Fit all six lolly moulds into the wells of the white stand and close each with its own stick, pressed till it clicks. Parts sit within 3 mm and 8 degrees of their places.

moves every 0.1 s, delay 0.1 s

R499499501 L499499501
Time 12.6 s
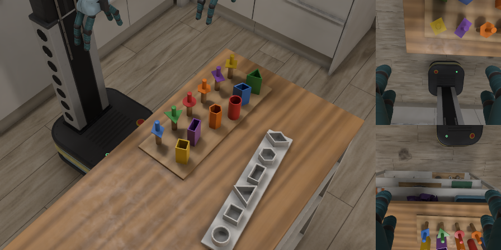C552 R434703487500600500560500580112t519434631i519566631m481566631r481434631e362621474 L518705518500600500440500420112t519566631i519434631m481434631r481566631e505654593

B501499503
B503495511
B506489523
B509483536
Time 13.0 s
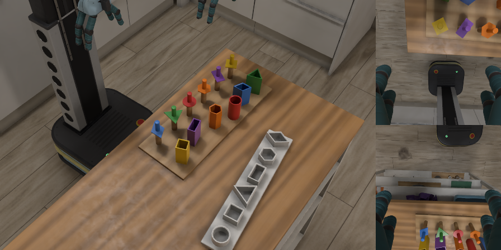C552 R435702486500600500559500581112t519434631i519566631m481566631r481434631e364621473 L519705519500600500441500419112t519566631i519434631m481434631r481566631e505654594

B512478547
L499500499 B515474557
R499500500 B518470565
B520467572
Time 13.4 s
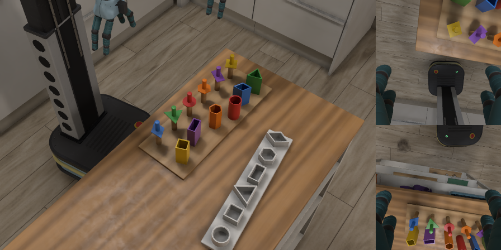C552 R447702482500600500547500588112t519434631i519566631m481566631r481434631e376621461 L525705526500600500453500412112t519566631i519434631m481434631r481566631e501654598

B522465578
B523464582
B524463583
B523463583
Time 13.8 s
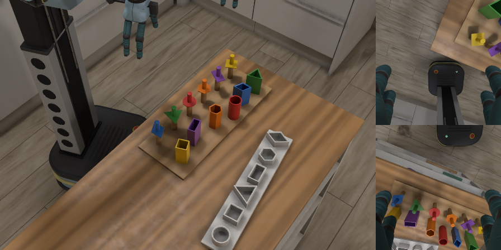C552 R467703480500600500526500597112t519434631i519566631m481566631r481434631e402621444 L533705540500600500474500403112t519566631i519434631m481434631r481566631e494654604

B522463581
B521465578
B520468572
B518471564
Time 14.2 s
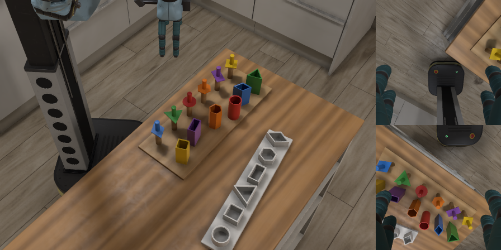C552 R487703482500600500503500600112t519434631i519566631m481566631r481434631e432621432 L538705555500600500497500400112t519566631i519434631m481434631r481566631e485654610

B515475555
B512479545
B509484534
B506489523
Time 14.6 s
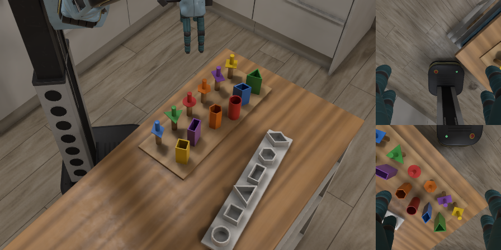C552 R500703486500600500489500599112t519434631i519566631m481566631r481434631e455621428 L539705566499600500512500401112t519566631i519434631m481434631r481566631e478654612

hold
hold
hold
hold
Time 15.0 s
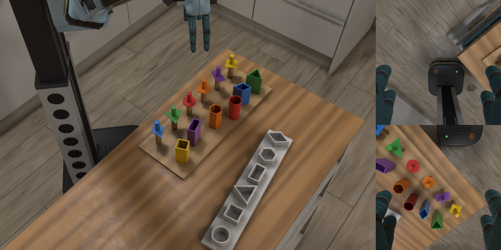C552 R502702487500600500486500599112t519434631i519566631m481566631r481434631e460621427 L539705568500600500514500401112t519566631i519434631m481434631r481566631e476654613

hold
hold
R498501488500498500500t500511500i500490500m500490500r500510500
R495504474500496500500t500512500i500488500m500488500r500512500
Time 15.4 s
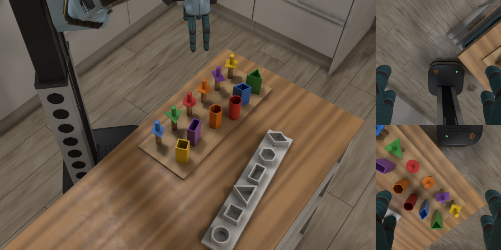C552 R502703486500600500486500599112t519434631i519566631m481566631r481434631e460621428 L539705568500600500514500401112t519566631i519434631m481434631r481566631e477654612

R492514453500492500500t500511500i500489500m500489500r500511500
R490526438500490499500t500510499i500490499m500490499r500510499
R488537429499488500500t500511500i500489500m500489500r500511500
R487543428499487500500t500511500i500489500m500489500r500511500e459547460
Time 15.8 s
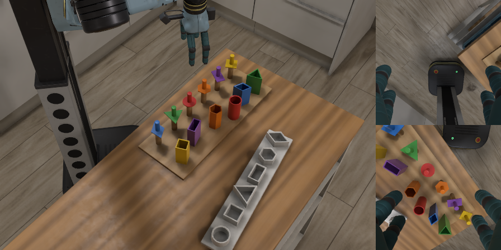C552 R500708471500600501477499597086t519450631i519552631m481552631r481448631e454629416 L539705568500600500514500401112t519566631i519434631m481434631r481566631e477654612

R487546430498487500500t500512500i500488500m500488500r500511500e459524478
R487547432498487500500t500512500i500489500m500489500r500511500
R486548432498487500500t500510500i500489500m500489500r500511500
R487549433498488500500t500505500i500496500m500496500r500504500
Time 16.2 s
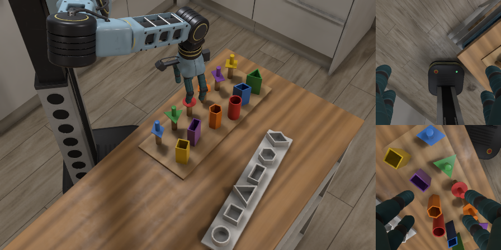C552 R497724447499600502463498593058t519464631i519539631m481539631r481461631e440640406 L539705568500600500514500401112t519566631i519434631m481434631r481566631e477654612

R489547438498489499500t500503500i500495500m500495500r500505500
R490543446498491499500t500503499i500496499m500496499r500504499
R492535460498493499500t500509498i500487498m500487498r500513498
R494527474t500503499i500495499m500495499r500505499
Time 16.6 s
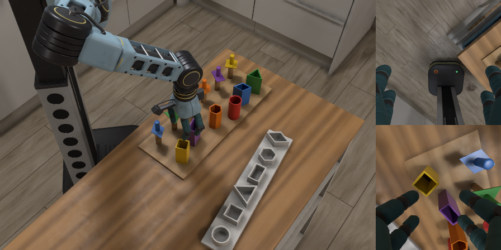C552 R494739428500600502452498588047t519469631i519533631m481533631r481467631e435638406 L539705568500600500514500401112t519566631i519434631m481434631r481566631e477654612

R497516487498498500500t500497500i500501500m500501500r500499500
R498507495498499500500t500495501r500496501
hold
hold
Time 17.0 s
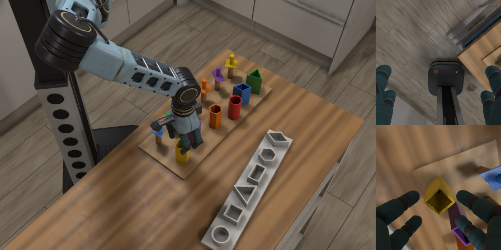C552 R493745422499600501449499586045t519469631i519531631m481531631r481469631e437641406 L539705568500600500514500401112t519566631i519434631m481434631r481566631e477654612

hold
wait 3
R498498502
hold
hold
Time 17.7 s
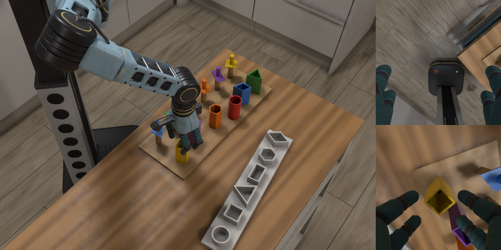C552 R493745422500600500449500586047t519468631i519532631m481532631r481469631e437640406 L539705568500600500514500401112t519566631i519434631m481434631r481566631e477654612

hold
hold
Re496507497
Re490516493
Re485524490
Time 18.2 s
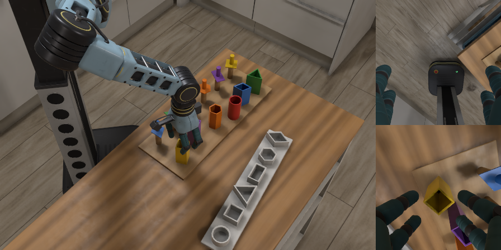C552 R493745423500600500449500586047t519468631i519532631m481532631r481469631e436640406 L539705568500600500514500401112t519566631i519434631m481434631r481566631e477654612

Re484528489
Re484529490
Re486529492
Re489527494
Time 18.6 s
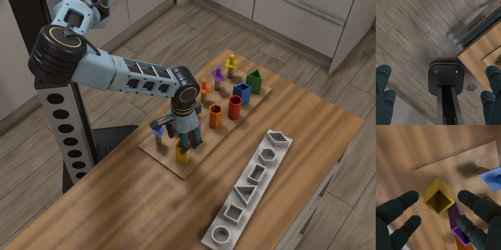C552 R493745423500600500449500586047t519469631i519532631m481532631r481469631e431649402 L539705568500600500514500401112t519566631i519434631m481434631r481566631e477654612

Re489527495
Re491526496
Re491526497
Re492526498
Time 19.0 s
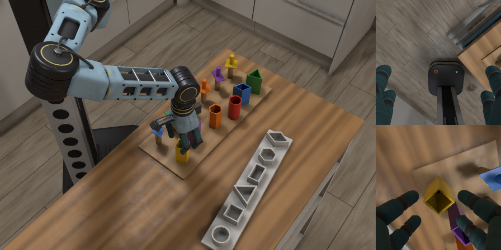C552 R493745423500600500449500586047t519469631i519532631m481532631r481469631e427657401 L539705568500600500514500401112t519566631i519434631m481434631r481566631e477655612

Re491526498
Re492526499 Le501501499
Re494520499
hold
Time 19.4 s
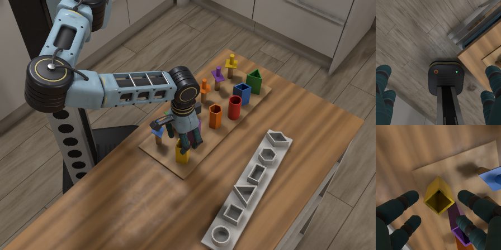C552 R493745423500600500449500586047t519469631i519532631m481532631r481469631e423666400 L539705568500600500514500401112t519566631i519434631m481434631r481566631e477655612

hold
hold
hold
R498507500t500509500i500491500m500491500r500510500
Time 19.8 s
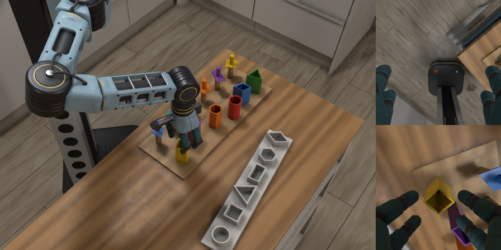C552 R493745423500600500449500586047t519469631i519532631m481532631r481469631e422669400 L539705568500600500514500401112t519566631i519434631m481434631r481566631e477655612

R498515500500501499500t500512500i500488500m500488500r500512500
R498519500t500512500i500488500m500488500r500512500
R498517500t500512500i500488500m500488500r500513500
R498510501t500510500i500489500m500489500r500511500
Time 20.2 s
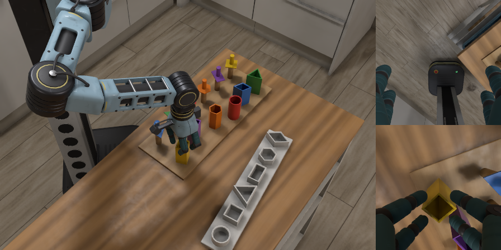C552 R492750422500600500450500586024t519480631i519521631m481521631r481480631e423669400 L539705568500600500514500401112t519566631i519434631m481434631r481566631e477655612

Rt500503499i500495499m500495499r500506498
R499500501t500503500i500497500m500500501r500504500
Rt500503499i500496499m500496499r500506498
Rt500507498i500491497m500490496r500511496
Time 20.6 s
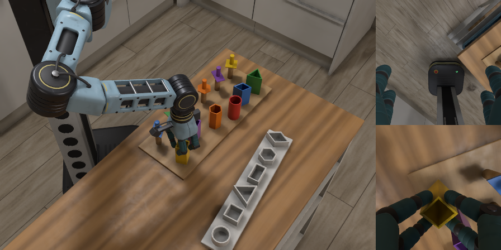C552 R492752423500600500450500587012t519486631i519515631m481516631r481486631e424669400 L539705568500600500514500401112t519566631i519434631m481434631r481566631e477655612

Rt500509496i500485494m500484493r500515493
R499491501r500514494
R499476501m500486494
R507465490500502500500e495502500
R520463471500505500500e505503500
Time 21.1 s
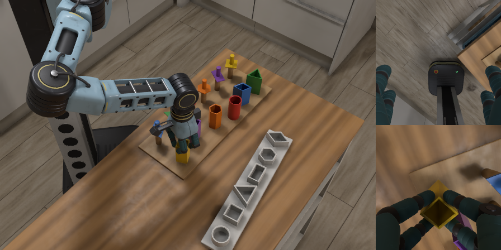C552 R492749422500600500450500587009t519489630i519513631m481514630r481488631e423668400 L539705568500600500514500401112t519566631i519434631m481434631r481566631e477655612

R535470451500509501500e520505498
R545480439500511500500
R550489434500511500500
R551495432499511500500
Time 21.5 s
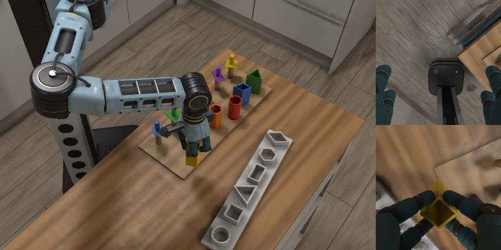C552 R502739409500600501457499590009t519489630i519513631m481514630r481488631e427670400 L539705568500600500514500401112t519566631i519434631m481434631r481566631e477655612

R548499434499511500500
R544503439498511499500
R537508449498509498500
R527512462498507498500
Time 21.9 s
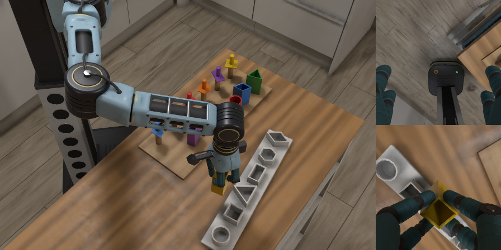C552 R519738387499600502469498595009t519489630i519513631m481514630r481488631e445670401 L539705568500600500514500401112t519566631i519434631m481434631r481566631e477655613

R517512476
R508508489498502499500
R502503496
hold
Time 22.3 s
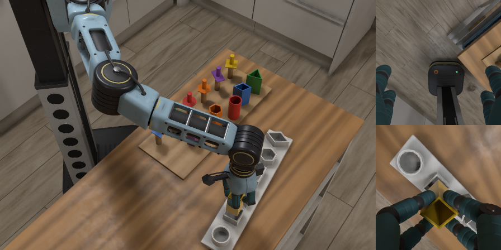C552 R527742377500600501475499597009t519489630i519513631m481514630r481488631e456671404 L539705568500600500514500401112t519566631i519434631m481434631r481566631e477655613

hold
hold
R498502501499501500500
R497506501500501500500
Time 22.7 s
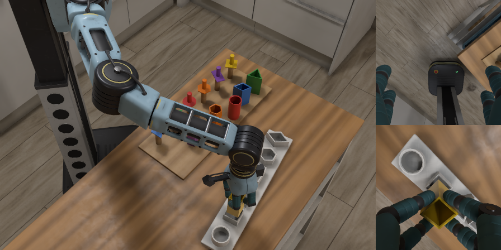C552 R527742376500600500475500597009t519489630i519513631m481514630r481488631e456671404 L539705568500600500514500401112t519566631i519434631m481434631r481566631e477655613

R497514501
R497519501
R498521501
R498518501
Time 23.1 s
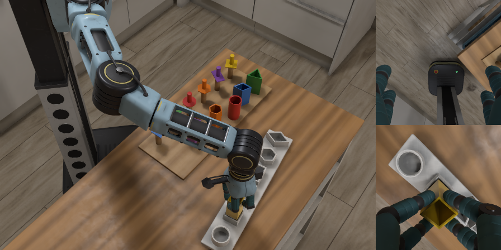C552 R526746376500600500476500597009t519489630i519513631m481514630r481488631e457672404 L539705568500600500514500401112t519566631i519434631m481434631r481566631e477655613

R499511501
hold
hold
R498500501
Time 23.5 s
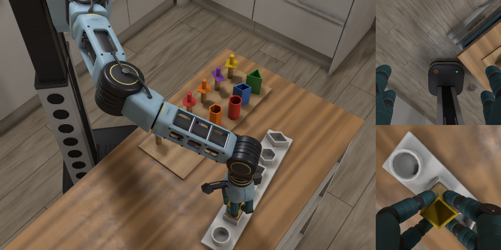C552 R526751376500600500476500597008t519489630i519513630m481514630r481488631e458673405 L539705568500600500514500401112t519566631i519434631m481434631r481566631e477655613

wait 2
Rt500503499i500493498m500493498r500507498
R499498501t500499500i500501500m500501500r500501500
R499495501t500498500i500502500m500502500r500498500
R498491502t500496500i500504500m500504500r500496500
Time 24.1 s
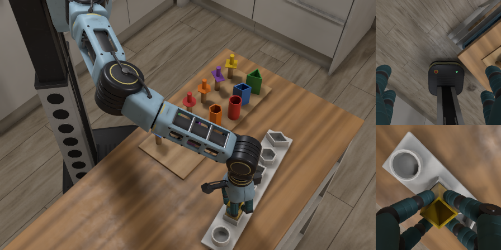C552 R526751376500600500476500597011t519487630i519514631m481515631r481487631e458673405 L539705568500600500514500401112t519566631i519434631m481434631r481566631e477655612

R496483508500497500500t500489500i500510500m500510500r500488500
R492476517500493500500t500475500i500524500m500524500r500475499
R485473536500485500500t500480501i500520500m500518500r500479500
R477475554500478500500i500513500m500512500r500487500
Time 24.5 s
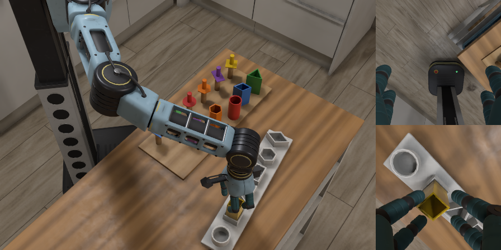C552 R525746379500600500471500596042t519471631i519528631m481529631r481472631e455672404 L539705568500600500514500401112t519566631i519434631m481434631r481566631e477655613

R472480568500473500500t500497500i500504500
R469486573500470500500
R469492575501469501500e473501496 Le501500498
R469497576501469501500
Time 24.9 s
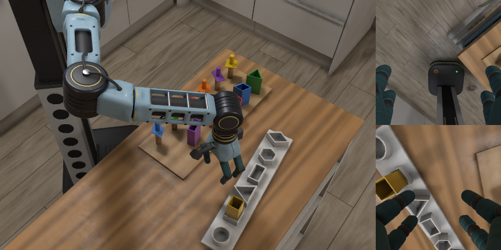C552 R516740401501600499444502583056t519464631i519536631m481536631r481464631e442669400 L539705568499600500514500401112t519566631i519434631m481434631r481566631e477655612

R470501577502469501500
R469504575501470501500
R472507568501473501500
R475509557501477501500
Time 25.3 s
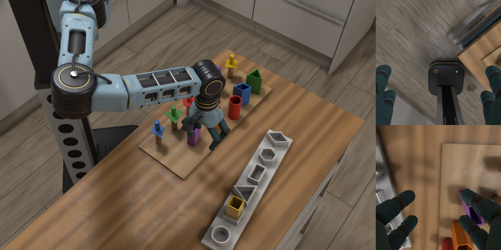C552 R507740425501600499419501558056t519464631i519536631m481536631r481464631e436670400 L539705568499600500514500401112t519566631i519434631m481434631r481566631e477655612

R482512542501483501500
R488513529501488501500
R493510516
hold
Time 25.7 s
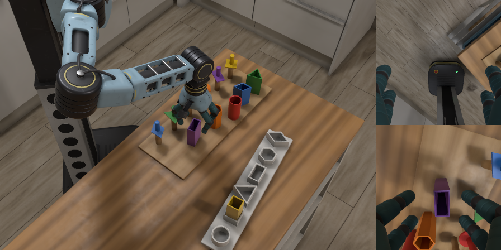C552 R501744439500600499409501542056t519464631i519536631m481536631r481464631e438669400 L539705568500600500514500401112t519566631i519434631m481434631r481566631e477655612

R498501503501499500500
hold
hold
hold
R499507501t500512500i500488500m500488500r500512500
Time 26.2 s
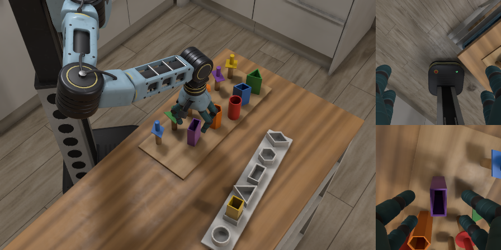C552 R501745440500600500408500540056t519464631i519536631m481536631r481464631e438670400 L539705568500600500514500401112t519566631i519434631m481434631r481566631e477655612

R499515500
R499519500t500512500i500488500m500488500r500512500
R499517500t500512500i500487500m500488500r500513500
R499510501t500512500i500487500m500488500r500513500
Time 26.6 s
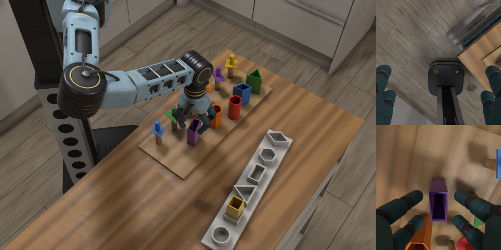C552 R501749440500600500408500540035t519475631i519526631m481526631r481474631e440670400 L539705568500600500514500401112t519566631i519434631m481434631r481566631e477655612

Rt500511500i500488500m500488500r500512500
Rt500502499i500494498m500495498r500505498
Rt499505497i500488495m500490495r500511495
Rt499509495i500483492m500484493r500516492
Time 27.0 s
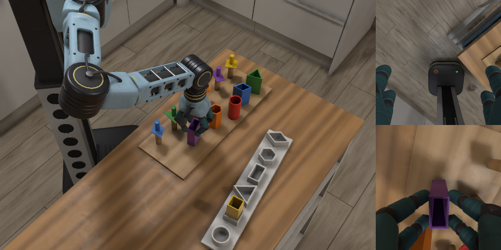C552 R501751440500600500408500540020t519483632i519519633m481518632r481482633e441670400 L539705568500600500514500401112t519566631i519434631m481434631r481566631e477655612

Ri500484493m500485494
Ri500485494r500515494
R499497501
R499486501
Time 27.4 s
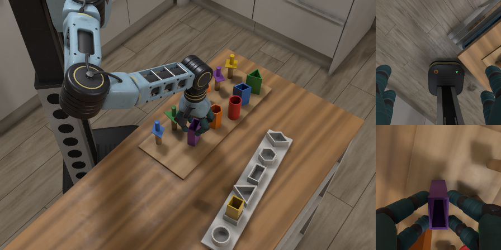C552 R501752440500600500408500540019t518483630i519518631m481518631r481483631e441670400 L539705568500600500514500401112t519566631i519434631m481434631r481566631e477655612

R502473498
R517464487500502500500
R536464473500503500500
R553472460500505500500
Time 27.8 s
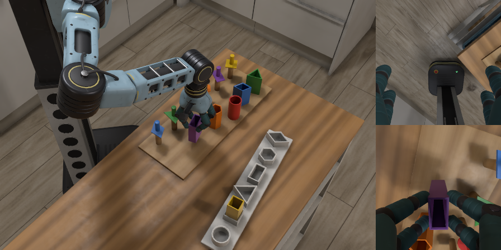C552 R502745439500600500409500541019t518483630i519518631m481518631r481483631e439669400 L539705568500600500514500401112t519566631i519434631m481434631r481566631e477655612

R563482454500505500500
R567492451500505500500
R567498451499505500500e552501515
R562503454499505499500e553500518
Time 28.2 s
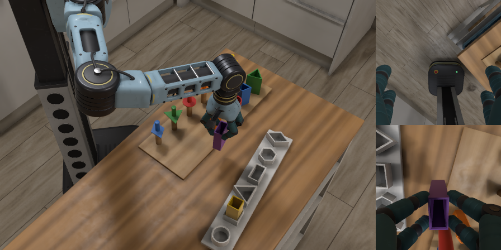C552 R522738424499600501411499546019t518483630i519518631m481518631r481483631e450670402 L539705568500600500514500401112t519566631i519434631m481434631r481566631e477655612

R554506460498505499500
R540510470498504498500
R526512480
R513510489
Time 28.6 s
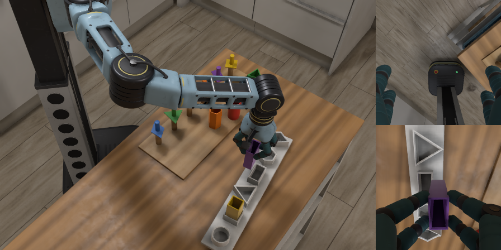C552 R541740410498600502414498550019t518483630i519518631m481518631r481483631e466670409 L539705568500600500514500401112t519566631i519434631m481434631r481566631e477655613

hold
hold
hold
hold
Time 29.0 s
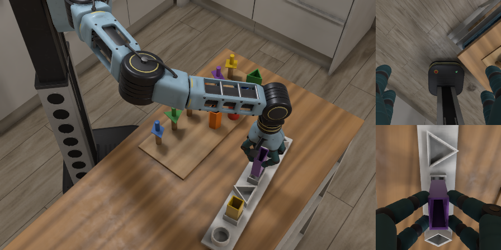C552 R545742407500600501414499551019t518483630i519518631m481518631r481483631e469671411 L539705568500600500514500401112t519566631i519434631m481434631r481566631e477655613

R499502500500501500500
R498506500
R498513500
R498519500
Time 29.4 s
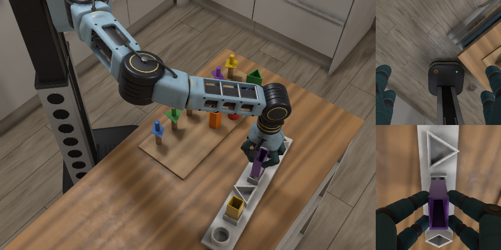C552 R545743407500600501414500552019t518483630i519518631m481518631r481483631e470671411 L539705568500600500514500401112t519566631i519434631m481434631r481566631e477655613

R498521501
R498519501
R498512501
hold
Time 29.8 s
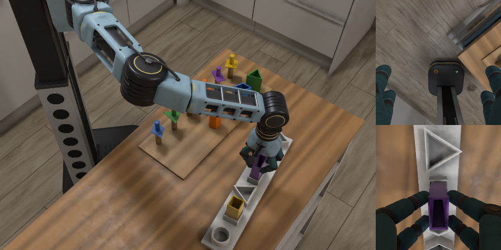C552 R545750407499600501414499552019t518483630i519518631m481518631r481483631e471673412 L539705568500600500514500401112t519566631i519434631m481434631r481566631e477655613

hold
hold
Rt501509497i499485494m499485494r499514494
Ri499485494m499485494r499514494
R499500501t500504498i499492497m499492497r499507497
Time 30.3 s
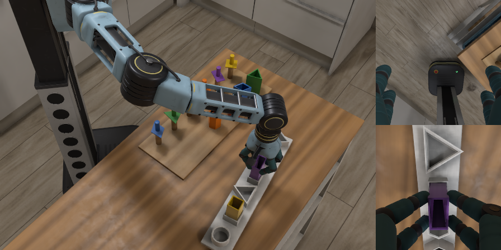C552 R545751407500600501414500552019t518483630i519518631m481518631r481483631e471674412 L539705568500600500514500401112t519566631i519434631m481434631r481566631e477655612

R499499501t499500500i500500501m500501500r500501500
R499497501t499498500i500502500m500503500r500498500
R499494501t500496500i500504500m500504500r500496500
R498487505t500489500i500511499m500510500r500489500
R496478512500499500500t500483500i500517499m500516500r500483500
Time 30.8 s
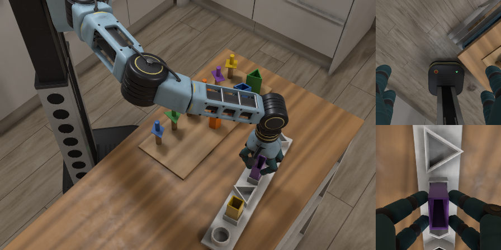C552 R545751407500600501414499552024t518480630i519520631m481520631r481480631e471674412 L539705568500600500514500401112t519566631i519434631m481434631r481566631e477655612

R492472528500497500500t500487501i500514500r500486500
R488471550500495500500m500509500
R484477568500493500500
R482484579500492500500
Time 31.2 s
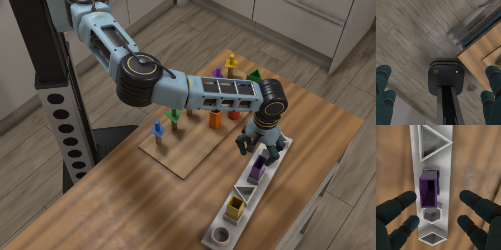C552 R543743415500600500413500549054t518465631i519535631m481535631r481466631e468671410 L539705568500600500514500401112t519566631i519434631m481434631r481566631e477655613

R482492583500492500500
R482498584501492501500e515499509
R482504580501492501500e520500513
R484508571501493501500e522500515
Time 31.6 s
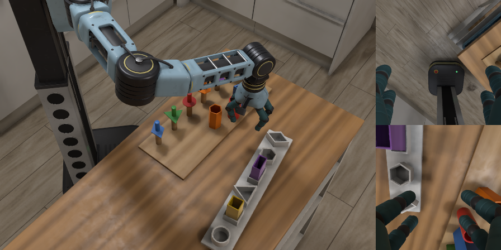C552 R538740441501600499409501542055t518464631i519536631m481536631r481464631e468670410 L539705568500600500514500401112t519566631i519434631m481434631r481566631e477655612

R486511557501495500500
R490513540501496500500
R493512524
R496508512
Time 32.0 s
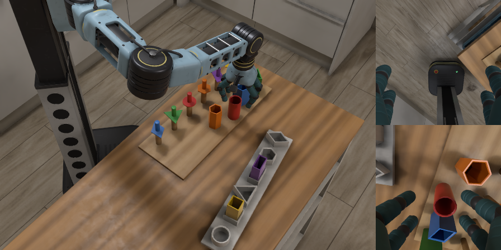C552 R533743461500600500406501535055t518464631i519536631m481536631r481464631e474671414 L539705568500600500514500401112t519566631i519434631m481434631r481566631e477655612

hold
hold
hold
R499507500t500506500i500494500m500494500r500506500
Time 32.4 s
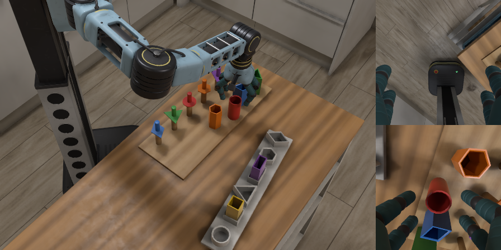C552 R532745464500600500406500534055t518464631i519536631m481536631r481464631e476672415 L539705568500600500514500401112t519566631i519434631m481434631r481566631e477655612

R499515500t500512500i500488500m500488500r500512500
R499519500t500512500i500488500m500488500r500512500
R499517500t500512500i500488500m500488500r500512500
R498511501t500513500i500488500m500488500r500512500
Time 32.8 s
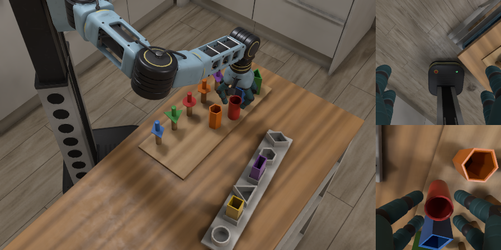C552 R533750464500600500406500534034t518475631i519526631m481526631r481474631e476673416 L539705568500600500514500401112t519566631i519434631m481434631r481566631e477655612

R498505501t500512500i500488500m500488500r500512500
Rt500506500i500494500m500490500r500510500
Rt500502499i500498499m500498499r500501499
Rt500506497i500492497m500493497r500506497
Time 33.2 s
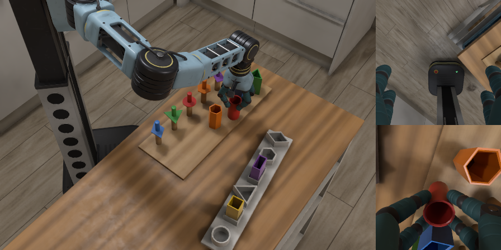C552 R532752464500600500406500534018t518484632i519518632m481518632r481483632e477674416 L539705568500600500514500401112t519566631i519434631m481434631r481566631e477654612

Rt500510495i500486494m500487494r500512494
Rt500511495i500484493m500484493r500515494
R499497500t500510496
R498484498i500485494m500485494r500513495
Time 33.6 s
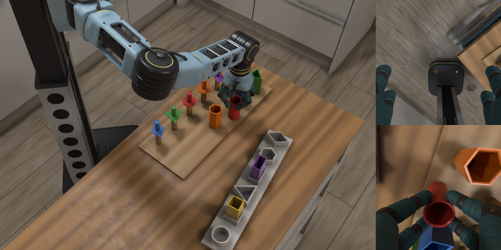C552 R532752464500600500406500534015t519485631i519517631m481517631r481484630e477674416 L539705568500600500514500401112t519566631i519434631m481434631r481566631e477655612

R498469493
R495456476499499500500
R492452456
R489455437
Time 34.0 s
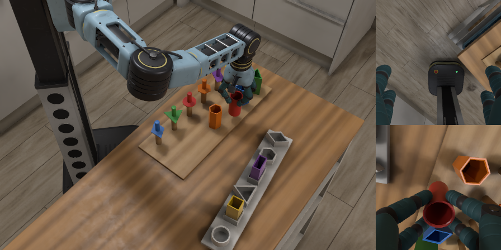C552 R532742460501600500406501534015t519485631i519517631m481517631r481484630e474671414 L539705568500600500514500401112t519566631i519434631m481434631r481566631e477655612

R487463426500499501500
R486471420500498501500
R485477418
R486482417
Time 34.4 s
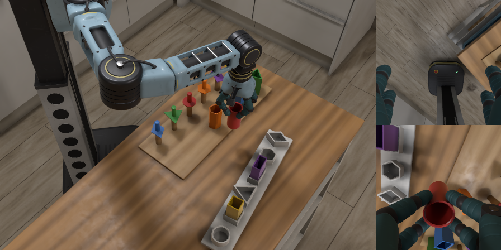C552 R528730435500600501405500532015t519485631i519517631m481517631r481484630e460669405 L539705568500600500514500401112t519566631i519434631m481434631r481566631e477655612

R486485416499499500500
R485489415499498500500
R485492415
R485497415499498500500
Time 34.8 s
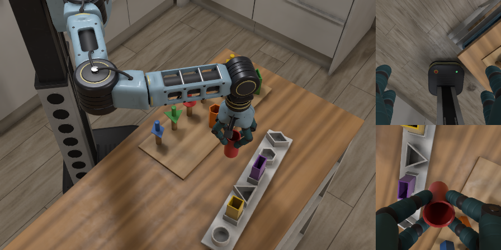C552 R524725407500600501405500531015t519485631i519517631m481517631r481484630e448668401 L539705568500600500514500401112t519566631i519434631m481434631r481566631e477655612

R485501415
R485508415
R485516418498499500500
R487528431498499500500
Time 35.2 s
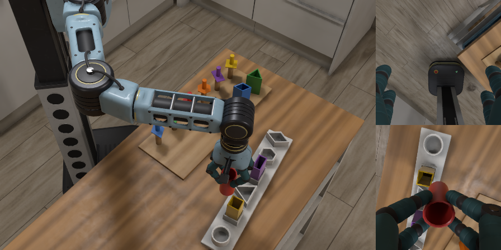C552 R520726379500600502404500529015t519485631i519517631m481517631r481484630e446668401 L539705568500600500514500401112t519566631i519434631m481434631r481566631e477655613

R490537447
R493539468498499500500
R496534485
R497522496
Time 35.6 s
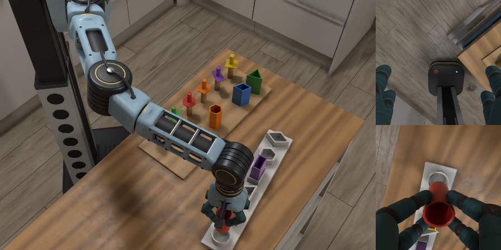C552 R517738362500600501404499528015t519485631i519517631m481517631r481484630e453670403 L539705568500600500514500401112t519566631i519434631m481434631r481566631e477655613

R498511500
hold
hold
hold
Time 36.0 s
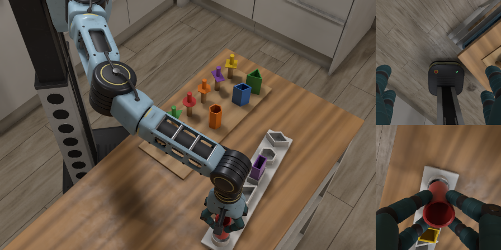C552 R517743361500600500404500528015t519485631i519517631m481517631r481484630e455672404 L539705568500600500514500401112t519566631i519434631m481434631r481566631e477655613

R499503501
R498507502500499500500
R498514502t499509497i501485495m501486495r501514495
R498519502i501485495m501486495r501514495
R499520501i501485495m501486495r501514495
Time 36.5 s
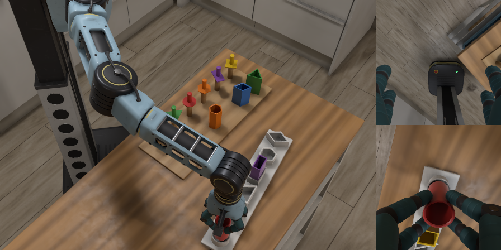C552 R517745361500600500404500527015t519485631i519517631m481517631r481484630e455672404 L539705568500600500514500401112t519566631i519434631m481434631r481566631e477655613

R498518501i501485494m501486494r501514495
R498512501i501485494m501485494r501514495
R498505501i501486494m501485494r501514495
Ri501486495m501486495r501514495
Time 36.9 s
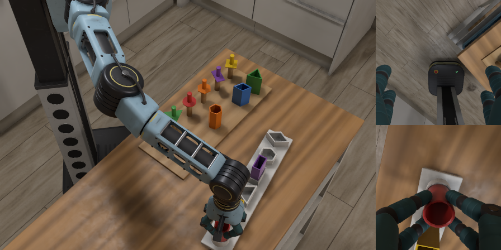C552 R517752361500600500404500527015t519485631i519516631m481517631r481484631e458674405 L539705568500600500514500401112t519566631i519434631m481434631r481566631e477655613

Ri501486495m501486495r501514495
Ri501486495m501486495r501514495
Ri501486495m501486495r501514495
Rt500505499i501493498m501493498r501507498
R499499501t500499500i500499500m500499500r500499500
R499497501t500498500i500502500m500502500r500498500
R499494501t500496500i500504500m500504500r500496500
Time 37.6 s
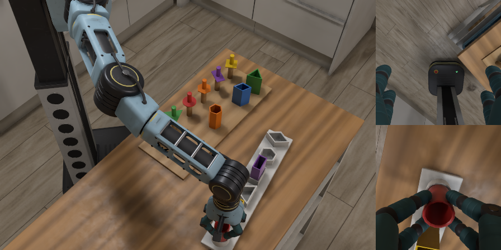C552 R517751361500600500404500527017t519484631i519517631m481518631r481483631e458674405 L539705568500600500514500401112t519566631i519434631m481434631r481566631e477655612

R499487503t500489500i500510500m500511500r500490500
R498477507500498500500t500479499i500520499m500520499r500480499
R498473522500494500500t500484500i500516500m500515500r500485500
R498475545500488500500t500492500i500509500m500508500r500491500
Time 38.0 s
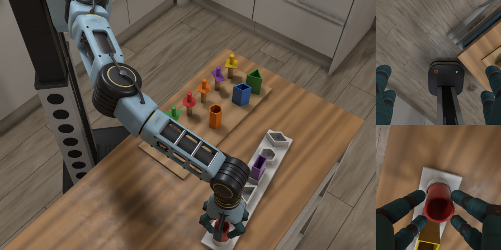C552 R517748361500600500404500527037t519473631i519526631m481527631r481474631e456673404 L539705568500600500514500401112t519566631i519434631m481434631r481566631e477655613

R499481565500483500500
R499486577500480500500
R499491581501479500500
R499494582501478500500
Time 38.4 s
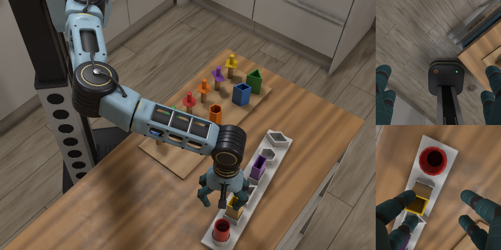C552 R517741379500600499401500510054t519465631i519535631m481535631r481465631e445669401 L539705568500600500514500401112t519566631i519434631m481434631r481566631e477655613

R498496581502478500500
R499497582501478500500
R498499582502479501500
R498501582501478501500
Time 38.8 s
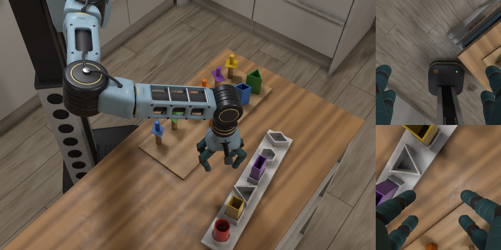C552 R517740406501600499401501485054t519465631i519535631m481535631r481465631e442668400 L539705568499600500514500401112t519566631i519434631m481434631r481566631e477655612

R499502582501478501500
R499504582501478500500
R499505577501480500500
R498507567501482500500e535508511
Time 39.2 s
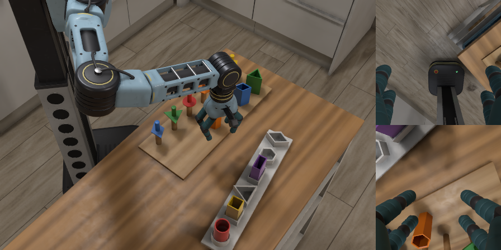C552 R517740433500600499408500461054t519465631i519535631m481535631r481465631e449670402 L539705568500600500514500401112t519566631i519434631m481434631r481566631e477655612

R498509553501486500500e530507511
R499510538501490500500e525504510
R499509524501494500500
R499505512
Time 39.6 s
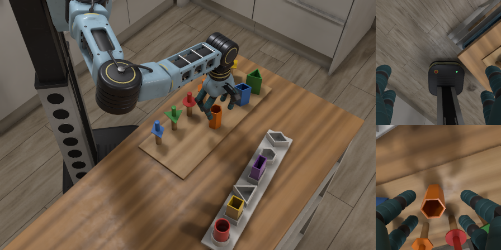C552 R517743452500600499416500445054t519465631i519535631m481535631r481465631e459672405 L539705568500600500514500401112t519566631i519434631m481434631r481566631e477655612

hold
hold
hold
R499508501t500512500i500488500m500488500r500512500
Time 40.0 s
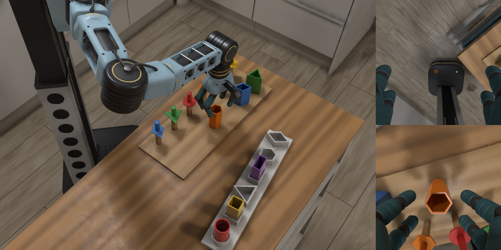C552 R517745455500600500418500443054t519465631i519535631m481535631r481465631e460673406 L539705568500600500514500401112t519566631i519434631m481434631r481566631e477655612

R499515501500499500500
R499519501t500512500i500488500m500488500r500512500
R498517500t500513500i500487500m500488500r500512500
R498511500t500513500i500487500m500488500r500512500
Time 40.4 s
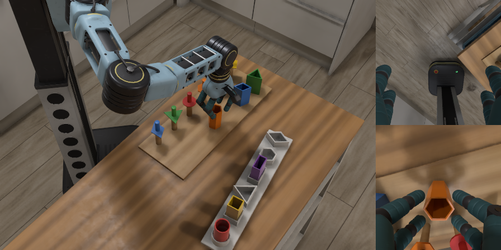C552 R517750455500600500418500443030t519477631i519524631m481524631r481476631e461674406 L539705568500600500514500401112t519566631i519434631m481434631r481566631e477655612

Rt500503500i500493500m500493500r500507500
Rt500503498i500493497m500493498r500506498
Rt499507496i500488494m500488495r500512495
Rt499511495i500484493m500484493r500516493
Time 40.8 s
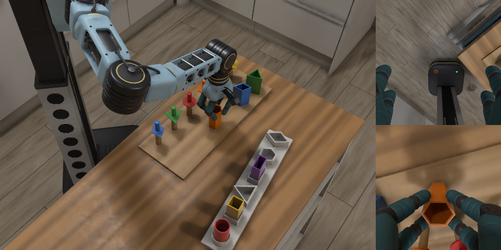C552 R517752455500600500418500443017t519484631i519517631m481518632r481482632e462674406 L539705568500600500514500401112t519566631i519434631m481434631r481566631e477655612

Ri500485494r500516493
hold
R499497501t500509497r500515494
R500487500
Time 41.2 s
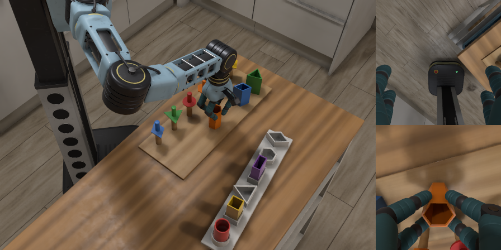C552 R517752455500600500418500443015t519485630i519516631m481517631r481483631e462674407 L539705568500600500514500401112t519566631i519434631m481434631r481566631e477655612

R504475497500498500500
R517466485500494500500
R532464472500489500500
R546470460500484500500
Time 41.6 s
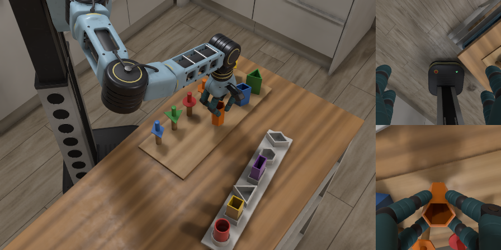C552 R520744452500600500420500440015t519485630i519516631m481517631r481483631e461673406 L539705568500600500514500401112t519566631i519434631m481434631r481566631e477655612

R554479454500482500500
R557490450499481500500
R557497450499482499500
R550503455499483499500
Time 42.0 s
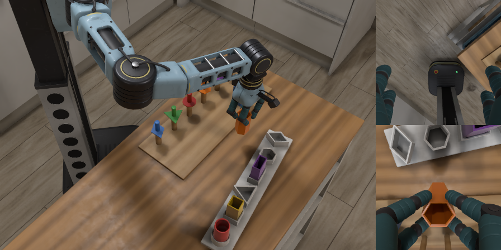C552 R538738437499600501434500425015t519485630i519516631m481517631r481483631e466672409 L539705568500600500514500401112t519566631i519434631m481434631r481566631e477655612

R542508463499486499500
R529511473499490499500
R519513482499493498500
R509510491
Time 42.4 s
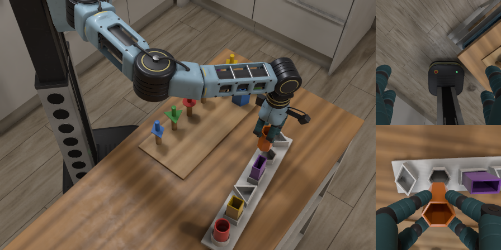C552 R552740425499600501447500415015t519485630i519516631m481517631r481483631e476674416 L539705568500600500514500401112t519566631i519434631m481434631r481566631e477654613

hold
hold
hold
R499499501
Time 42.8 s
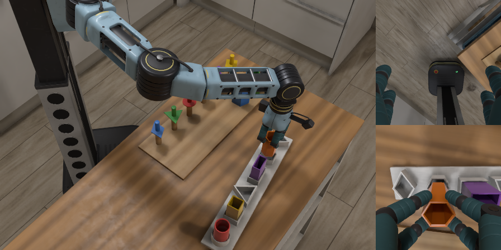C552 R554743423500600501449501414015t519485630i519516631m481517631r481483631e478675418 L539705568500600500514500401112t519566631i519434631m481434631r481566631e477654613

R499499501499500500500
hold
hold
R499502501500499500500
R499506501501498500500
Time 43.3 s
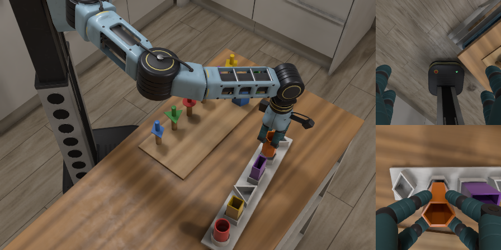C552 R554743423500600500449500414015t519485630i519516631m481517631r481483631e478675418 L539705568500600500514500401112t519566631i519434631m481434631r481566631e477654613

R499514500
R498519500500498500500
R498521501
R498519501
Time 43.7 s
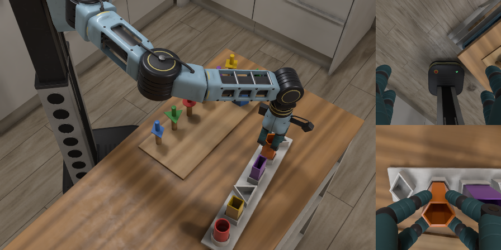C552 R554747423500600501450501413015t519485630i519516631m481517631r481483631e479677419 L539705568500600500514500401112t519566631i519434631m481434631r481566631e477654613

R498512501500500499500
hold
hold
hold
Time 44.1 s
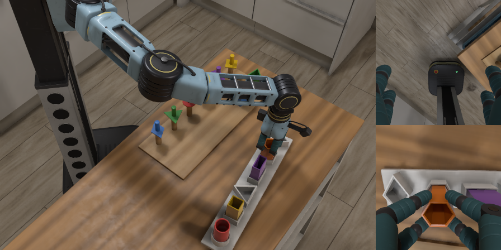C552 R554751423500600501451501413015t519485630i519516631m481517631r481483631e479679419 L539705568500600500514500401112t519566631i519434631m481434631r481566631e477654613

hold
R499500501t500504498i500493497m500492497r500508497
R499499501t500499500i500501500m500500501r500501500
R499496501t500498500i500502500m500502500r500498500
R499491501t500496500i500504500m500504500r500496500
R498481504500499500500t500489500i500511500m500510499r500489500e499490498
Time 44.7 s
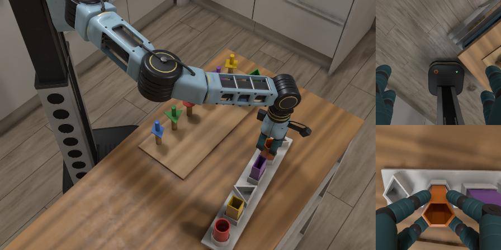C552 R554751423500600501451501413018t519483630i519518631m481518631r481481631e479679419 L539705568500600500514500401112t519566631i519434631m481434631r481566631e477655612

R495472512500498500500t500484500i500515500m500515499r500486500
R489471533500493500500t500489500i500511500m500510500r500490500
R483475556500488500500r500495500
R478483574500484500500
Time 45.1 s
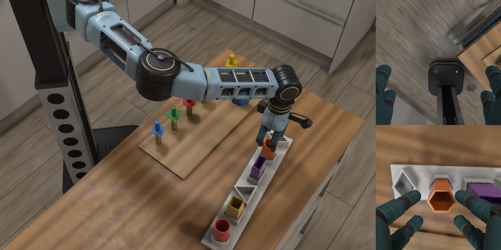C552 R553744426500600501453501412044t519469630i519530631m481530631r481470631e478675417 L539705568500600500514500401112t519566631i519434631m481434631r481566631e477655613

R477490581500482501500
R476496583500482501500
R477500582500482501500
R478505575500484501500t499500501
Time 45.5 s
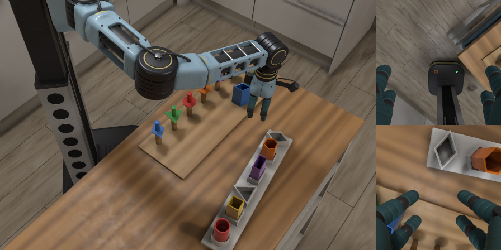C552 R546740451501600500471500404047t519469630i519532631m481531631r481469631e478674417 L539705568500600500514500401112t519566631i519434631m481434631r481566631e477655612

R480508565501486501500
R485512548501489500500
R489513532501493500500e511503513
R494510517501496500500
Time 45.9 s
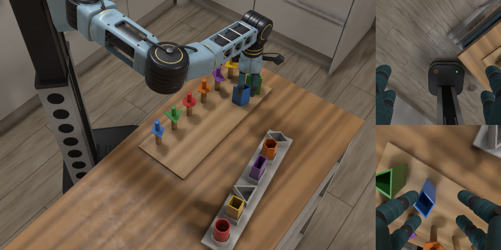C552 R540742473500600500487500401047t518469631i519532631m481531631r481469631e483676423 L539705568500600500514500401112t519566631i519434631m481434631r481566631e477655612

hold
hold
R499499500500500500500
hold
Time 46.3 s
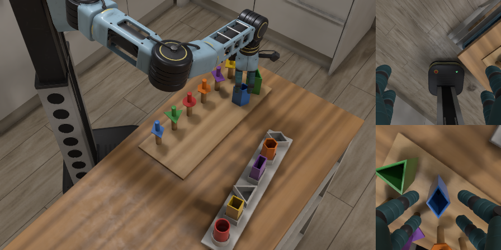C552 R539745478500600500491500400047t518469631i519532631m481531631r481469631e485676425 L539705568500600500514500401112t519566631i519434631m481434631r481566631e477655612

hold
R499507501t500512500i500488500m500488500r500512500
R499515501
R499519501t500513500i500488500m500488500r500512500
R499517500t500512500i500488500m500488500r500512500
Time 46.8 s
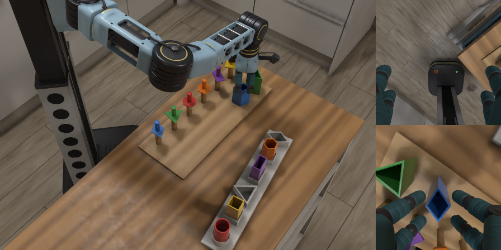C552 R539748478500600500491500400028t518479631i519523631m481522631r481478631e485677425 L539705568500600500514500401112t519566631i519434631m481434631r481566631e477655612

R498511500t500506500i500490500m500490500r500507500
Rt500506499i500495500m500495500r500505500
Rt500502500i500499500m500499500r500501500
Rt500506498i500495498m500494498r500507498
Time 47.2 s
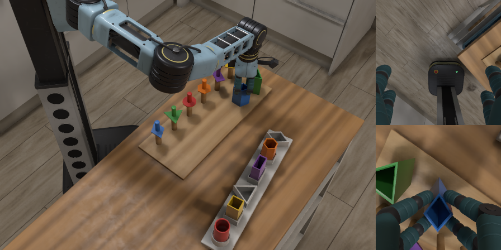C552 R539752478500600500491500400011t518487631i519514631m481514631r481485631e485678426 L539705568500600500514500401112t519566631i519434631m481434631r481566631e477655612

Rt500509496i500488495m500488495r500513495
Ri500489495r500512495
Rt500507497
R499497501r500510496
R499487501t500506498
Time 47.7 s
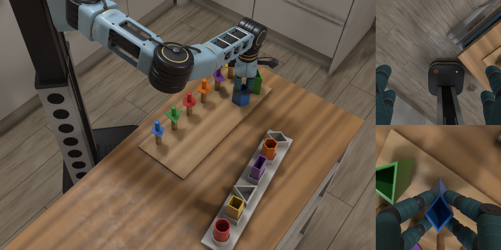C552 R539752478500600500491500400009t518489630i519514630m481514631r481487631e485678426 L539705568500600500514500401112t519566631i519434631m481434631r481566631e477655612

R501475498500501500500i500489496
R509465485500505500500
R518463469500511500500
R529470452500516500500t500508497i500487495m500487494r500512495
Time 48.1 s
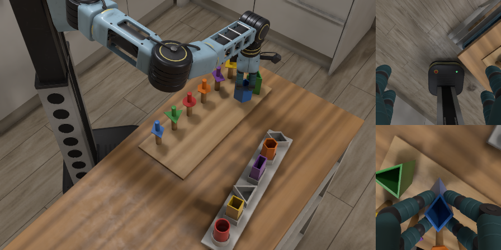C552 R541744475500600500488500401009t519489631i519514630m481513631r481487631e485676425 L539705568500600500514500401112t519566631i519434631m481434631r481566631e477655612

R535481442500519500500i500486494m500486493r500513494
R538491436499520500500t500509496i500485494m500485493r500514494
R538498436499521500500
R534504442499519499500
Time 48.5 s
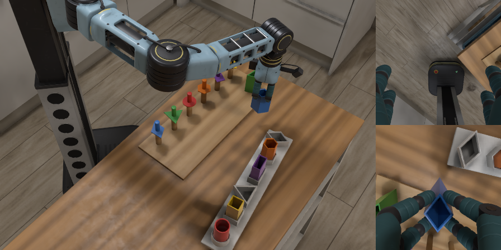C552 R553738456499600501467500406008t519489631i519513630m481513630r481487631e483674423 L539705568500600500514500401112t519566631i519434631m481434631r481566631e477655613

R528508451499516499500
R519512466499511499500
R512512478499508499500
R506509489
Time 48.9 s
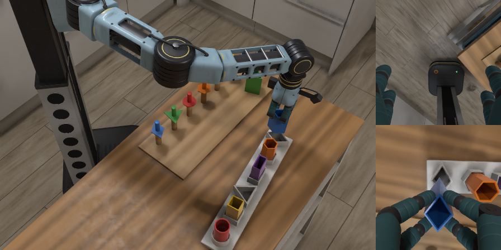C552 R562741440499600501451500413008t519489630i519513630m481513630r481487631e487675427 L539705568500600500514500401112t519566631i519434631m481434631r481566631e477655613

R502505496
hold
hold
hold
R498502501500497500500r500515494
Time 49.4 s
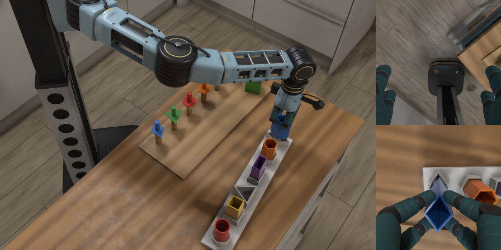C552 R564743438500600500449500414008t519489630i519513630m481513630r481487631e488676429 L539705568500600500514500401112t519566631i519434631m481434631r481566631e477655613

R499507502500494500500
R499514502
R499519502
R498521501
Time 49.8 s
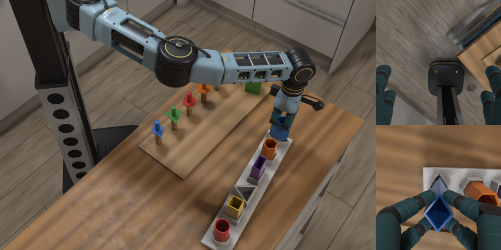C552 R564745438500600500453500412008t519489630i519513630m481513630r481487631e488677429 L539705568500600500514500401112t519566631i519434631m481434631r481566631e477655613

R498518501
R498511501
R498505501
hold
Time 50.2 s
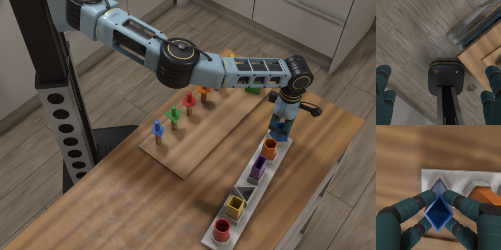C552 R564751438499600500453500412008t519489630i519513630m481513630r481487631e489680431 L539705568500600500514500401112t519566631i519434631m481434631r481566631e477655613

hold
hold
R499500501t500506497i501489495m501489495r501511495
R499498501t500502500i500496499m500496499r500504499
R499495501t500499500i500501500m500501500r500499500
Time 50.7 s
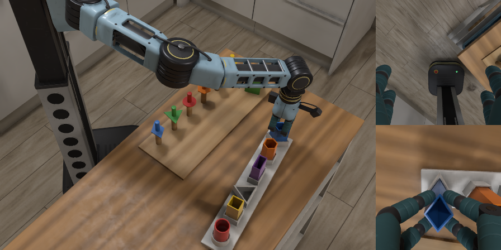C552 R564751438500600500453500412008t519489630i519513630m481513630r481487631e489680431 L539705568500600500514500401112t519566631i519434631m481434631r481566631e477655612

R498491502t500497500i500503500m500503500r500497500
R497482504t500495500i500505500m500505500r500495500
R495473511500499500500t500481500i500518500m500518500r500483500
R490471531500497500500t500480500i500518500m500519500r500482500
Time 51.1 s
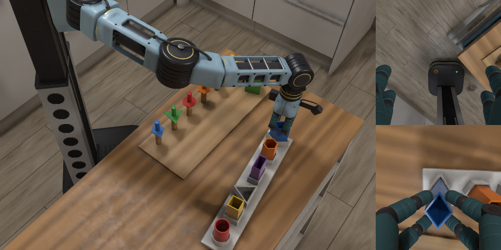C552 R564748439500600500453500412017t519484631i519517631m481517631r481483631e488679430 L539705568500600500514500401112t519566631i519434631m481434631r481566631e477655612

R485475554500496500500t500486500i500513500m500513500r500486500
R481483570500495500500r500494500e504492504
R479489578500494500500r500498500
R478496580500494500500
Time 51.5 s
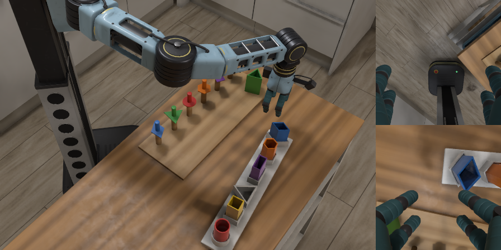C552 R559740456500600500457500410049t519468631i519532631m481532631r481468631e487676428 L539705568500600500514500401112t519566631i519434631m481434631r481566631e477655613

R479501579500494501500
R480505571501495501500
R483508560501495501500
R487511543
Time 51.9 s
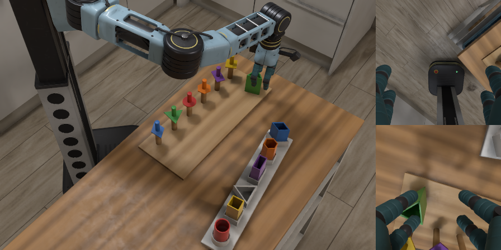C552 R553741481500600499463499407049t519467631i519533631m481532631r481467631e491676434 L539705568500600500514500401112t519566631i519434631m481434631r481566631e477654612

R491513529
R495510515500499500500
R497505507
hold
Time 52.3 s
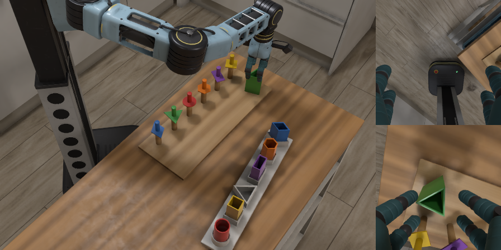C552 R550745491500600500466499406049t519467631i519533631m481532631r481467631e494678440 L539705568500600500514500401112t519566631i519434631m481434631r481566631e477654613

hold
hold
R499507500t500512500i500488500m500488500r500512500
R499515500
R499519500t500512500i500488500m500488500r500512500
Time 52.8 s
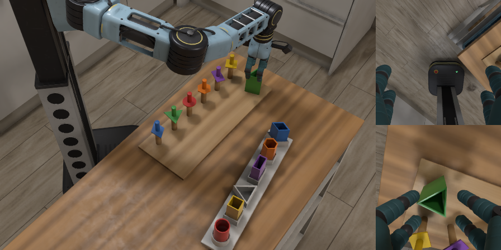C552 R550746491500600500466499406039t519473631i519528631m481528631r481472631e494678440 L539705568500600500514500401112t519566631i519434631m481434631r481566631e477654613

R499517500t500512500i500488500m500488500r500513500
R499511500t500508500r500509500
Rt500504499i500494499m500494499r500506498
Rt500506497i500490496m500490496r500510496
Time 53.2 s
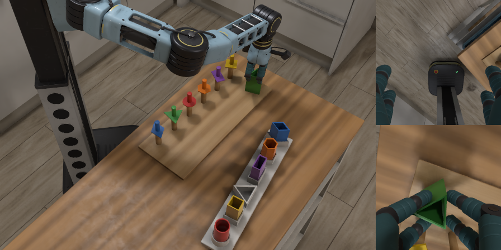C552 R550752491500600500466499406015t519485631i519516631m481516631r481484632e494680441 L539705568500600500514500401112t519566631i519434631m481434631r481566631e477654613

Rt500507497i500487495m500487495r500513495
hold
Ri500489496m500489496
R498491500
R498477500
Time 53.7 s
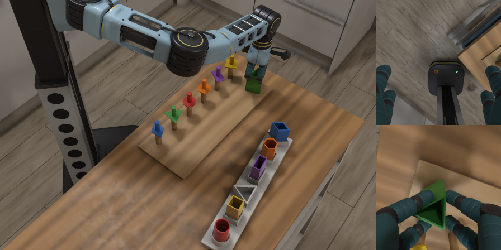C552 R550752491500600500466500406011t519487630i519514630m481514630r481486631e494681441 L539705568500600500514500401112t519566631i519434631m481434631r481566631e477654613

R497465488500503499500
R494459466500508499500
R490462442500512500500
R487468426500515501500
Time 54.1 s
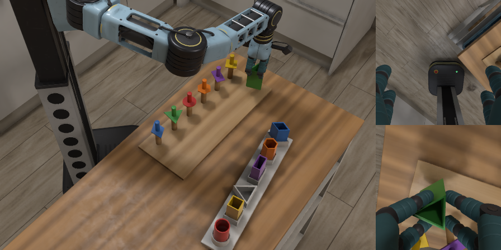C552 R550743487501600500463500407011t519487630i519514630m481514630r481486631e492677436 L539705568500600500514500401112t519566631i519434631m481434631r481566631e477654613

R486474419501516501500
R485479416500517501500
R485481416500517501500
R485483416499518501500
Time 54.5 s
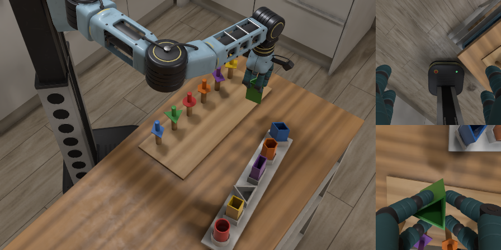C552 R546733462501600501447501415011t519487630i519514630m481514630r481486631e481673420 L539705568500600500514500401112t519566631i519434631m481434631r481566631e477654613

R485485416499518500500
R485486416499518500500
R485488415499517500500
R485491416499517501500
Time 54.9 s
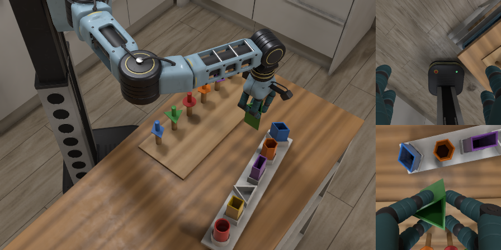C552 R542728434501600500431501428011t519487630i519514630m481514630r481486631e468671410 L539705568500600500514500401112t519566631i519434631m481434631r481566631e477654613

R485496416499517501500
R485501416499517500500
R486515428499515500500
R490532450499511500500
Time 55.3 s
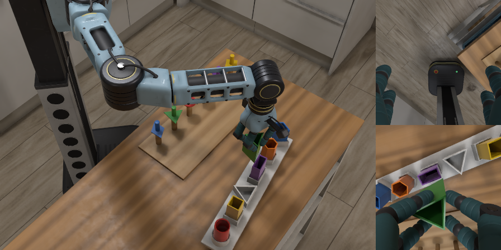C552 R537726405500600501418500442011t519487630i519514630m481514630r481486631e460670406 L539705568500600500514500401112t519566631i519434631m481434631r481566631e477655613

R494543473499506500500
R497542489e506506503
R498530497e506502502
R499516500e504502503
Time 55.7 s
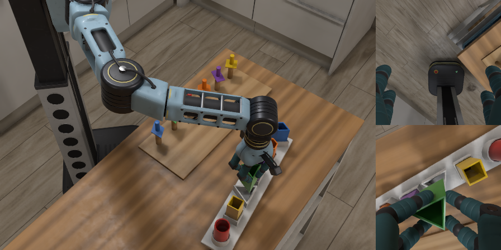C552 R535738392499600501413500451011t519487630i519514630m481514630r481486631e460672406 L539705568500600500514500401112t519566631i519434631m481434631r481566631e477655613

R499505501e504500501
Re502502502
hold
hold
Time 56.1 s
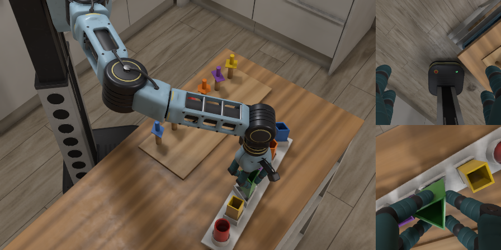C552 R535743391500600500413500451011t519487630i519514630m481514630r481486631e461672406 L539705568500600500514500401112t519566631i519434631m481434631r481566631e477655613

hold
hold
R497502501
R495507501
R495514501
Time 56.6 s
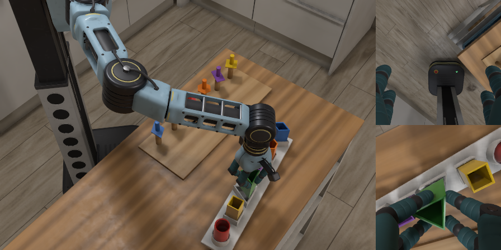C552 R535743391500600500413500451011t519487630i519514630m481514630r481486631e461672406 L539705568500600500514500401112t519566631i519434631m481434631r481566631e477654613

R497519501
R498521501
R499519501
R498512501
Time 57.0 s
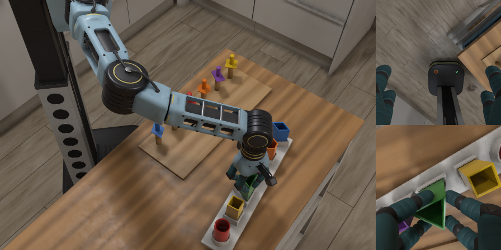C552 R534749391500600500413500451011t519487630i519514630m481514630r481486631e461674406 L539705568500600500514500401112t519566631i519434631m481434631r481566631e477654613

hold
R498501501
hold
hold
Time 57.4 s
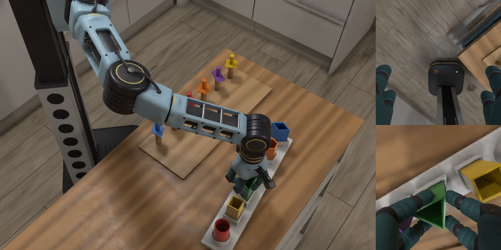C552 R534751391500600500413500451011t519487630i519514630m481514630r481486631e462674407 L539705568500600500514500401112t519566631i519434631m481434631r481566631e477654613

R499500501t499504498i500492497m500492497r500509496
R499499501t499495500i500502499m500502499r500499499
R499496501t499485501i500513501m500513501r500487500
R499491502t499483501i500516501m500517501r500484501
R497481505t500485501i500515501m500516501r500483501
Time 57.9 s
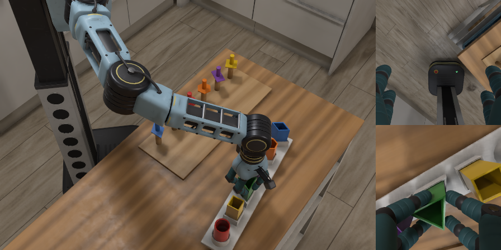C552 R534751391500600500413500451019t519482630i519517630m481516630r481483630e462674407 L539705568500600500514500401112t519566631i519434631m481434631r481566631e477655612

R495473512t500493500m500509500r500491500
R489472532t500498500i500504500
R483475553m500501500
R478480570
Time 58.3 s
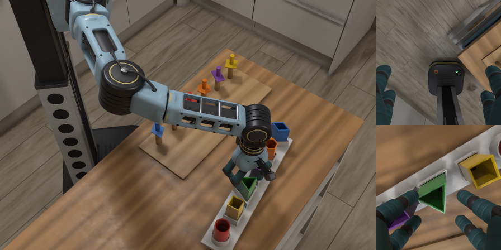C552 R533744395500600500413500451046t519468631i519531631m481531631r481469631e458672405 L539705568500600500514500401112t519566631i519434631m481434631r481566631e477654613

R476484577
R476488579
R476491580
R476493580
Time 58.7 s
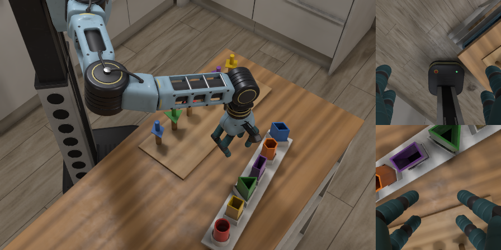C552 R526739419501600499413500451046t519468631i519531631m481531631r481468631e452670402 L539705568499600500514500401112t519566631i519434631m481434631r481566631e477654612

R475493580
R475495580
R475496580e528503510
R475498580e536502515
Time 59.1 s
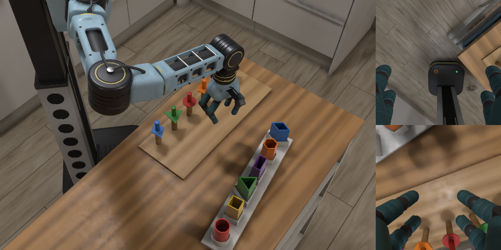C552 R518736445501600499413500451046t519468631i519531631m481531631r481468631e455671403 L539705568499600500514500401112t519566631i519434631m481434631r481566631e477654612

R476500579e540503519
R478502571
R481504561
R485507545
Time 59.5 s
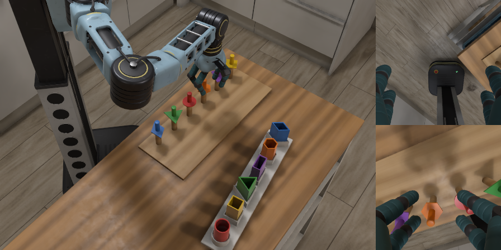C552 R511736470500600499413500451046t519468631i519531631m481531631r481468631e467672409 L539705568500600500514500401112t519566631i519434631m481434631r481566631e477655612

R489509532
R493507517
R496504508
hold
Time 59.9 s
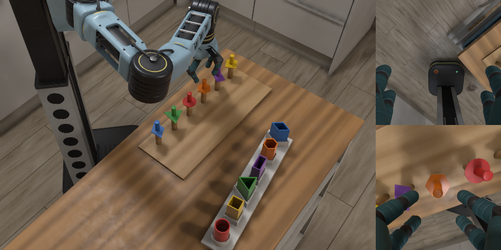C552 R507739483500600499413500451046t519469631i519531631m481531631r481468631e474674415 L539705568500600500514500401112t519566631i519434631m481434631r481566631e477654612

hold
hold
R499508501t500512500i500488500m500488500r500511500
R499517501
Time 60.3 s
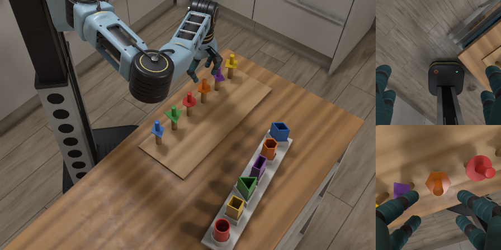C552 R507739483500600500413500451046t519469631i519531631m481531631r481469631e475674415 L539705568500600500514500401112t519566631i519434631m481434631r481566631e477654612

R499521501t500512500i500488500m500488500r500512500
R499519500t500512500i500488500m500488500r500512500
R498512500t500505500i500495500m500490500r500511500
R498506500t500505500i500495500m500495500r500504500
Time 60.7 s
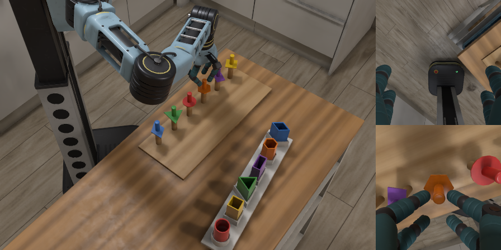C552 R507746483500600500413500451015t519485631i519516631m481516631r481483631e475676415 L539705568500600500514500401112t519566631i519434631m481434631r481566631e477655612

Rt500503500i500496500m500496500r500504500
Rt500506498i500491497m500493497r500506497
Rt500511495i500484493m500485493r500515493
Rt500514493i500478489m500481490r500519490
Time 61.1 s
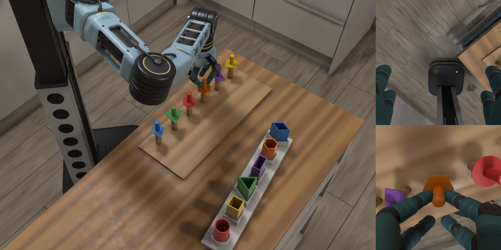C552 R507747483500600500413500451010t519487631i519514631m481509630r481489630e475677415 L539705568500600500514500401112t519566631i519434631m481434631r481566631e477654612

R499492501
R499478501t500514494i500477489m500486493r500514493
R499457501
R499437500
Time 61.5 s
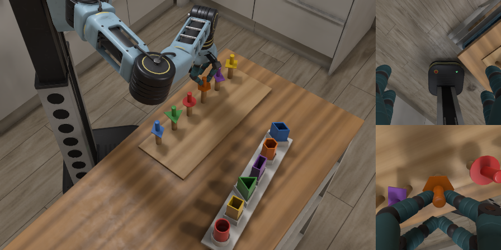C552 R507743483500600500413500451009t519488630i519513631m481505628r481494628e475676415 L539705568500600500514500401112t519566631i519434631m481434631r481566631e477655612

R509434488500503500500
R526447469500509500500
R542467451500514500500
R552482439500517500500
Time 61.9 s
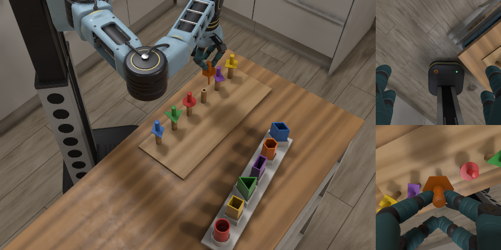C552 R512724478500600500410501456009t519488630i519513631m481505628r481494628e473671413 L539705568500600500514500401112t519566631i519434631m481434631r481566631e477655612

R554491434499518500500e492495494
R555496432499518500500e499497499
R555499433499519500500e505498503
R555502433499519499500e512500508
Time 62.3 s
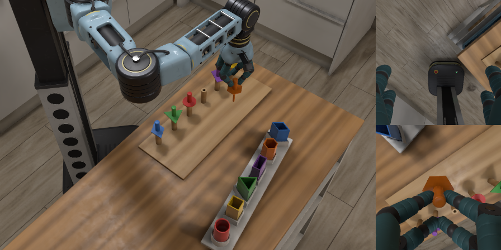C552 R530721456499600501403499475009t519488630i519513631m481505628r481494628e469669410 L539705568500600500514500401112t519566631i519434631m481434631r481566631e477654612

R553505436499518499500e516500511
R548508441498516499500
R539511451498513498500
R529513465498510498500
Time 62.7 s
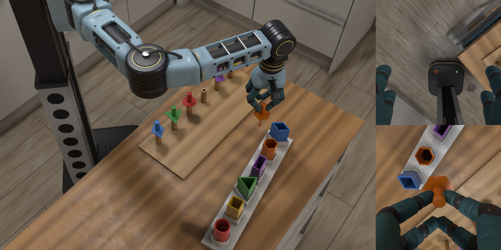C552 R548723435498600501400499494009t519488630i519513631m481505628r481494628e473669413 L539705568500600500514500401112t519566631i519434631m481434631r481566631e477654613

R517512478
hold
R502503496499501499500
hold
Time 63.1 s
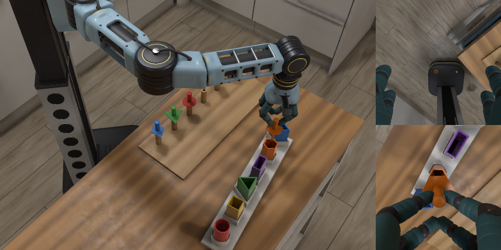C552 R554726428500600500400500501009t519488630i519513631m481505628r481494628e478670417 L539705568500600500514500401112t519566631i519434631m481434631r481566631e477654613

hold
hold
R499515501499502500500
R498530501
R498539501500502500500
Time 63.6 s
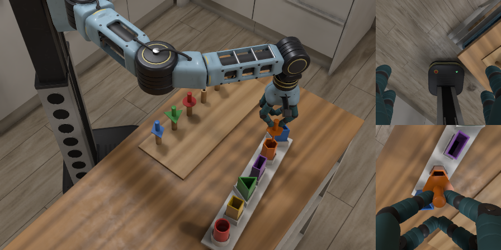C552 R554727427500600500400500502009t519488630i519513631m481505628r481494628e478670417 L539705568500600500514500401112t519566631i519434631m481434631r481566631e477654613

R498536501
R499527501
R498519501
R498513502
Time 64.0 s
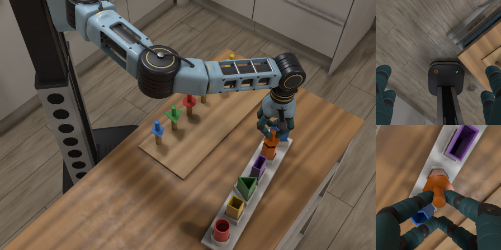C552 R554740427499600500400499504009t519488630i519513631m481505628r481494628e479674418 L539705568500600500514500401112t519566631i519434631m481434631r481566631e477654613

R498509502
hold
hold
R499504500
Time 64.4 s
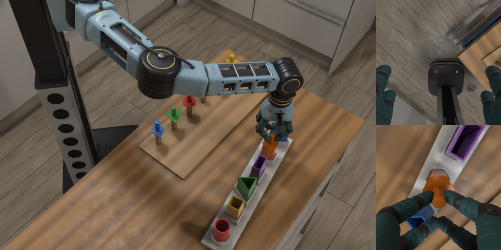C552 R554743428500600500400500504008t519488630i519513631m481505628r481494628e479675419 L539705568500600500514500401112t519566631i519434631m481434631r481566631e477654613

hold
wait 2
R499501500t500507498i500488495m500493497r500507497
R499498500t500501500i500501500m500499500r500499500
R499494500t500498500i500502500m500502500r500498500
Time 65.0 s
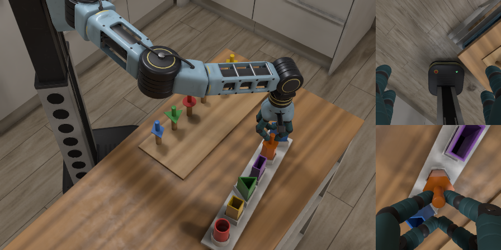C552 R554743428500600499400500504009t519488631i519513631m481505628r481494628e479676419 L539705568500600500514500401112t519566631i519434631m481434631r481566631e477655612

R497490502t500496500i500504500m500504500r500496500
R493485511500501500500t500489500i500510500m500513501r500489501
R487481524500502500500t500481500i500518500m500521502r500481502
R478481544500503500500t500485500i500514500m500520502r500481502
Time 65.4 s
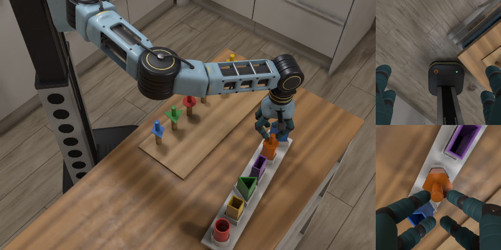C552 R554740429500600500400500504023t519481631i519520631m481512629r481487629e478675418 L539705568500600500514500401112t519566631i519434631m481434631r481566631e477655612

R471484561500504500500t500492500i500508500m500514501
R465489573500504500500m500508501r500492501
R463492578501504500500
R462495580501504501500e510497508
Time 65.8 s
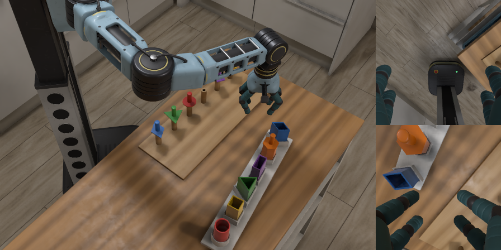C552 R545735449501600499400501508046t519469631i519531631m481529631r481471631e476673415 L539705568500600500514500401112t519566631i519434631m481434631r481566631e477654613

R462498580501504501500e516499514
R462500580500505501500
R463503578501505501500
R465505572501504501500
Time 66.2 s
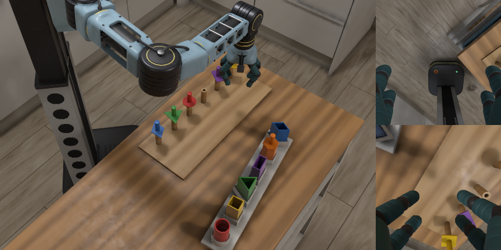C552 R532735475501600499401501514046t519469631i519531631m481530631r481469631e479673418 L539705568500600500514500401112t519566631i519434631m481434631r481566631e477655612

R469508563501503501500
R477511548501503500500
R484512533
R491509517
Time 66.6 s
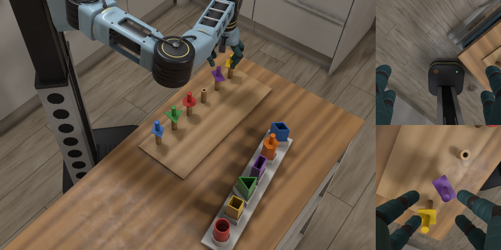C552 R523738495500600499402500518046t519469631i519531631m481530631r481469631e487675427 L539705568500600500514500401112t519566631i519434631m481434631r481566631e477654612

hold
R497501502
hold
hold
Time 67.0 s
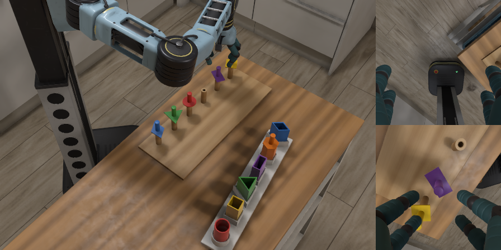C552 R522739498500600500402500518046t519469631i519531631m481530631r481469631e488677429 L539705568500600500514500401112t519566631i519434631m481434631r481566631e477654612

hold
R499508500t500512500i500488500m500488500r500512500
R499517500
R499522500t500512500i500488500m500487500r500512500
R499520500t500512500i500487500m500488500r500512500
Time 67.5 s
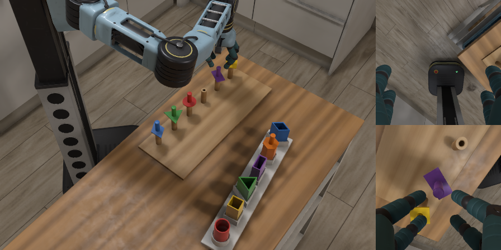C552 R522743498500600500402500518027t519479631i519522631m481522631r481478631e488678429 L539705568500600500514500401112t519566631i519434631m481434631r481566631e477654613

R499512500t500503500i500495499m500495499r500504499
Rt500507498i500488496m500488496r500512496
Rt500502499i500497499m500497499r500502499
Rt500508498i500489497m500490497r500510497
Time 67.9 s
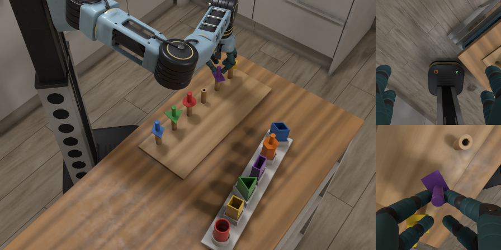C552 R522747498500600500402500518011t519486631i519513630m481511630r481488629e488680430 L539705568500600500514500401112t519566631i519434631m481434631r481566631e477654612

Rt500513495i500482493m500485493r500514494
Rt500515494i500478490m500482491r500518492
R499491501i500478489r500514493
R499475501r500514493
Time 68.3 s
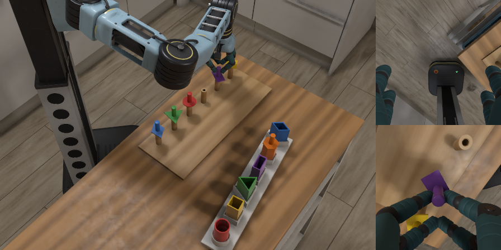C552 R522747498500600500402500518009t519488630i519513631m481505628r481494628e488680430 L539705568500600500514500401112t519566631i519434631m481434631r481566631e477654613

R499454500i500478489
R500435499e502473498
R504433485499505500500
R512445461499512501500
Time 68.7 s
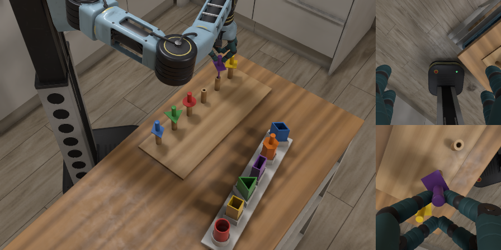C552 R522732498501600500402501518009t519488630i519513631m481505628r481494628e488675429 L539705568500600500514500401112t519566631i519434631m481434631r481566631e477655612

R519464437500519501500
R523481421500522501500
R525492415500524500500
R525498414499524500500
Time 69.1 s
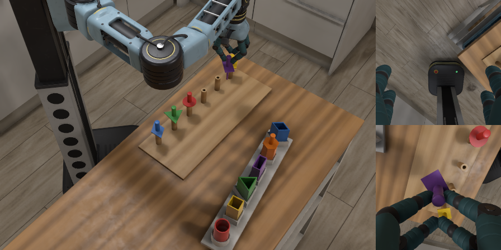C552 R528720478500600501407500538009t519488630i519513631m481505628r481494628e481669420 L539705568500600500514500401112t519566631i519434631m481434631r481566631e477655613

R525502415499525500500
R525504415499525500500
R525506414499525500500
R524508413499525500500
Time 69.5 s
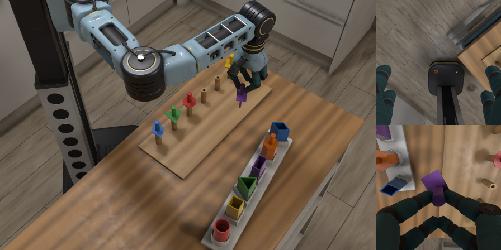C552 R538720449500600501422499562009t519488630i519513631m481505628r481494628e471669412 L539705568500600500514500401112t519566631i519434631m481434631r481566631e477655612

R523509416499524500500
R521510421498522499500e505499502
R518510433498519499500
R514509447498515499500
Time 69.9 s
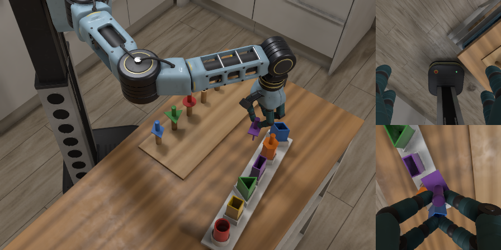C552 R546724422499600501441498581009t519488630i519513631m481505628r481494628e469670411 L539705568500600500514500401112t519566631i519434631m481434631r481566631e477655613

R509507464498511499500
R504505481
hold
hold
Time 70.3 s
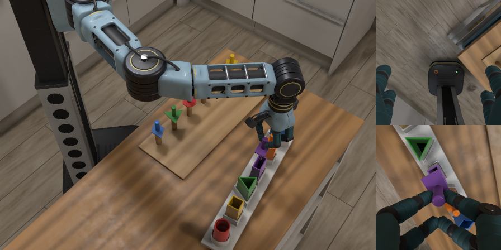C552 R549726410500600500451500587009t519488630i519513631m481505628r481494628e472670412 L539705568500600500514500401112t519566631i519434631m481434631r481566631e477655613

hold
hold
R499516501501499501500
R499532501502497502500
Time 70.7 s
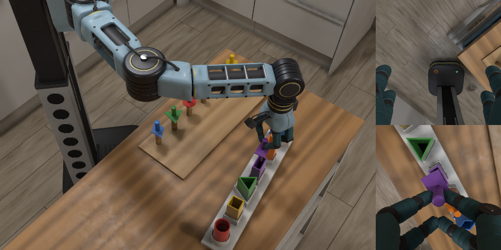C552 R549727410500600500451500587009t519488630i519513631m481505628r481494628e472670412 L539705568500600500514500401112t519566631i519434631m481434631r481566631e477655613

R499540501
R498537501
R498527501
R497522501
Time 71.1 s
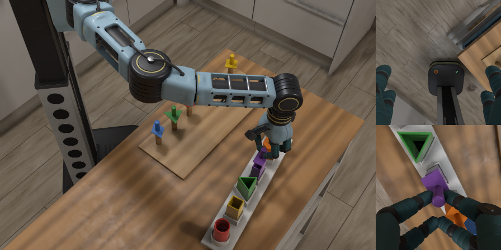C552 R549738410498600501449498586008t519488630i519512631m481505628r481494628e474673414 L539705568500600500514500401112t519566631i519434631m481434631r481566631e477655613

R499517500
R499513500
R499509500
hold
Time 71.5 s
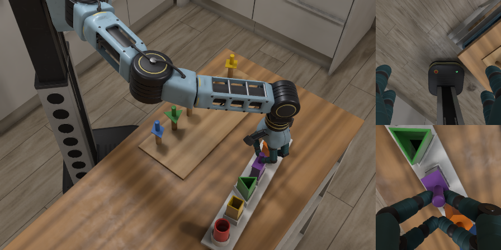C552 R549743410498600501449498586008t519488630i519512630m481505628r481494628e475675415 L539705568500600500514500401112t519566631i519434631m481434631r481566631e477655612

hold
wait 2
R499502500t500507498i500489496m500493497r500507497
R499499500t500499500i500499500m500501500r500501500
R499495500t500498500i500502500m500502500r500498500
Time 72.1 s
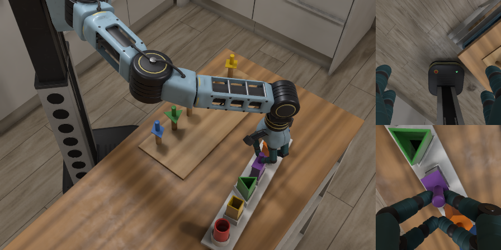C552 R549743410498600501449498586009t519488630i519513630m481505628r481494628e475675415 L539705568500600500514500401112t519566631i519434631m481434631r481566631e477655612

R498490501t500496500i500504500m500504500r500496500
R493478505t500490500i500510500m500512501r500488501
R485468511500499500500t500482500i500518500m500521502r500480502
R469464524499497500500t500486500i500514500m500519502r500481502
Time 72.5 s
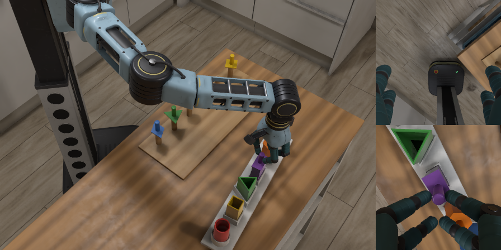C552 R549741410498600501449498586018t519483631i519517631m481510629r481490629e473674414 L540705568499600500514500401112t519566631i519434631m481434631r481566631e477655612

R452467537498496501500t500492500m500514501r500486501
R439477547498495502500r500492501
R432487551498495503500
R430497553498494504500
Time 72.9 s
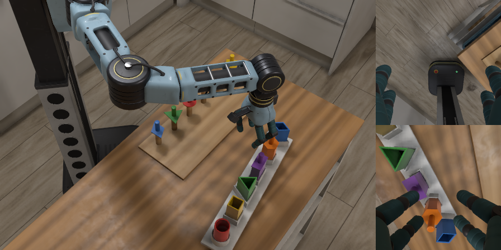C552 R536730420498600499446500584045t519469631i519531631m481529631r481471631e462671406 L539705568499600500514500401112t519566631i519434631m481434631r481566631e477655613

R430504553498494504500m500502500
R430510554499494504500
R431513553499495504500
R435517549499495504500
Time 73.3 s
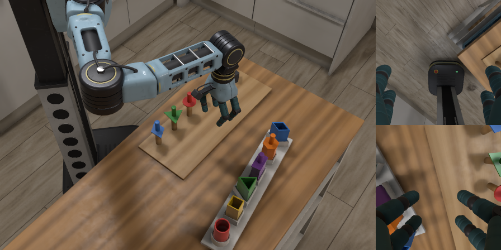C552 R514730437496600495441502580046t519469631i519531631m481531631r481469631e449669402 L539705568499600500514500401112t519566631i519434631m481434631r481566631e477655612

R442519544499496504500
R455520534500497503500
R469519524500498502500
R482513514501498502500
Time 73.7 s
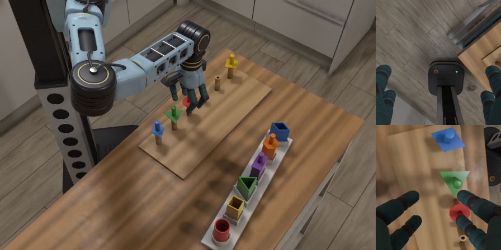C552 R494736452493600493437501577046t519469631i519531631m481531631r481469631e446669401 L539705568500600500514500401112t519566631i519434631m481434631r481566631e477655612

hold
hold
R498500501500500500500
hold
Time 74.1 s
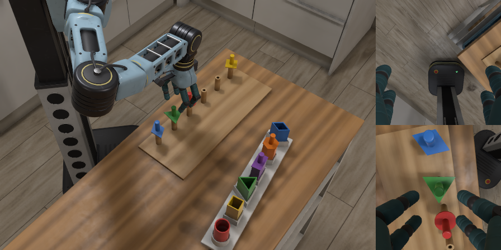C552 R490740455492599493435500576046t519469631i519531631m481531631r481469631e446669401 L539705568500600500514500401112t519566631i519434631m481434631r481566631e477655612

hold
hold
R499509501t500511500i500488500m500489500r500512500
R499517501
R499521501t500512500i500488500m500489500r500512500
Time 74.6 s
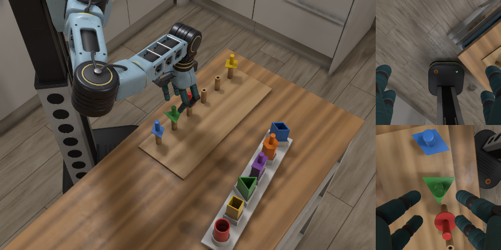C552 R490741455492599493436500576036t519474631i519526631m481527631r481474631e446670401 L539705568500600500514500401112t519566631i519434631m481434631r481566631e477655612

R499519501t500511500i500488500m500489500r500512500
Rt500509500i500493500m500489500r500505500
Rt500505500i500495500m500496500r500505500
R498501501t500501500i500499500m500496500r500504500
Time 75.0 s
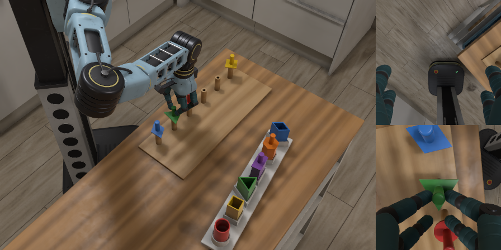C552 R490747455492599493436500576012t519487631i519515631m481514631r481485631e448671401 L539705568500600500514500401112t519566631i519434631m481434631r481566631e477655612

Rt500503499i500494498m500497499r500506498
Rt500509496i500486494m500488495r500513494
Rt500514494i500479490m500482491r500519490
R499493500t500514493i500478489m500483491r500517491
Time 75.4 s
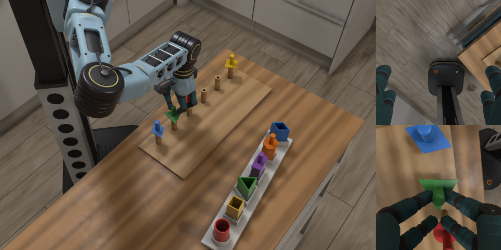C552 R490748455492599493435500576010t519488630i519514631m481508629r481494628e448671401 L539705568500600500514500401112t519566631i519434631m481434631r481566631e477655612

R499480500t500514494m500486493
R499461501i500478489
R499442501
R507437492500501500500
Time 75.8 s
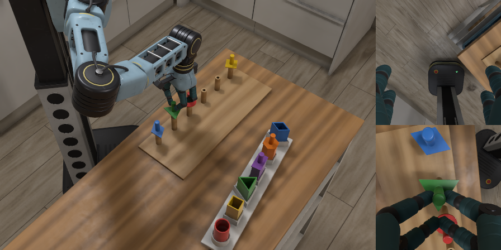C552 R490740455492599493435500576009t519488630i519513631m481506628r481495628e446670401 L539705568500600500514500401112t519566631i519434631m481434631r481566631e477655612

R521446474500503500500
R535463457500504501500
R545478445500505501500
R550488439499505500500
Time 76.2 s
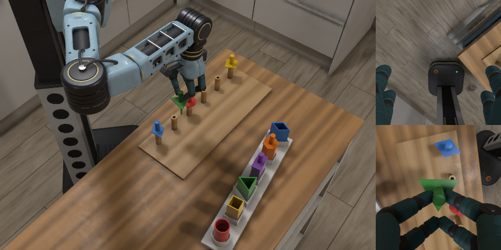C552 R497723446492599494438500578009t519488630i519513631m481506628r481495628e443667400 L539705568500600500514500401112t519566631i519434631m481434631r481566631e477655612

R551494437499506500500
R551497437499506499500
R551499437499506499500
R551501437499506499500e533504509
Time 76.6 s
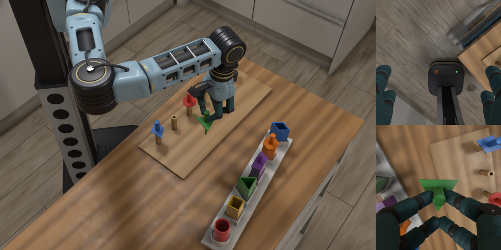C552 R515721425490599495443499582009t519488630i519513631m481506628r481495628e447668401 L539705568500600500514500401112t519566631i519434631m481434631r481566631e477655612

R551504437498506499500e539503513 Le501498498
R548507441498506499500e542503515
R542508448498505498500e541504518
R533509459498504498500e536504518
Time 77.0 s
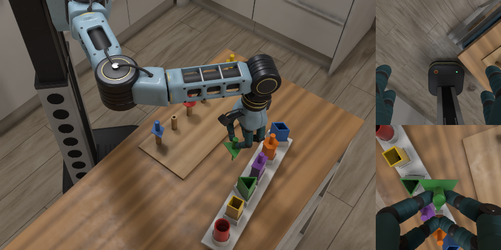C552 R532723405489599496449498586009t519488630i519513631m481506628r481495628e459669405 L539705568500600500514500401112t519566631i519434631m481434631r481566631e477654613

R523510471e528502515
R513510482
hold
hold
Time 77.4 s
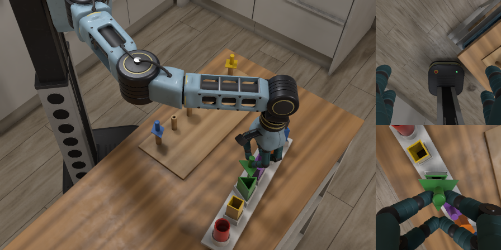C552 R540727395490599496451499587009t519488630i519513631m481506628r481495628e469670410 L539705568500600500514500401112t519566631i519434631m481434631r481566631e476654613

hold
hold
R499517501
R499533502500499500500
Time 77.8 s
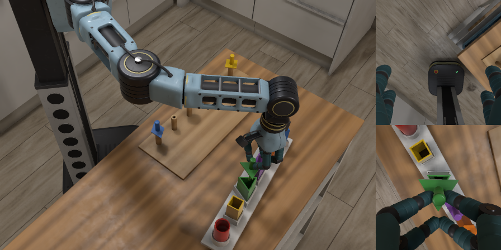C552 R540727394491599495451500587009t519489630i519513631m481506628r481495628e469670410 L539705568500600500514500401112t519566631i519434631m481434631r481566631e476654613

R498541502
R498537501
R498527501
R498519501
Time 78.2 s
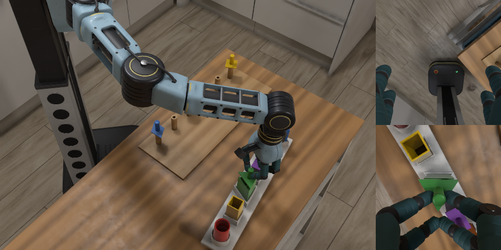C552 R540740394490599495450499587009t519489630i519513631m481506628r481495628e470673411 L539705568500600500514500401112t519566631i519434631m481434631r481566631e477654612

R498512502
R499508501
R499506501
hold
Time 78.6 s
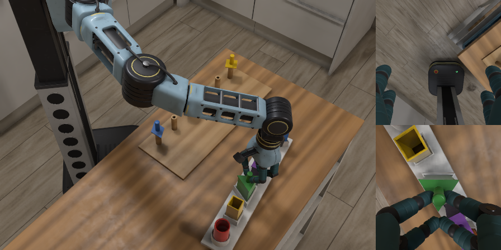C552 R540743395491599495450500587008t519488630i519513630m481506628r481495628e471675412 L539705568500600500514500401112t519566631i519434631m481434631r481566631e477654613

R499505500
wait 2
R499502500t500510496i500483493m500490495r500510495
R499499500t500503499i500494498m500497499r500503499
R499495500t500499500i500501500m500501500r500499500
R498490501t500497500i500503500m500503500r500497500
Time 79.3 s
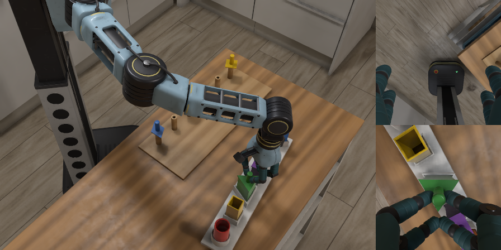C552 R540743395490599495450500587009t519488630i519513630m481507628r481495628e471675412 L539705568500600500514500401112t519566631i519434631m481434631r481566631e477654612

R492478505500500500500t500495500i500505500m500505500r500495500
R483467513499499501500t500482500i500518500m500519502r500480502
R466463526498498502500i500516500m500520502r500479502
R450468538497498504500t500488500i500511500m500517502r500482502
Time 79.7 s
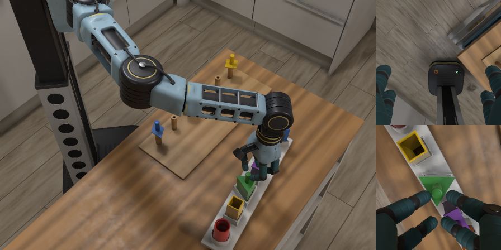C552 R539738396490599495450500587023t519481630i519520631m481513629r481488629e468673410 L540705568499600500514500401112t519566631i519434631m481434631r481566631e477654613

R437478547497498505500t500496500i500504500r500489501
R432488551497497506500m500505501
R430497553498497507500
R430503553498497507500
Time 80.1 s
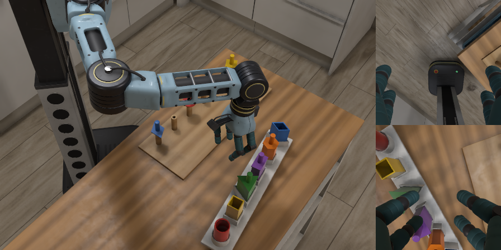C552 R521730409487599490448502585045t519469631i519531631m481529631r481471631e452670402 L539705568499600500514500401112t519566631i519434631m481434631r481566631e477654612

R430509553498498507500
R431512552498498507500
R434516550498498507500
R440518546499498506500
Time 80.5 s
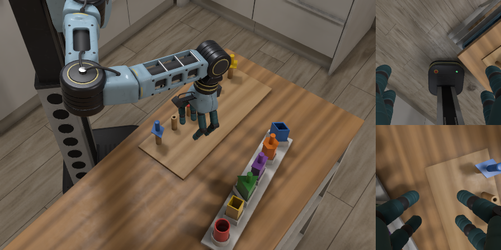C552 R498732426482597485445502583046t519469631i519531631m481530631r481469631e440668400 L539705568499600500514500401112t519566631i519434631m481434631r481566631e477654612

R452521537499498505500
R464520527
R479514515
R489507507
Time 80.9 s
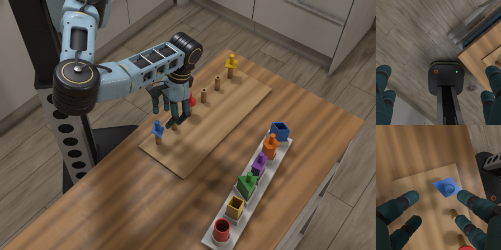C552 R481739439477596483443501582046t519469631i519531631m481530631r481469631e437667400 L539705568500600500514500401112t519566631i519434631m481434631r481566631e477654612

hold
R498500501500500501500
hold
hold
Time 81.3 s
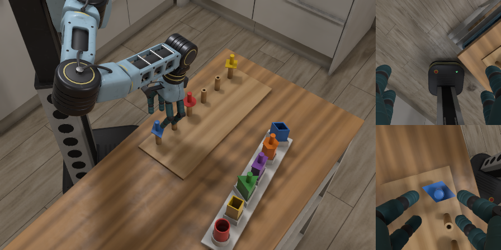C552 R478740441476596483443500582046t519469631i519531631m481530631r481469631e437667400 L539705568500600500514500401112t519566631i519434631m481434631r481566631e477654612

hold
R499508501t500511500i500488500m500488499r500511500
R499517501m500488499
R499522501t500511500i500488500m500488500r500512500
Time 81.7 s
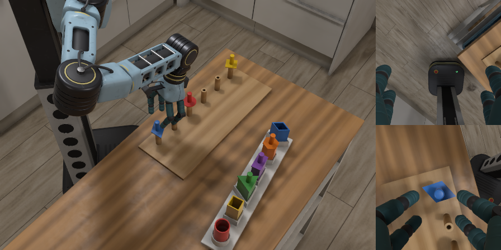C552 R478741441476596483443500582042t519471631i519529631m481529631r481471631e438667400 L539705568500600500514500401112t519566631i519434631m481434631r481566631e477654612

R499519501t500511500i500488500m500488500r500512500
R499512501t500501500i500498500m500498500r500502500
Rt500506498i500490497m500491497r500509497
Rt500504500i500496500m500496500r500505500
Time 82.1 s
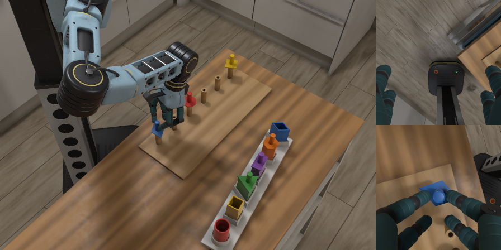C552 R478748441475595483443500582015t519484631i519515631m481515631r481484631e440668400 L539705568500600500514500401112t519566631i519434631m481434631r481566631e477654612

Rt500503501r500504501
Rt500497501i500503501r500502501
Rt500503499i500492497m500495498r500505498
R499493500t500509495i500484492m500487493r500513493
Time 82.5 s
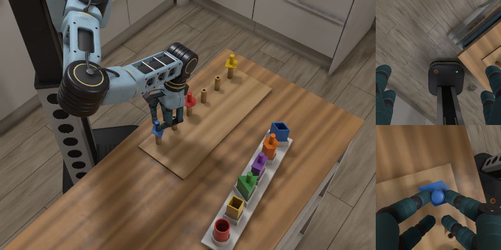C552 R478748441476595483443500582013t519485631i519514631m481512631r481488631e441668400 L539705568500600500514500401112t519566631i519434631m481434631r481566631e477654612

R499480500t500516493i500476488m500479489r500520489
R499461501i500478490r500516492
R498442501i500479490m500485493e485496498
R510437501500497500500
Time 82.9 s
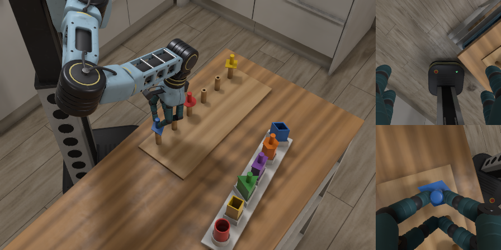C552 R479743441476596483443500582009t519486630i519511630m481505628r481494628e438667400 L539705568500600500514500401112t519566631i519434631m481434631r481566631e477654612

R530445502500493500500
R552461502500488501500
R568475503500485501500
R575484504499483500500
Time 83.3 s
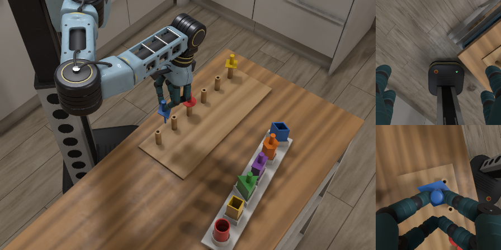C552 R486724441478596482438500578008t519486630i519511630m481505628r481494628e442668400 L539705568500600500514500401112t519566631i519434631m481434631r481566631e477654612

R577489504499482500500
R576492504499482499500e559503525
R576494504500482499500
R576496504500482498500
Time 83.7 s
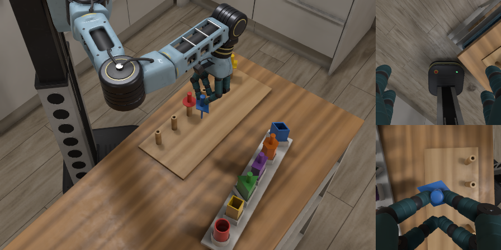C552 R512720442480595478424499565008t519486630i519511630m481505628r481494628e463670407 L539705568500600500514500401112t519566631i519434631m481434631r481566631e477654612

R577499503499482498500
R577502503499481498500
R577505503499481498500
R571509503499483498500
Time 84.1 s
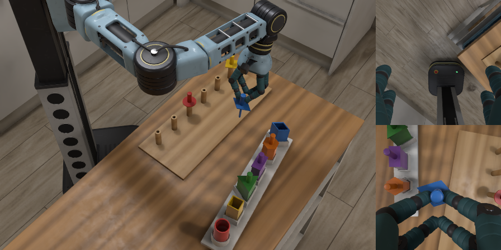C552 R538720442484596475412498548008t519486630i519511630m481505628r481494628e480670419 L539705568500600500514500401112t519566631i519434631m481434631r481566631e477654612

R561512503499485497500
R546515502499488497500
R530517501499491497500
R516515500
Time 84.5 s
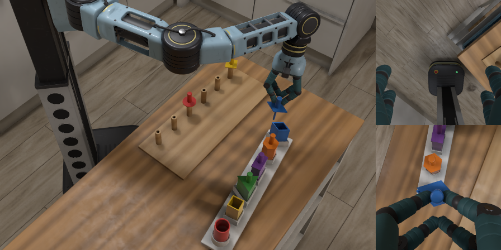C552 R560723443489596473405498532008t519486630i519511630m481505628r481494628e492671435 L539705568500600500514500401112t519566631i519434631m481434631r481566631e476654613

R507509500
hold
hold
hold
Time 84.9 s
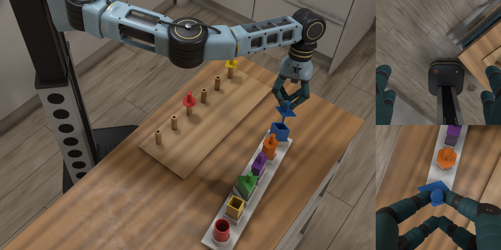C552 R565727443492596472404500528008t519486630i519511630m481505628r481494628e495672440 L539705568500600500514500401112t519566631i519434631m481434631r481566631e476654613

R497516502500499499500
R496532502500498500500
R496541502
R497538501
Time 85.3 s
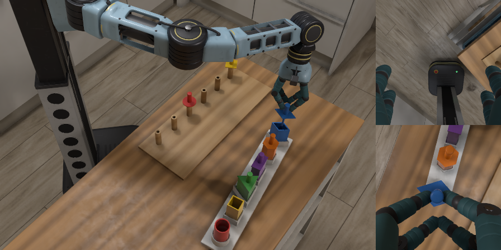C552 R565732443492596472404500527008t519486630i519511630m481505628r481494628e494674440 L539705568500600500514500401112t519566631i519434631m481434631r481566631e476654613

R498528501
R498519501
R498512501
R498509501
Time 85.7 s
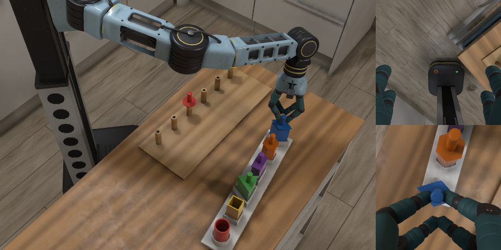C552 R565743443492596472403500526008t519486630i519511630m481505628r481494628e494679441 L539705568500600500514500401112t519566631i519434631m481434631r481566631e477654613

R498506501
hold
hold
hold
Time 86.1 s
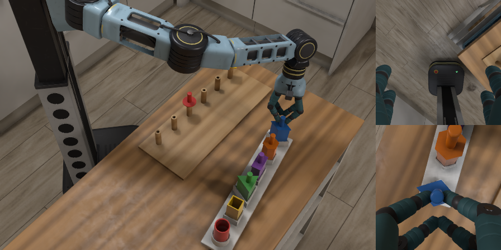C552 R564744444493596471403500526008t519487630i519511630m481505628r481494628e495679442 L539705568500600500514500401112t519566631i519434631m481434631r481566631e477654612

R499501499t500507498i500489496m500493497r500508497
R498498499t500499500i500499500m500501500r500501500
R498494499t500498500i500502500m500502500r500498500
R498490501t500496500i500504500m500504500r500496500
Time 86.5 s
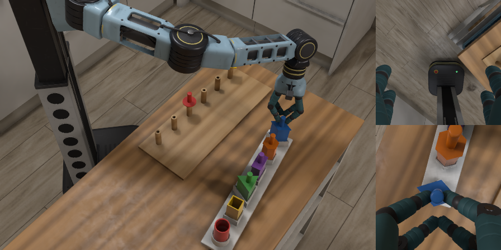C552 R565744444492595471403500526010t519486630i519512630m481506629r481494629e495679442 L539705568500600500514500401112t519566631i519434631m481434631r481566631e477654612

R495482508501499500500t500490500i500512500m500514501r500486501
R489475518502499499500t500482501i500519500m500521502r500479502
R480473539505499499500t500488501i500515500m500519502r500481502
R472476557507499499500m500513501r500487501
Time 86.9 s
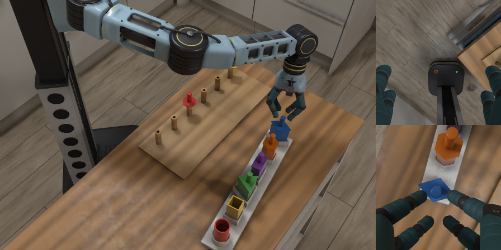C552 R564740446493596472403500525030t519476630i519522631m481517630r481483630e494677439 L539705568500600500514500401112t519566631i519434631m481434631r481566631e476654613

R466483571509498499500
R464489577510497499500m500504500
R462495578510497499500r500498500e501502503
R462499579510498499500
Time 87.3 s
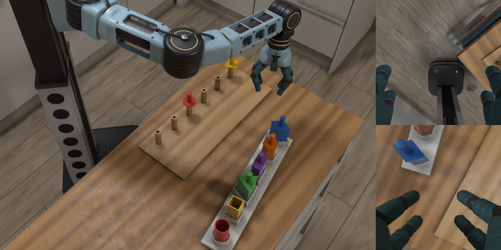C552 R554733466496598480403501523045t519469631i519531631m481530631r481470631e492676435 L539705568500600500514500401112t519566631i519434631m481434631r481566631e477654612

R462502579510498498500
R463506577510498499500
R466509571510498499500
R470512562509498499500
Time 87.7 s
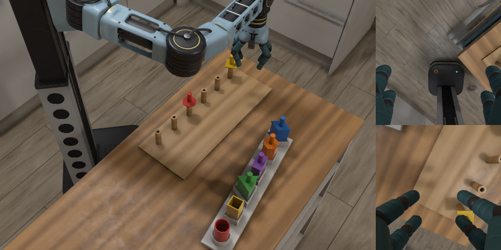C552 R542734492499600491402501520045t519469631i519531631m481531631r481469631e493678439 L539705568500600500514500401112t519566631i519434631m481434631r481566631e477654612

R477513547507498499500
R484514532
R491510517503499500500
hold
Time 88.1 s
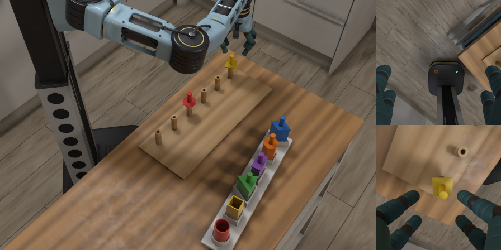C552 R534738510500600498402500518045t519469631i519531631m481531631r481469631e495682444 L539705568500600500514500401112t519566631i519434631m481434631r481566631e477654612

hold
hold
hold
hold
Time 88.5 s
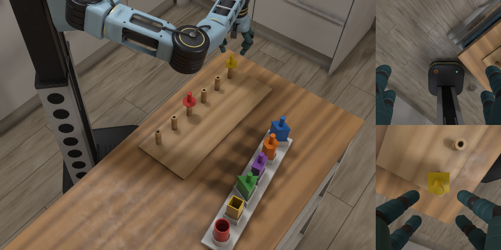C552 R533740512500600500402500518045t519469631i519531631m481531631r481469631e495682445 L539705568500600500514500401112t519566631i519434631m481434631r481566631e477654612

hold
hold
R499500499
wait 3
R498508500t500506500i500495500m500494500r500506500
R498517500t500512500i500489500m500488500r500512500
R498522500t500512500i500488500m500488500r500512500
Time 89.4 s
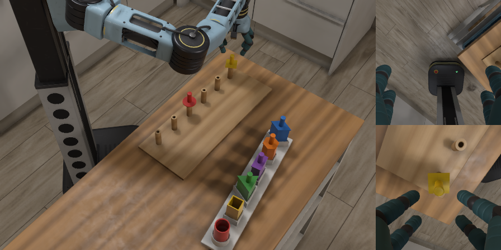C552 R533740511500600500402500518044t519470631i519530631m481530631r481470631e495683445 L539705568500600500514500401112t519566631i519434631m481434631r481566631e477654612

R499519500t500512500i500489500m500488500r500512500
R499512500t500505500i500489500m500489500r500511500
Rt500505500i500496500m500495500r500505500
Rt500504500i500496500m500495500r500505500
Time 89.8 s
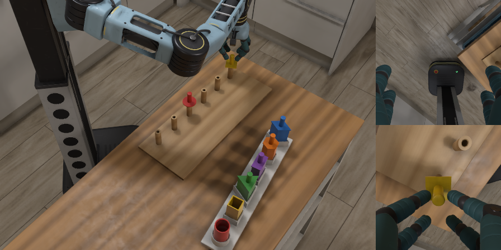C552 R533747511500600500402500518017t519484631i519517631m481516631r481484631e495685446 L539705568500600500514500401112t519566631i519434631m481434631r481566631e477654612

Rt500502499m500498499r500502499
Rt500506497i500490496m500490496r500510496
Rt500511495i500481492m500483492r500517492
R499492500t500514494i500478489m500480490r500520490
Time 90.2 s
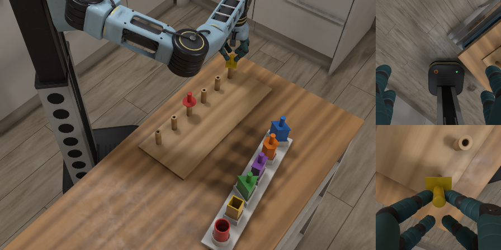C552 R533747511500600500402500518011t519487631i519515631m481511630r481489630e495686445 L539705568500600500514500401112t519566631i519434631m481434631r481566631e477654612

R499479500m500485492r500515492
R499458500i500479490
R499438499
R498435484500502500500
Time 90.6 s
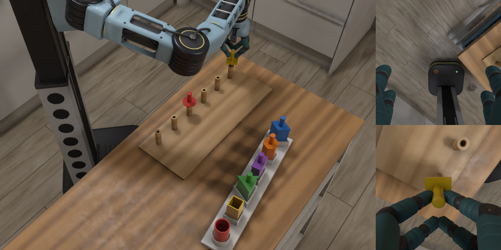C552 R533742511500600500402500518009t519488630i519513630m481506628r481495628e495683445 L539705568500600500514500401112t519566631i519434631m481434631r481566631e477654612

R497449458500504500500
R496469433500506500500
R496483418500506501500
R495491413499507501500
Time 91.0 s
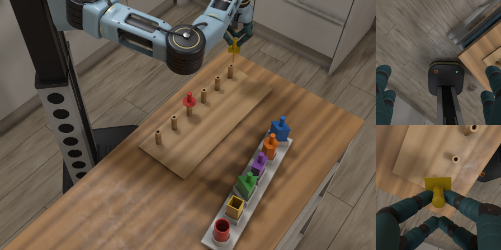C552 R533724501501600500402501521009t519488630i519513630m481506628r481495628e492676436 L539705569500600500514500401112t519566631i519434631m481434631r481566631e477654613

R496494412499507501500
R495496413499507501500
R495497414499507501500
R495498413499507501500
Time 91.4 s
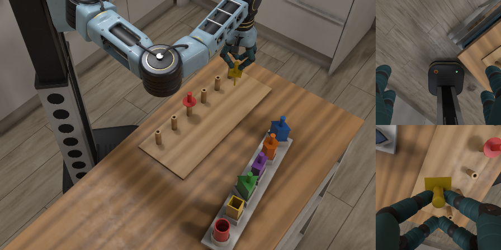C552 R532721472501600501404500529009t519488630i519513630m481506628r481495628e478674418 L539705568500600500514500401112t519566631i519434631m481434631r481566631e477654612

R495499413499507500500
R495500412499507500500
R495500413499507500500
R495501414499507500500
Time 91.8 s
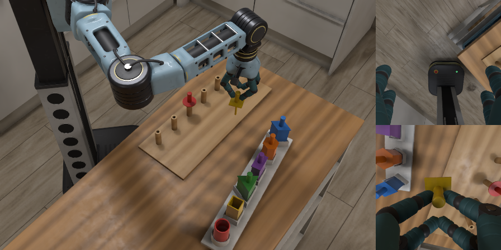C552 R531721443500600501407500536009t519488630i519513630m481506628r481495628e463672407 L539705568500600500514500401112t519566631i519434631m481434631r481566631e477654612

R495502415499507500500
R495503414499507500500
R495504413499507500500
R495506417498507500500
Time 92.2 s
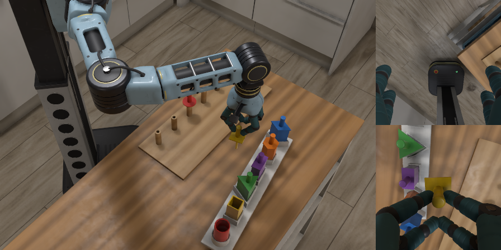C552 R530722414500600501410499544009t519488630i519513630m481506628r481495628e454670403 L539705568500600500514500401112t519566631i519434631m481434631r481566631e477654612

R496507425498506500500
R496509439498505500500
R497510456
R497509473498502499500
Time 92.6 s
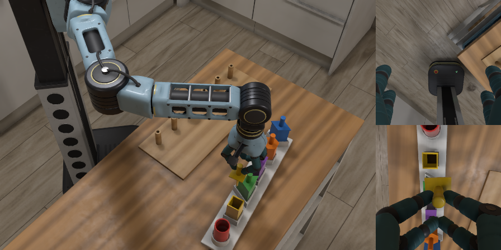C552 R529724388500600501413499550009t519488630i519513630m481506628r481495628e454670403 L539705568500600500514500401112t519566631i519434631m481434631r481566631e477654613

R498506487
R498502496499501499500
hold
hold
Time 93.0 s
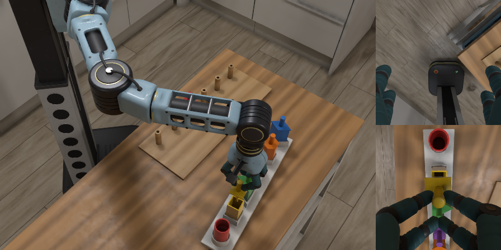C552 R529727380500600500414500552009t519488630i519513630m481506628r481495628e455671404 L539705568500600500514500401112t519566631i519434631m481434631r481566631e477654613

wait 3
R499499502
R499498503
hold
hold
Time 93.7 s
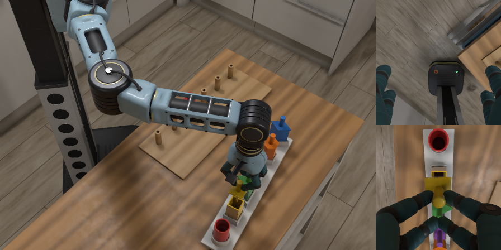C552 R529727380500600500415500552009t519488630i519513630m481506628r481495628e455671404 L539705568500600500514500401112t519566631i519434631m481434631r481566631e477654612

R499499501
hold
hold
R498516501500501500500
R498532501500502500500
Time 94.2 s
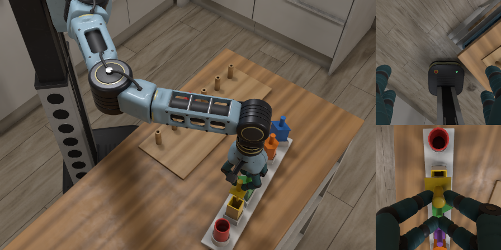C552 R529727381500600500415500552009t519488630i519513630m481506628r481495628e455671404 L539705568500600500514500401112t519566631i519434631m481434631r481566631e477654612

R498541501
R498537500500502500500
R498527501
R498519501
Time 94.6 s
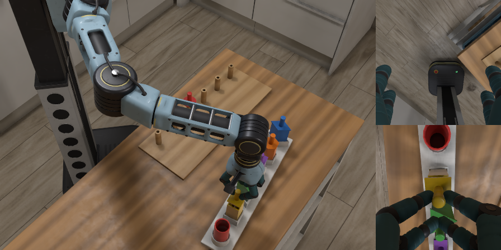C552 R529739381500600500416500554009t519488630i519513630m481506628r481495628e456673404 L539705568500600500514500401112t519566631i519434631m481434631r481566631e477654612

R498512501
R498509501
hold
R499505501
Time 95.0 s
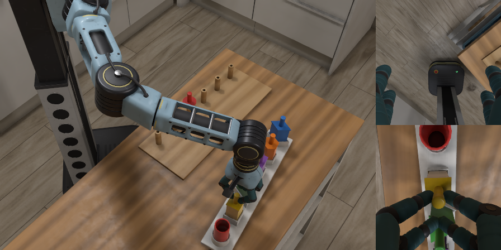C552 R529743381500600500416500554008t519488630i519513630m481506628r481495628e457674404 L539705568500600500514500401112t519566631i519434631m481434631r481566631e477654613

hold
hold
R499502500t500506498i500489496m500493497r500507497
R499499501t500500501i500500501m500501500r500501500
R499495501t500498500i500502500m500502500r500498500
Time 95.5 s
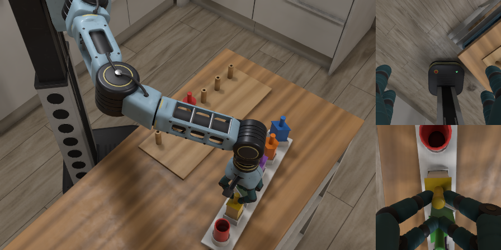C552 R529743381500600500416500554009t519488630i519513630m481506628r481494628e457674405 L539705568500600500514500401112t519566631i519434631m481434631r481566631e477654612

R499490501t500496500i500504500m500504500r500496500
R497481504t500490500i500511500m500512501r500487501
R495473512500499500500t500482500i500519500m500520502r500479502
R488474532500498500500t500486500i500514500m500519502r500480502
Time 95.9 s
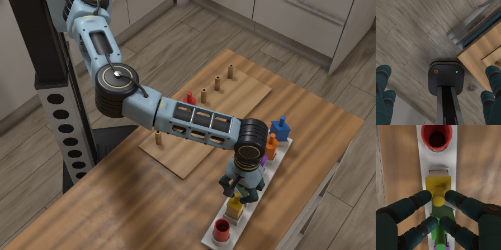C552 R529741381500600500416500554018t519483631i519517631m481511629r481490629e456673404 L539705568499600500514500401112t519566631i519434631m481434631r481566631e477654612

R482479553500497500500t500492500i500508500m500514501
R476487569r500493501
R474492576501497500500
R473495577501497501500r500498500
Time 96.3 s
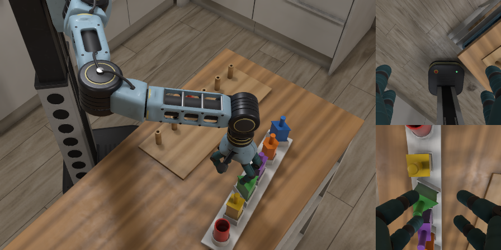C552 R525734395501600499415501552045t519469631i519530631m481529631r481471631e448669401 L539705568499600500514500401112t519566631i519434631m481434631r481566631e477654612

R473498578501496501500
R474499578
R474501578502496501500
R474502578
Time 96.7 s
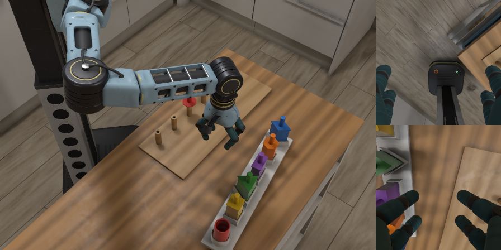C552 R516733420501600499413501549045t519469631i519530631m481530631r481469631e442666400 L539705568499600500514500401112t519566631i519434631m481434631r481566631e477654612

R473504578502496501500
R474506578501497500500
R474507576501496500500
R477508568
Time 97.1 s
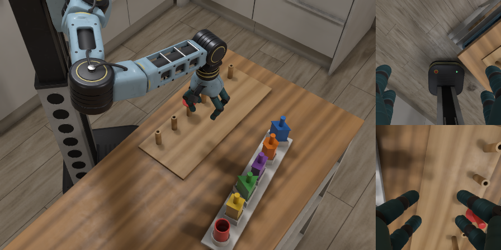C552 R508734446500600499411501545045t519469631i519530631m481530631r481469631e446668401 L539705568500600500514500401112t519566631i519434631m481434631r481566631e477654612

R480509558501497500500e533517511
R485511543e528515512
R489511530
R493508517
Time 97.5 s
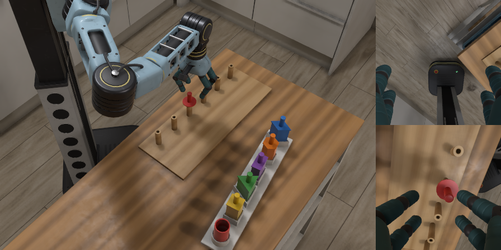C552 R501737466501600499409501542045t519469631i519530631m481530631r481469631e456674404 L539705568500600500514500401112t519566631i519434631m481434631r481566631e477654612

R496504508
hold
hold
hold
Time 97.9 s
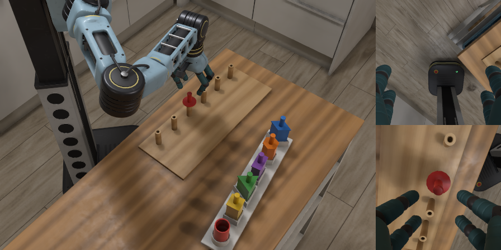C552 R499739470500600500409501542045t519469631i519530631m481530631r481469631e459676406 L539705568500600500514500401112t519566631i519434631m481434631r481566631e477654612

hold
R499509501t500506500i500494500m500495500r500506500
R499517501t500512500i500488500m500489500r500512500
R499522500t500512500m500489500
R499519500t500512500i500488500m500489500r500512500
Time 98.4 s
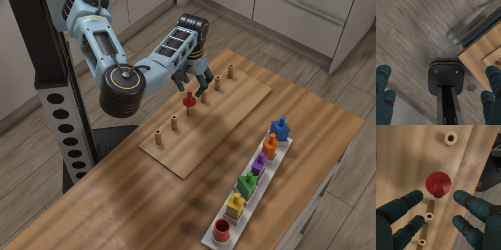C552 R500743470500600500409500542031t519477631i519524631m481524631r481476631e459676406 L539705568500600500514500401112t519566631i519434631m481434631r481566631e477654612

R499512500500500500500t500510500i500489500m500489500r500511500
Rt500502499i500497499m500497499r500504499
Rt500507497i500489496m500490496r500511496
Rt500511495i500482492m500483493r500517492
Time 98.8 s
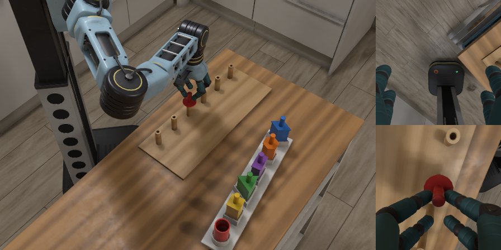C552 R500747470500600500409500542013t519485631i519515631m481515630r481486631e460678406 L539705568500600500514500401112t519566631i519434631m481434631r481566631e477654612

Rt500515494i500478490m500480491r500520490
Rt500513495i500480491m500486494r500514493
R499493501
R499480501
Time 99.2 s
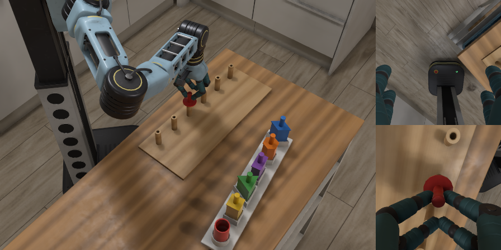C552 R500747470500600500409500542009t519488630i519513630m481506627r481495627e460678406 L539705568500600500514500401112t519566631i519434631m481434631r481566631e477654612

R499461501
R499441501
R501437488500499500500
R504448466500498501500
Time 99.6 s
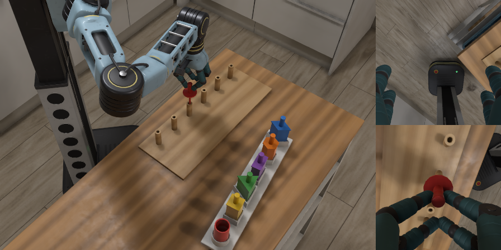C552 R500734470501600500409501542009t519488630i519513630m481506627r481495627e459675405 L539705568500600500514500401112t519566631i519434631m481434631r481566631e477654612

R508466444500497501500
R511480429500496501500
R512488422499496500500
R513493420499496500500
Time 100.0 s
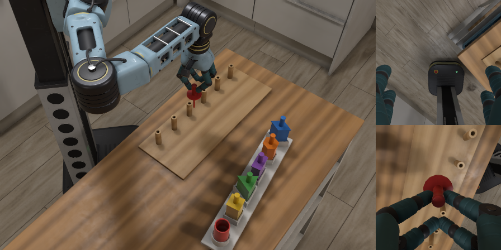C552 R503722452500600501408500539009t519488630i519513630m481506627r481495627e447668401 L539705568500600500514500401112t519566631i519434631m481434631r481566631e477654612

R513496420499496500500e471491497
R513497421499496500500e481495499
R513498421499496500500e487499499
R512499420498497500500
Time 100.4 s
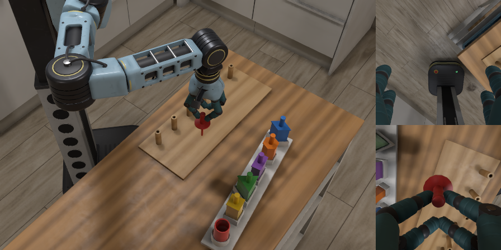C552 R508721425500600501406499534009t519488630i519513630m481506627r481495627e436663400 L539705568500600500514500401112t519566631i519434631m481434631r481566631e477654612

R512501420498497499500
R512502420498496499500
R513504420499496499500
R513505421499496500500
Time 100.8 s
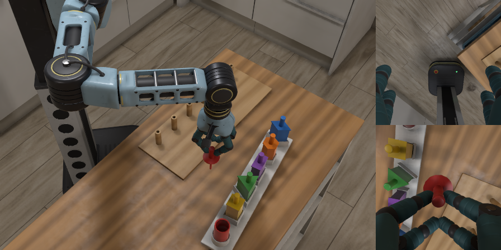C552 R513721398500600501405499531009t519488630i519513630m481506627r481495627e435663400 L539705568500600500514500401112t519566631i519434631m481434631r481566631e477654612

R512507426498497500500
R510508435498497500500
R507510449
R505511464498498499500
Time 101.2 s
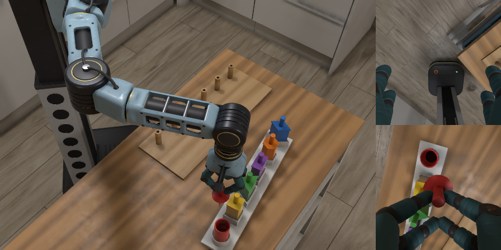C552 R517723373499600502404499527009t519488630i519513630m481506627r481495627e444666401 L539705568500600500514500401112t519566631i519434631m481434631r481566631e477654613

R502510478
hold
hold
hold
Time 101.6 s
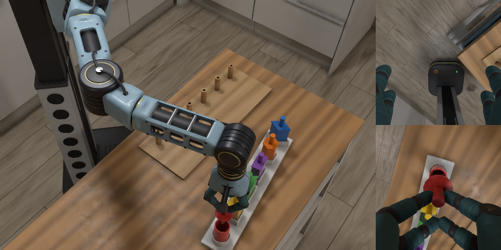C552 R518726366500600501403500526009t519488630i519513630m481506627r481495627e450669402 L539705568500600500514500401112t519566631i519434631m481434631r481566631e477654613

hold
R499516501499501500500
R499531501500503500500
R499540501
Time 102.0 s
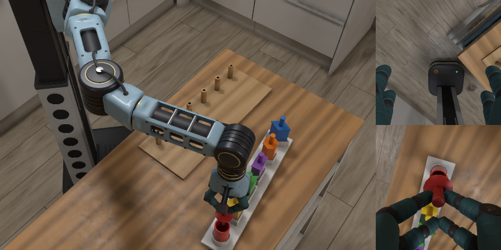C552 R518729366500600500403500526009t519488630i519513630m481506627r481495627e450669402 L539705568500600500514500401112t519566631i519434631m481434631r481566631e477654613

R499536501
R499527501
R498519502
R498513502
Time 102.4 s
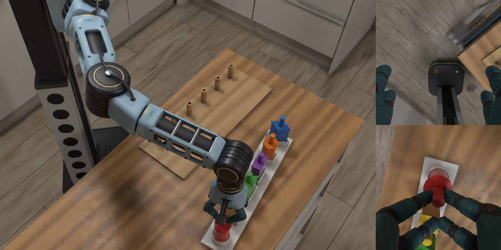C552 R519741365500600500404500528009t519488630i519513630m481506627r481495627e452672403 L539705568500600500514500401112t519566631i519434631m481434631r481566631e477654613

R498509502
R499506501
hold
hold
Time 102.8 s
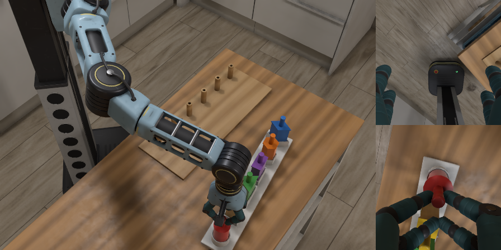C552 R518743366500600500404500528008t519488630i519512630m481506627r481495627e453673403 L539705568500600500514500401112t519566631i519434631m481434631r481566631e477654612

hold
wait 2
R499502501t500506498i500490496m500494498r500506498
R499499500t500501500i500500499m500499500r500499500
R499495500t500498500i500502500m500502500r500498500
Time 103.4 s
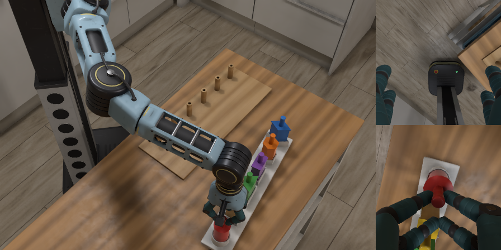C552 R518743366500600499404500528009t519487630i519513630m481506628r481494627e453673403 L539705568500600500514500401112t519566631i519434631m481434631r481566631e477654612

R499489500t500496500i500504500m500504500r500496500
R498477501t500488500i500510500m500513501r500488501
R497464503t500475501i500524501m500526503r500474503
R493453508t500479501i500521501m500526503r500474503
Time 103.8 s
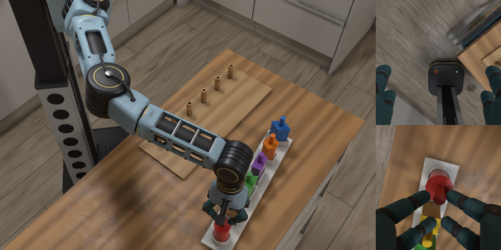C552 R519739365500600500404500528024t519480630i519520630m481514628r481487628e452672403 L539705568500600500514500401112t519566631i519434631m481434631r481566631e477654612

R488449514r500480502
R480453524t500496500i500506500m500511501
R474462530m500505500r500495500e463484494
R478476525r500497500e471489497
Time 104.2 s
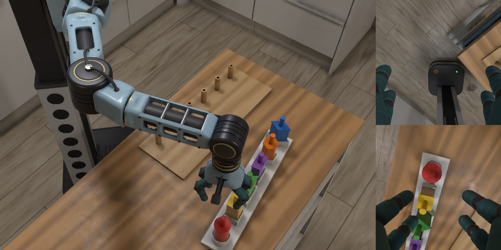C552 R515723370501600499404501528059t519462631i519537631m481536631r481464631e445667401 L539705568499600500514500401112t519566631i519434631m481434631r481566631e477654613

R486488515e485497499
hold
R499500502
hold
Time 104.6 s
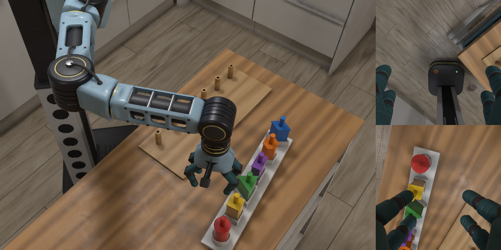C552 R510719375500600500404501528059t519462631i519538631m481538631r481462631e437664400 L539705568500600500514500401112t519566631i519434631m481434631r481566631e477654612

hold
hold
hold
hold
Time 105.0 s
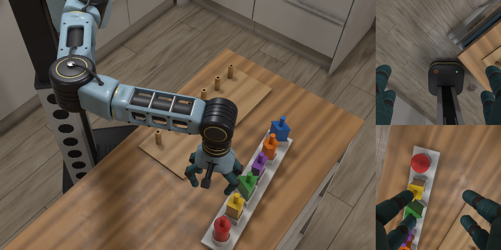C552 R510719375500600500404500528059t519462631i519538631m481538631r481462631e437664400 L539705568500600500514500401112t519566631i519434631m481434631r481566631e477654612

hold
hold
hold
hold
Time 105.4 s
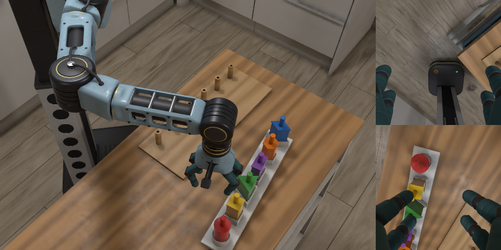C552 R510719375500600500404500528059t519462631i519538631m481538631r481462631e437664400 L539705568500600500514500401112t519566631i519434631m481434631r481566631e477654612

hold
hold
hold
hold
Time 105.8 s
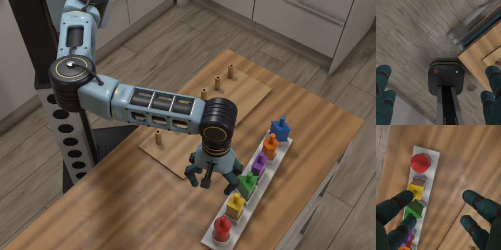C552 R510719375500600500404500528059t519462631i519538631m481538631r481462631e437664400 L539705568500600500514500401112t519566631i519434631m481434631r481566631e477654612

hold
hold
hold
hold
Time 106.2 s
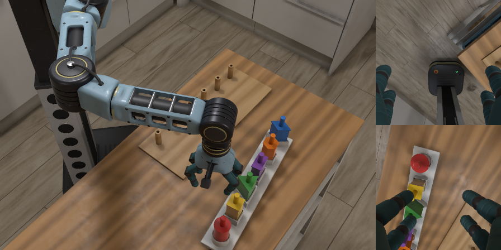C552 R510719375500600500404500528059t519462631i519538631m481538631r481462631e437664400 L539705568500600500514500401112t519566631i519434631m481434631r481566631e477654612

done
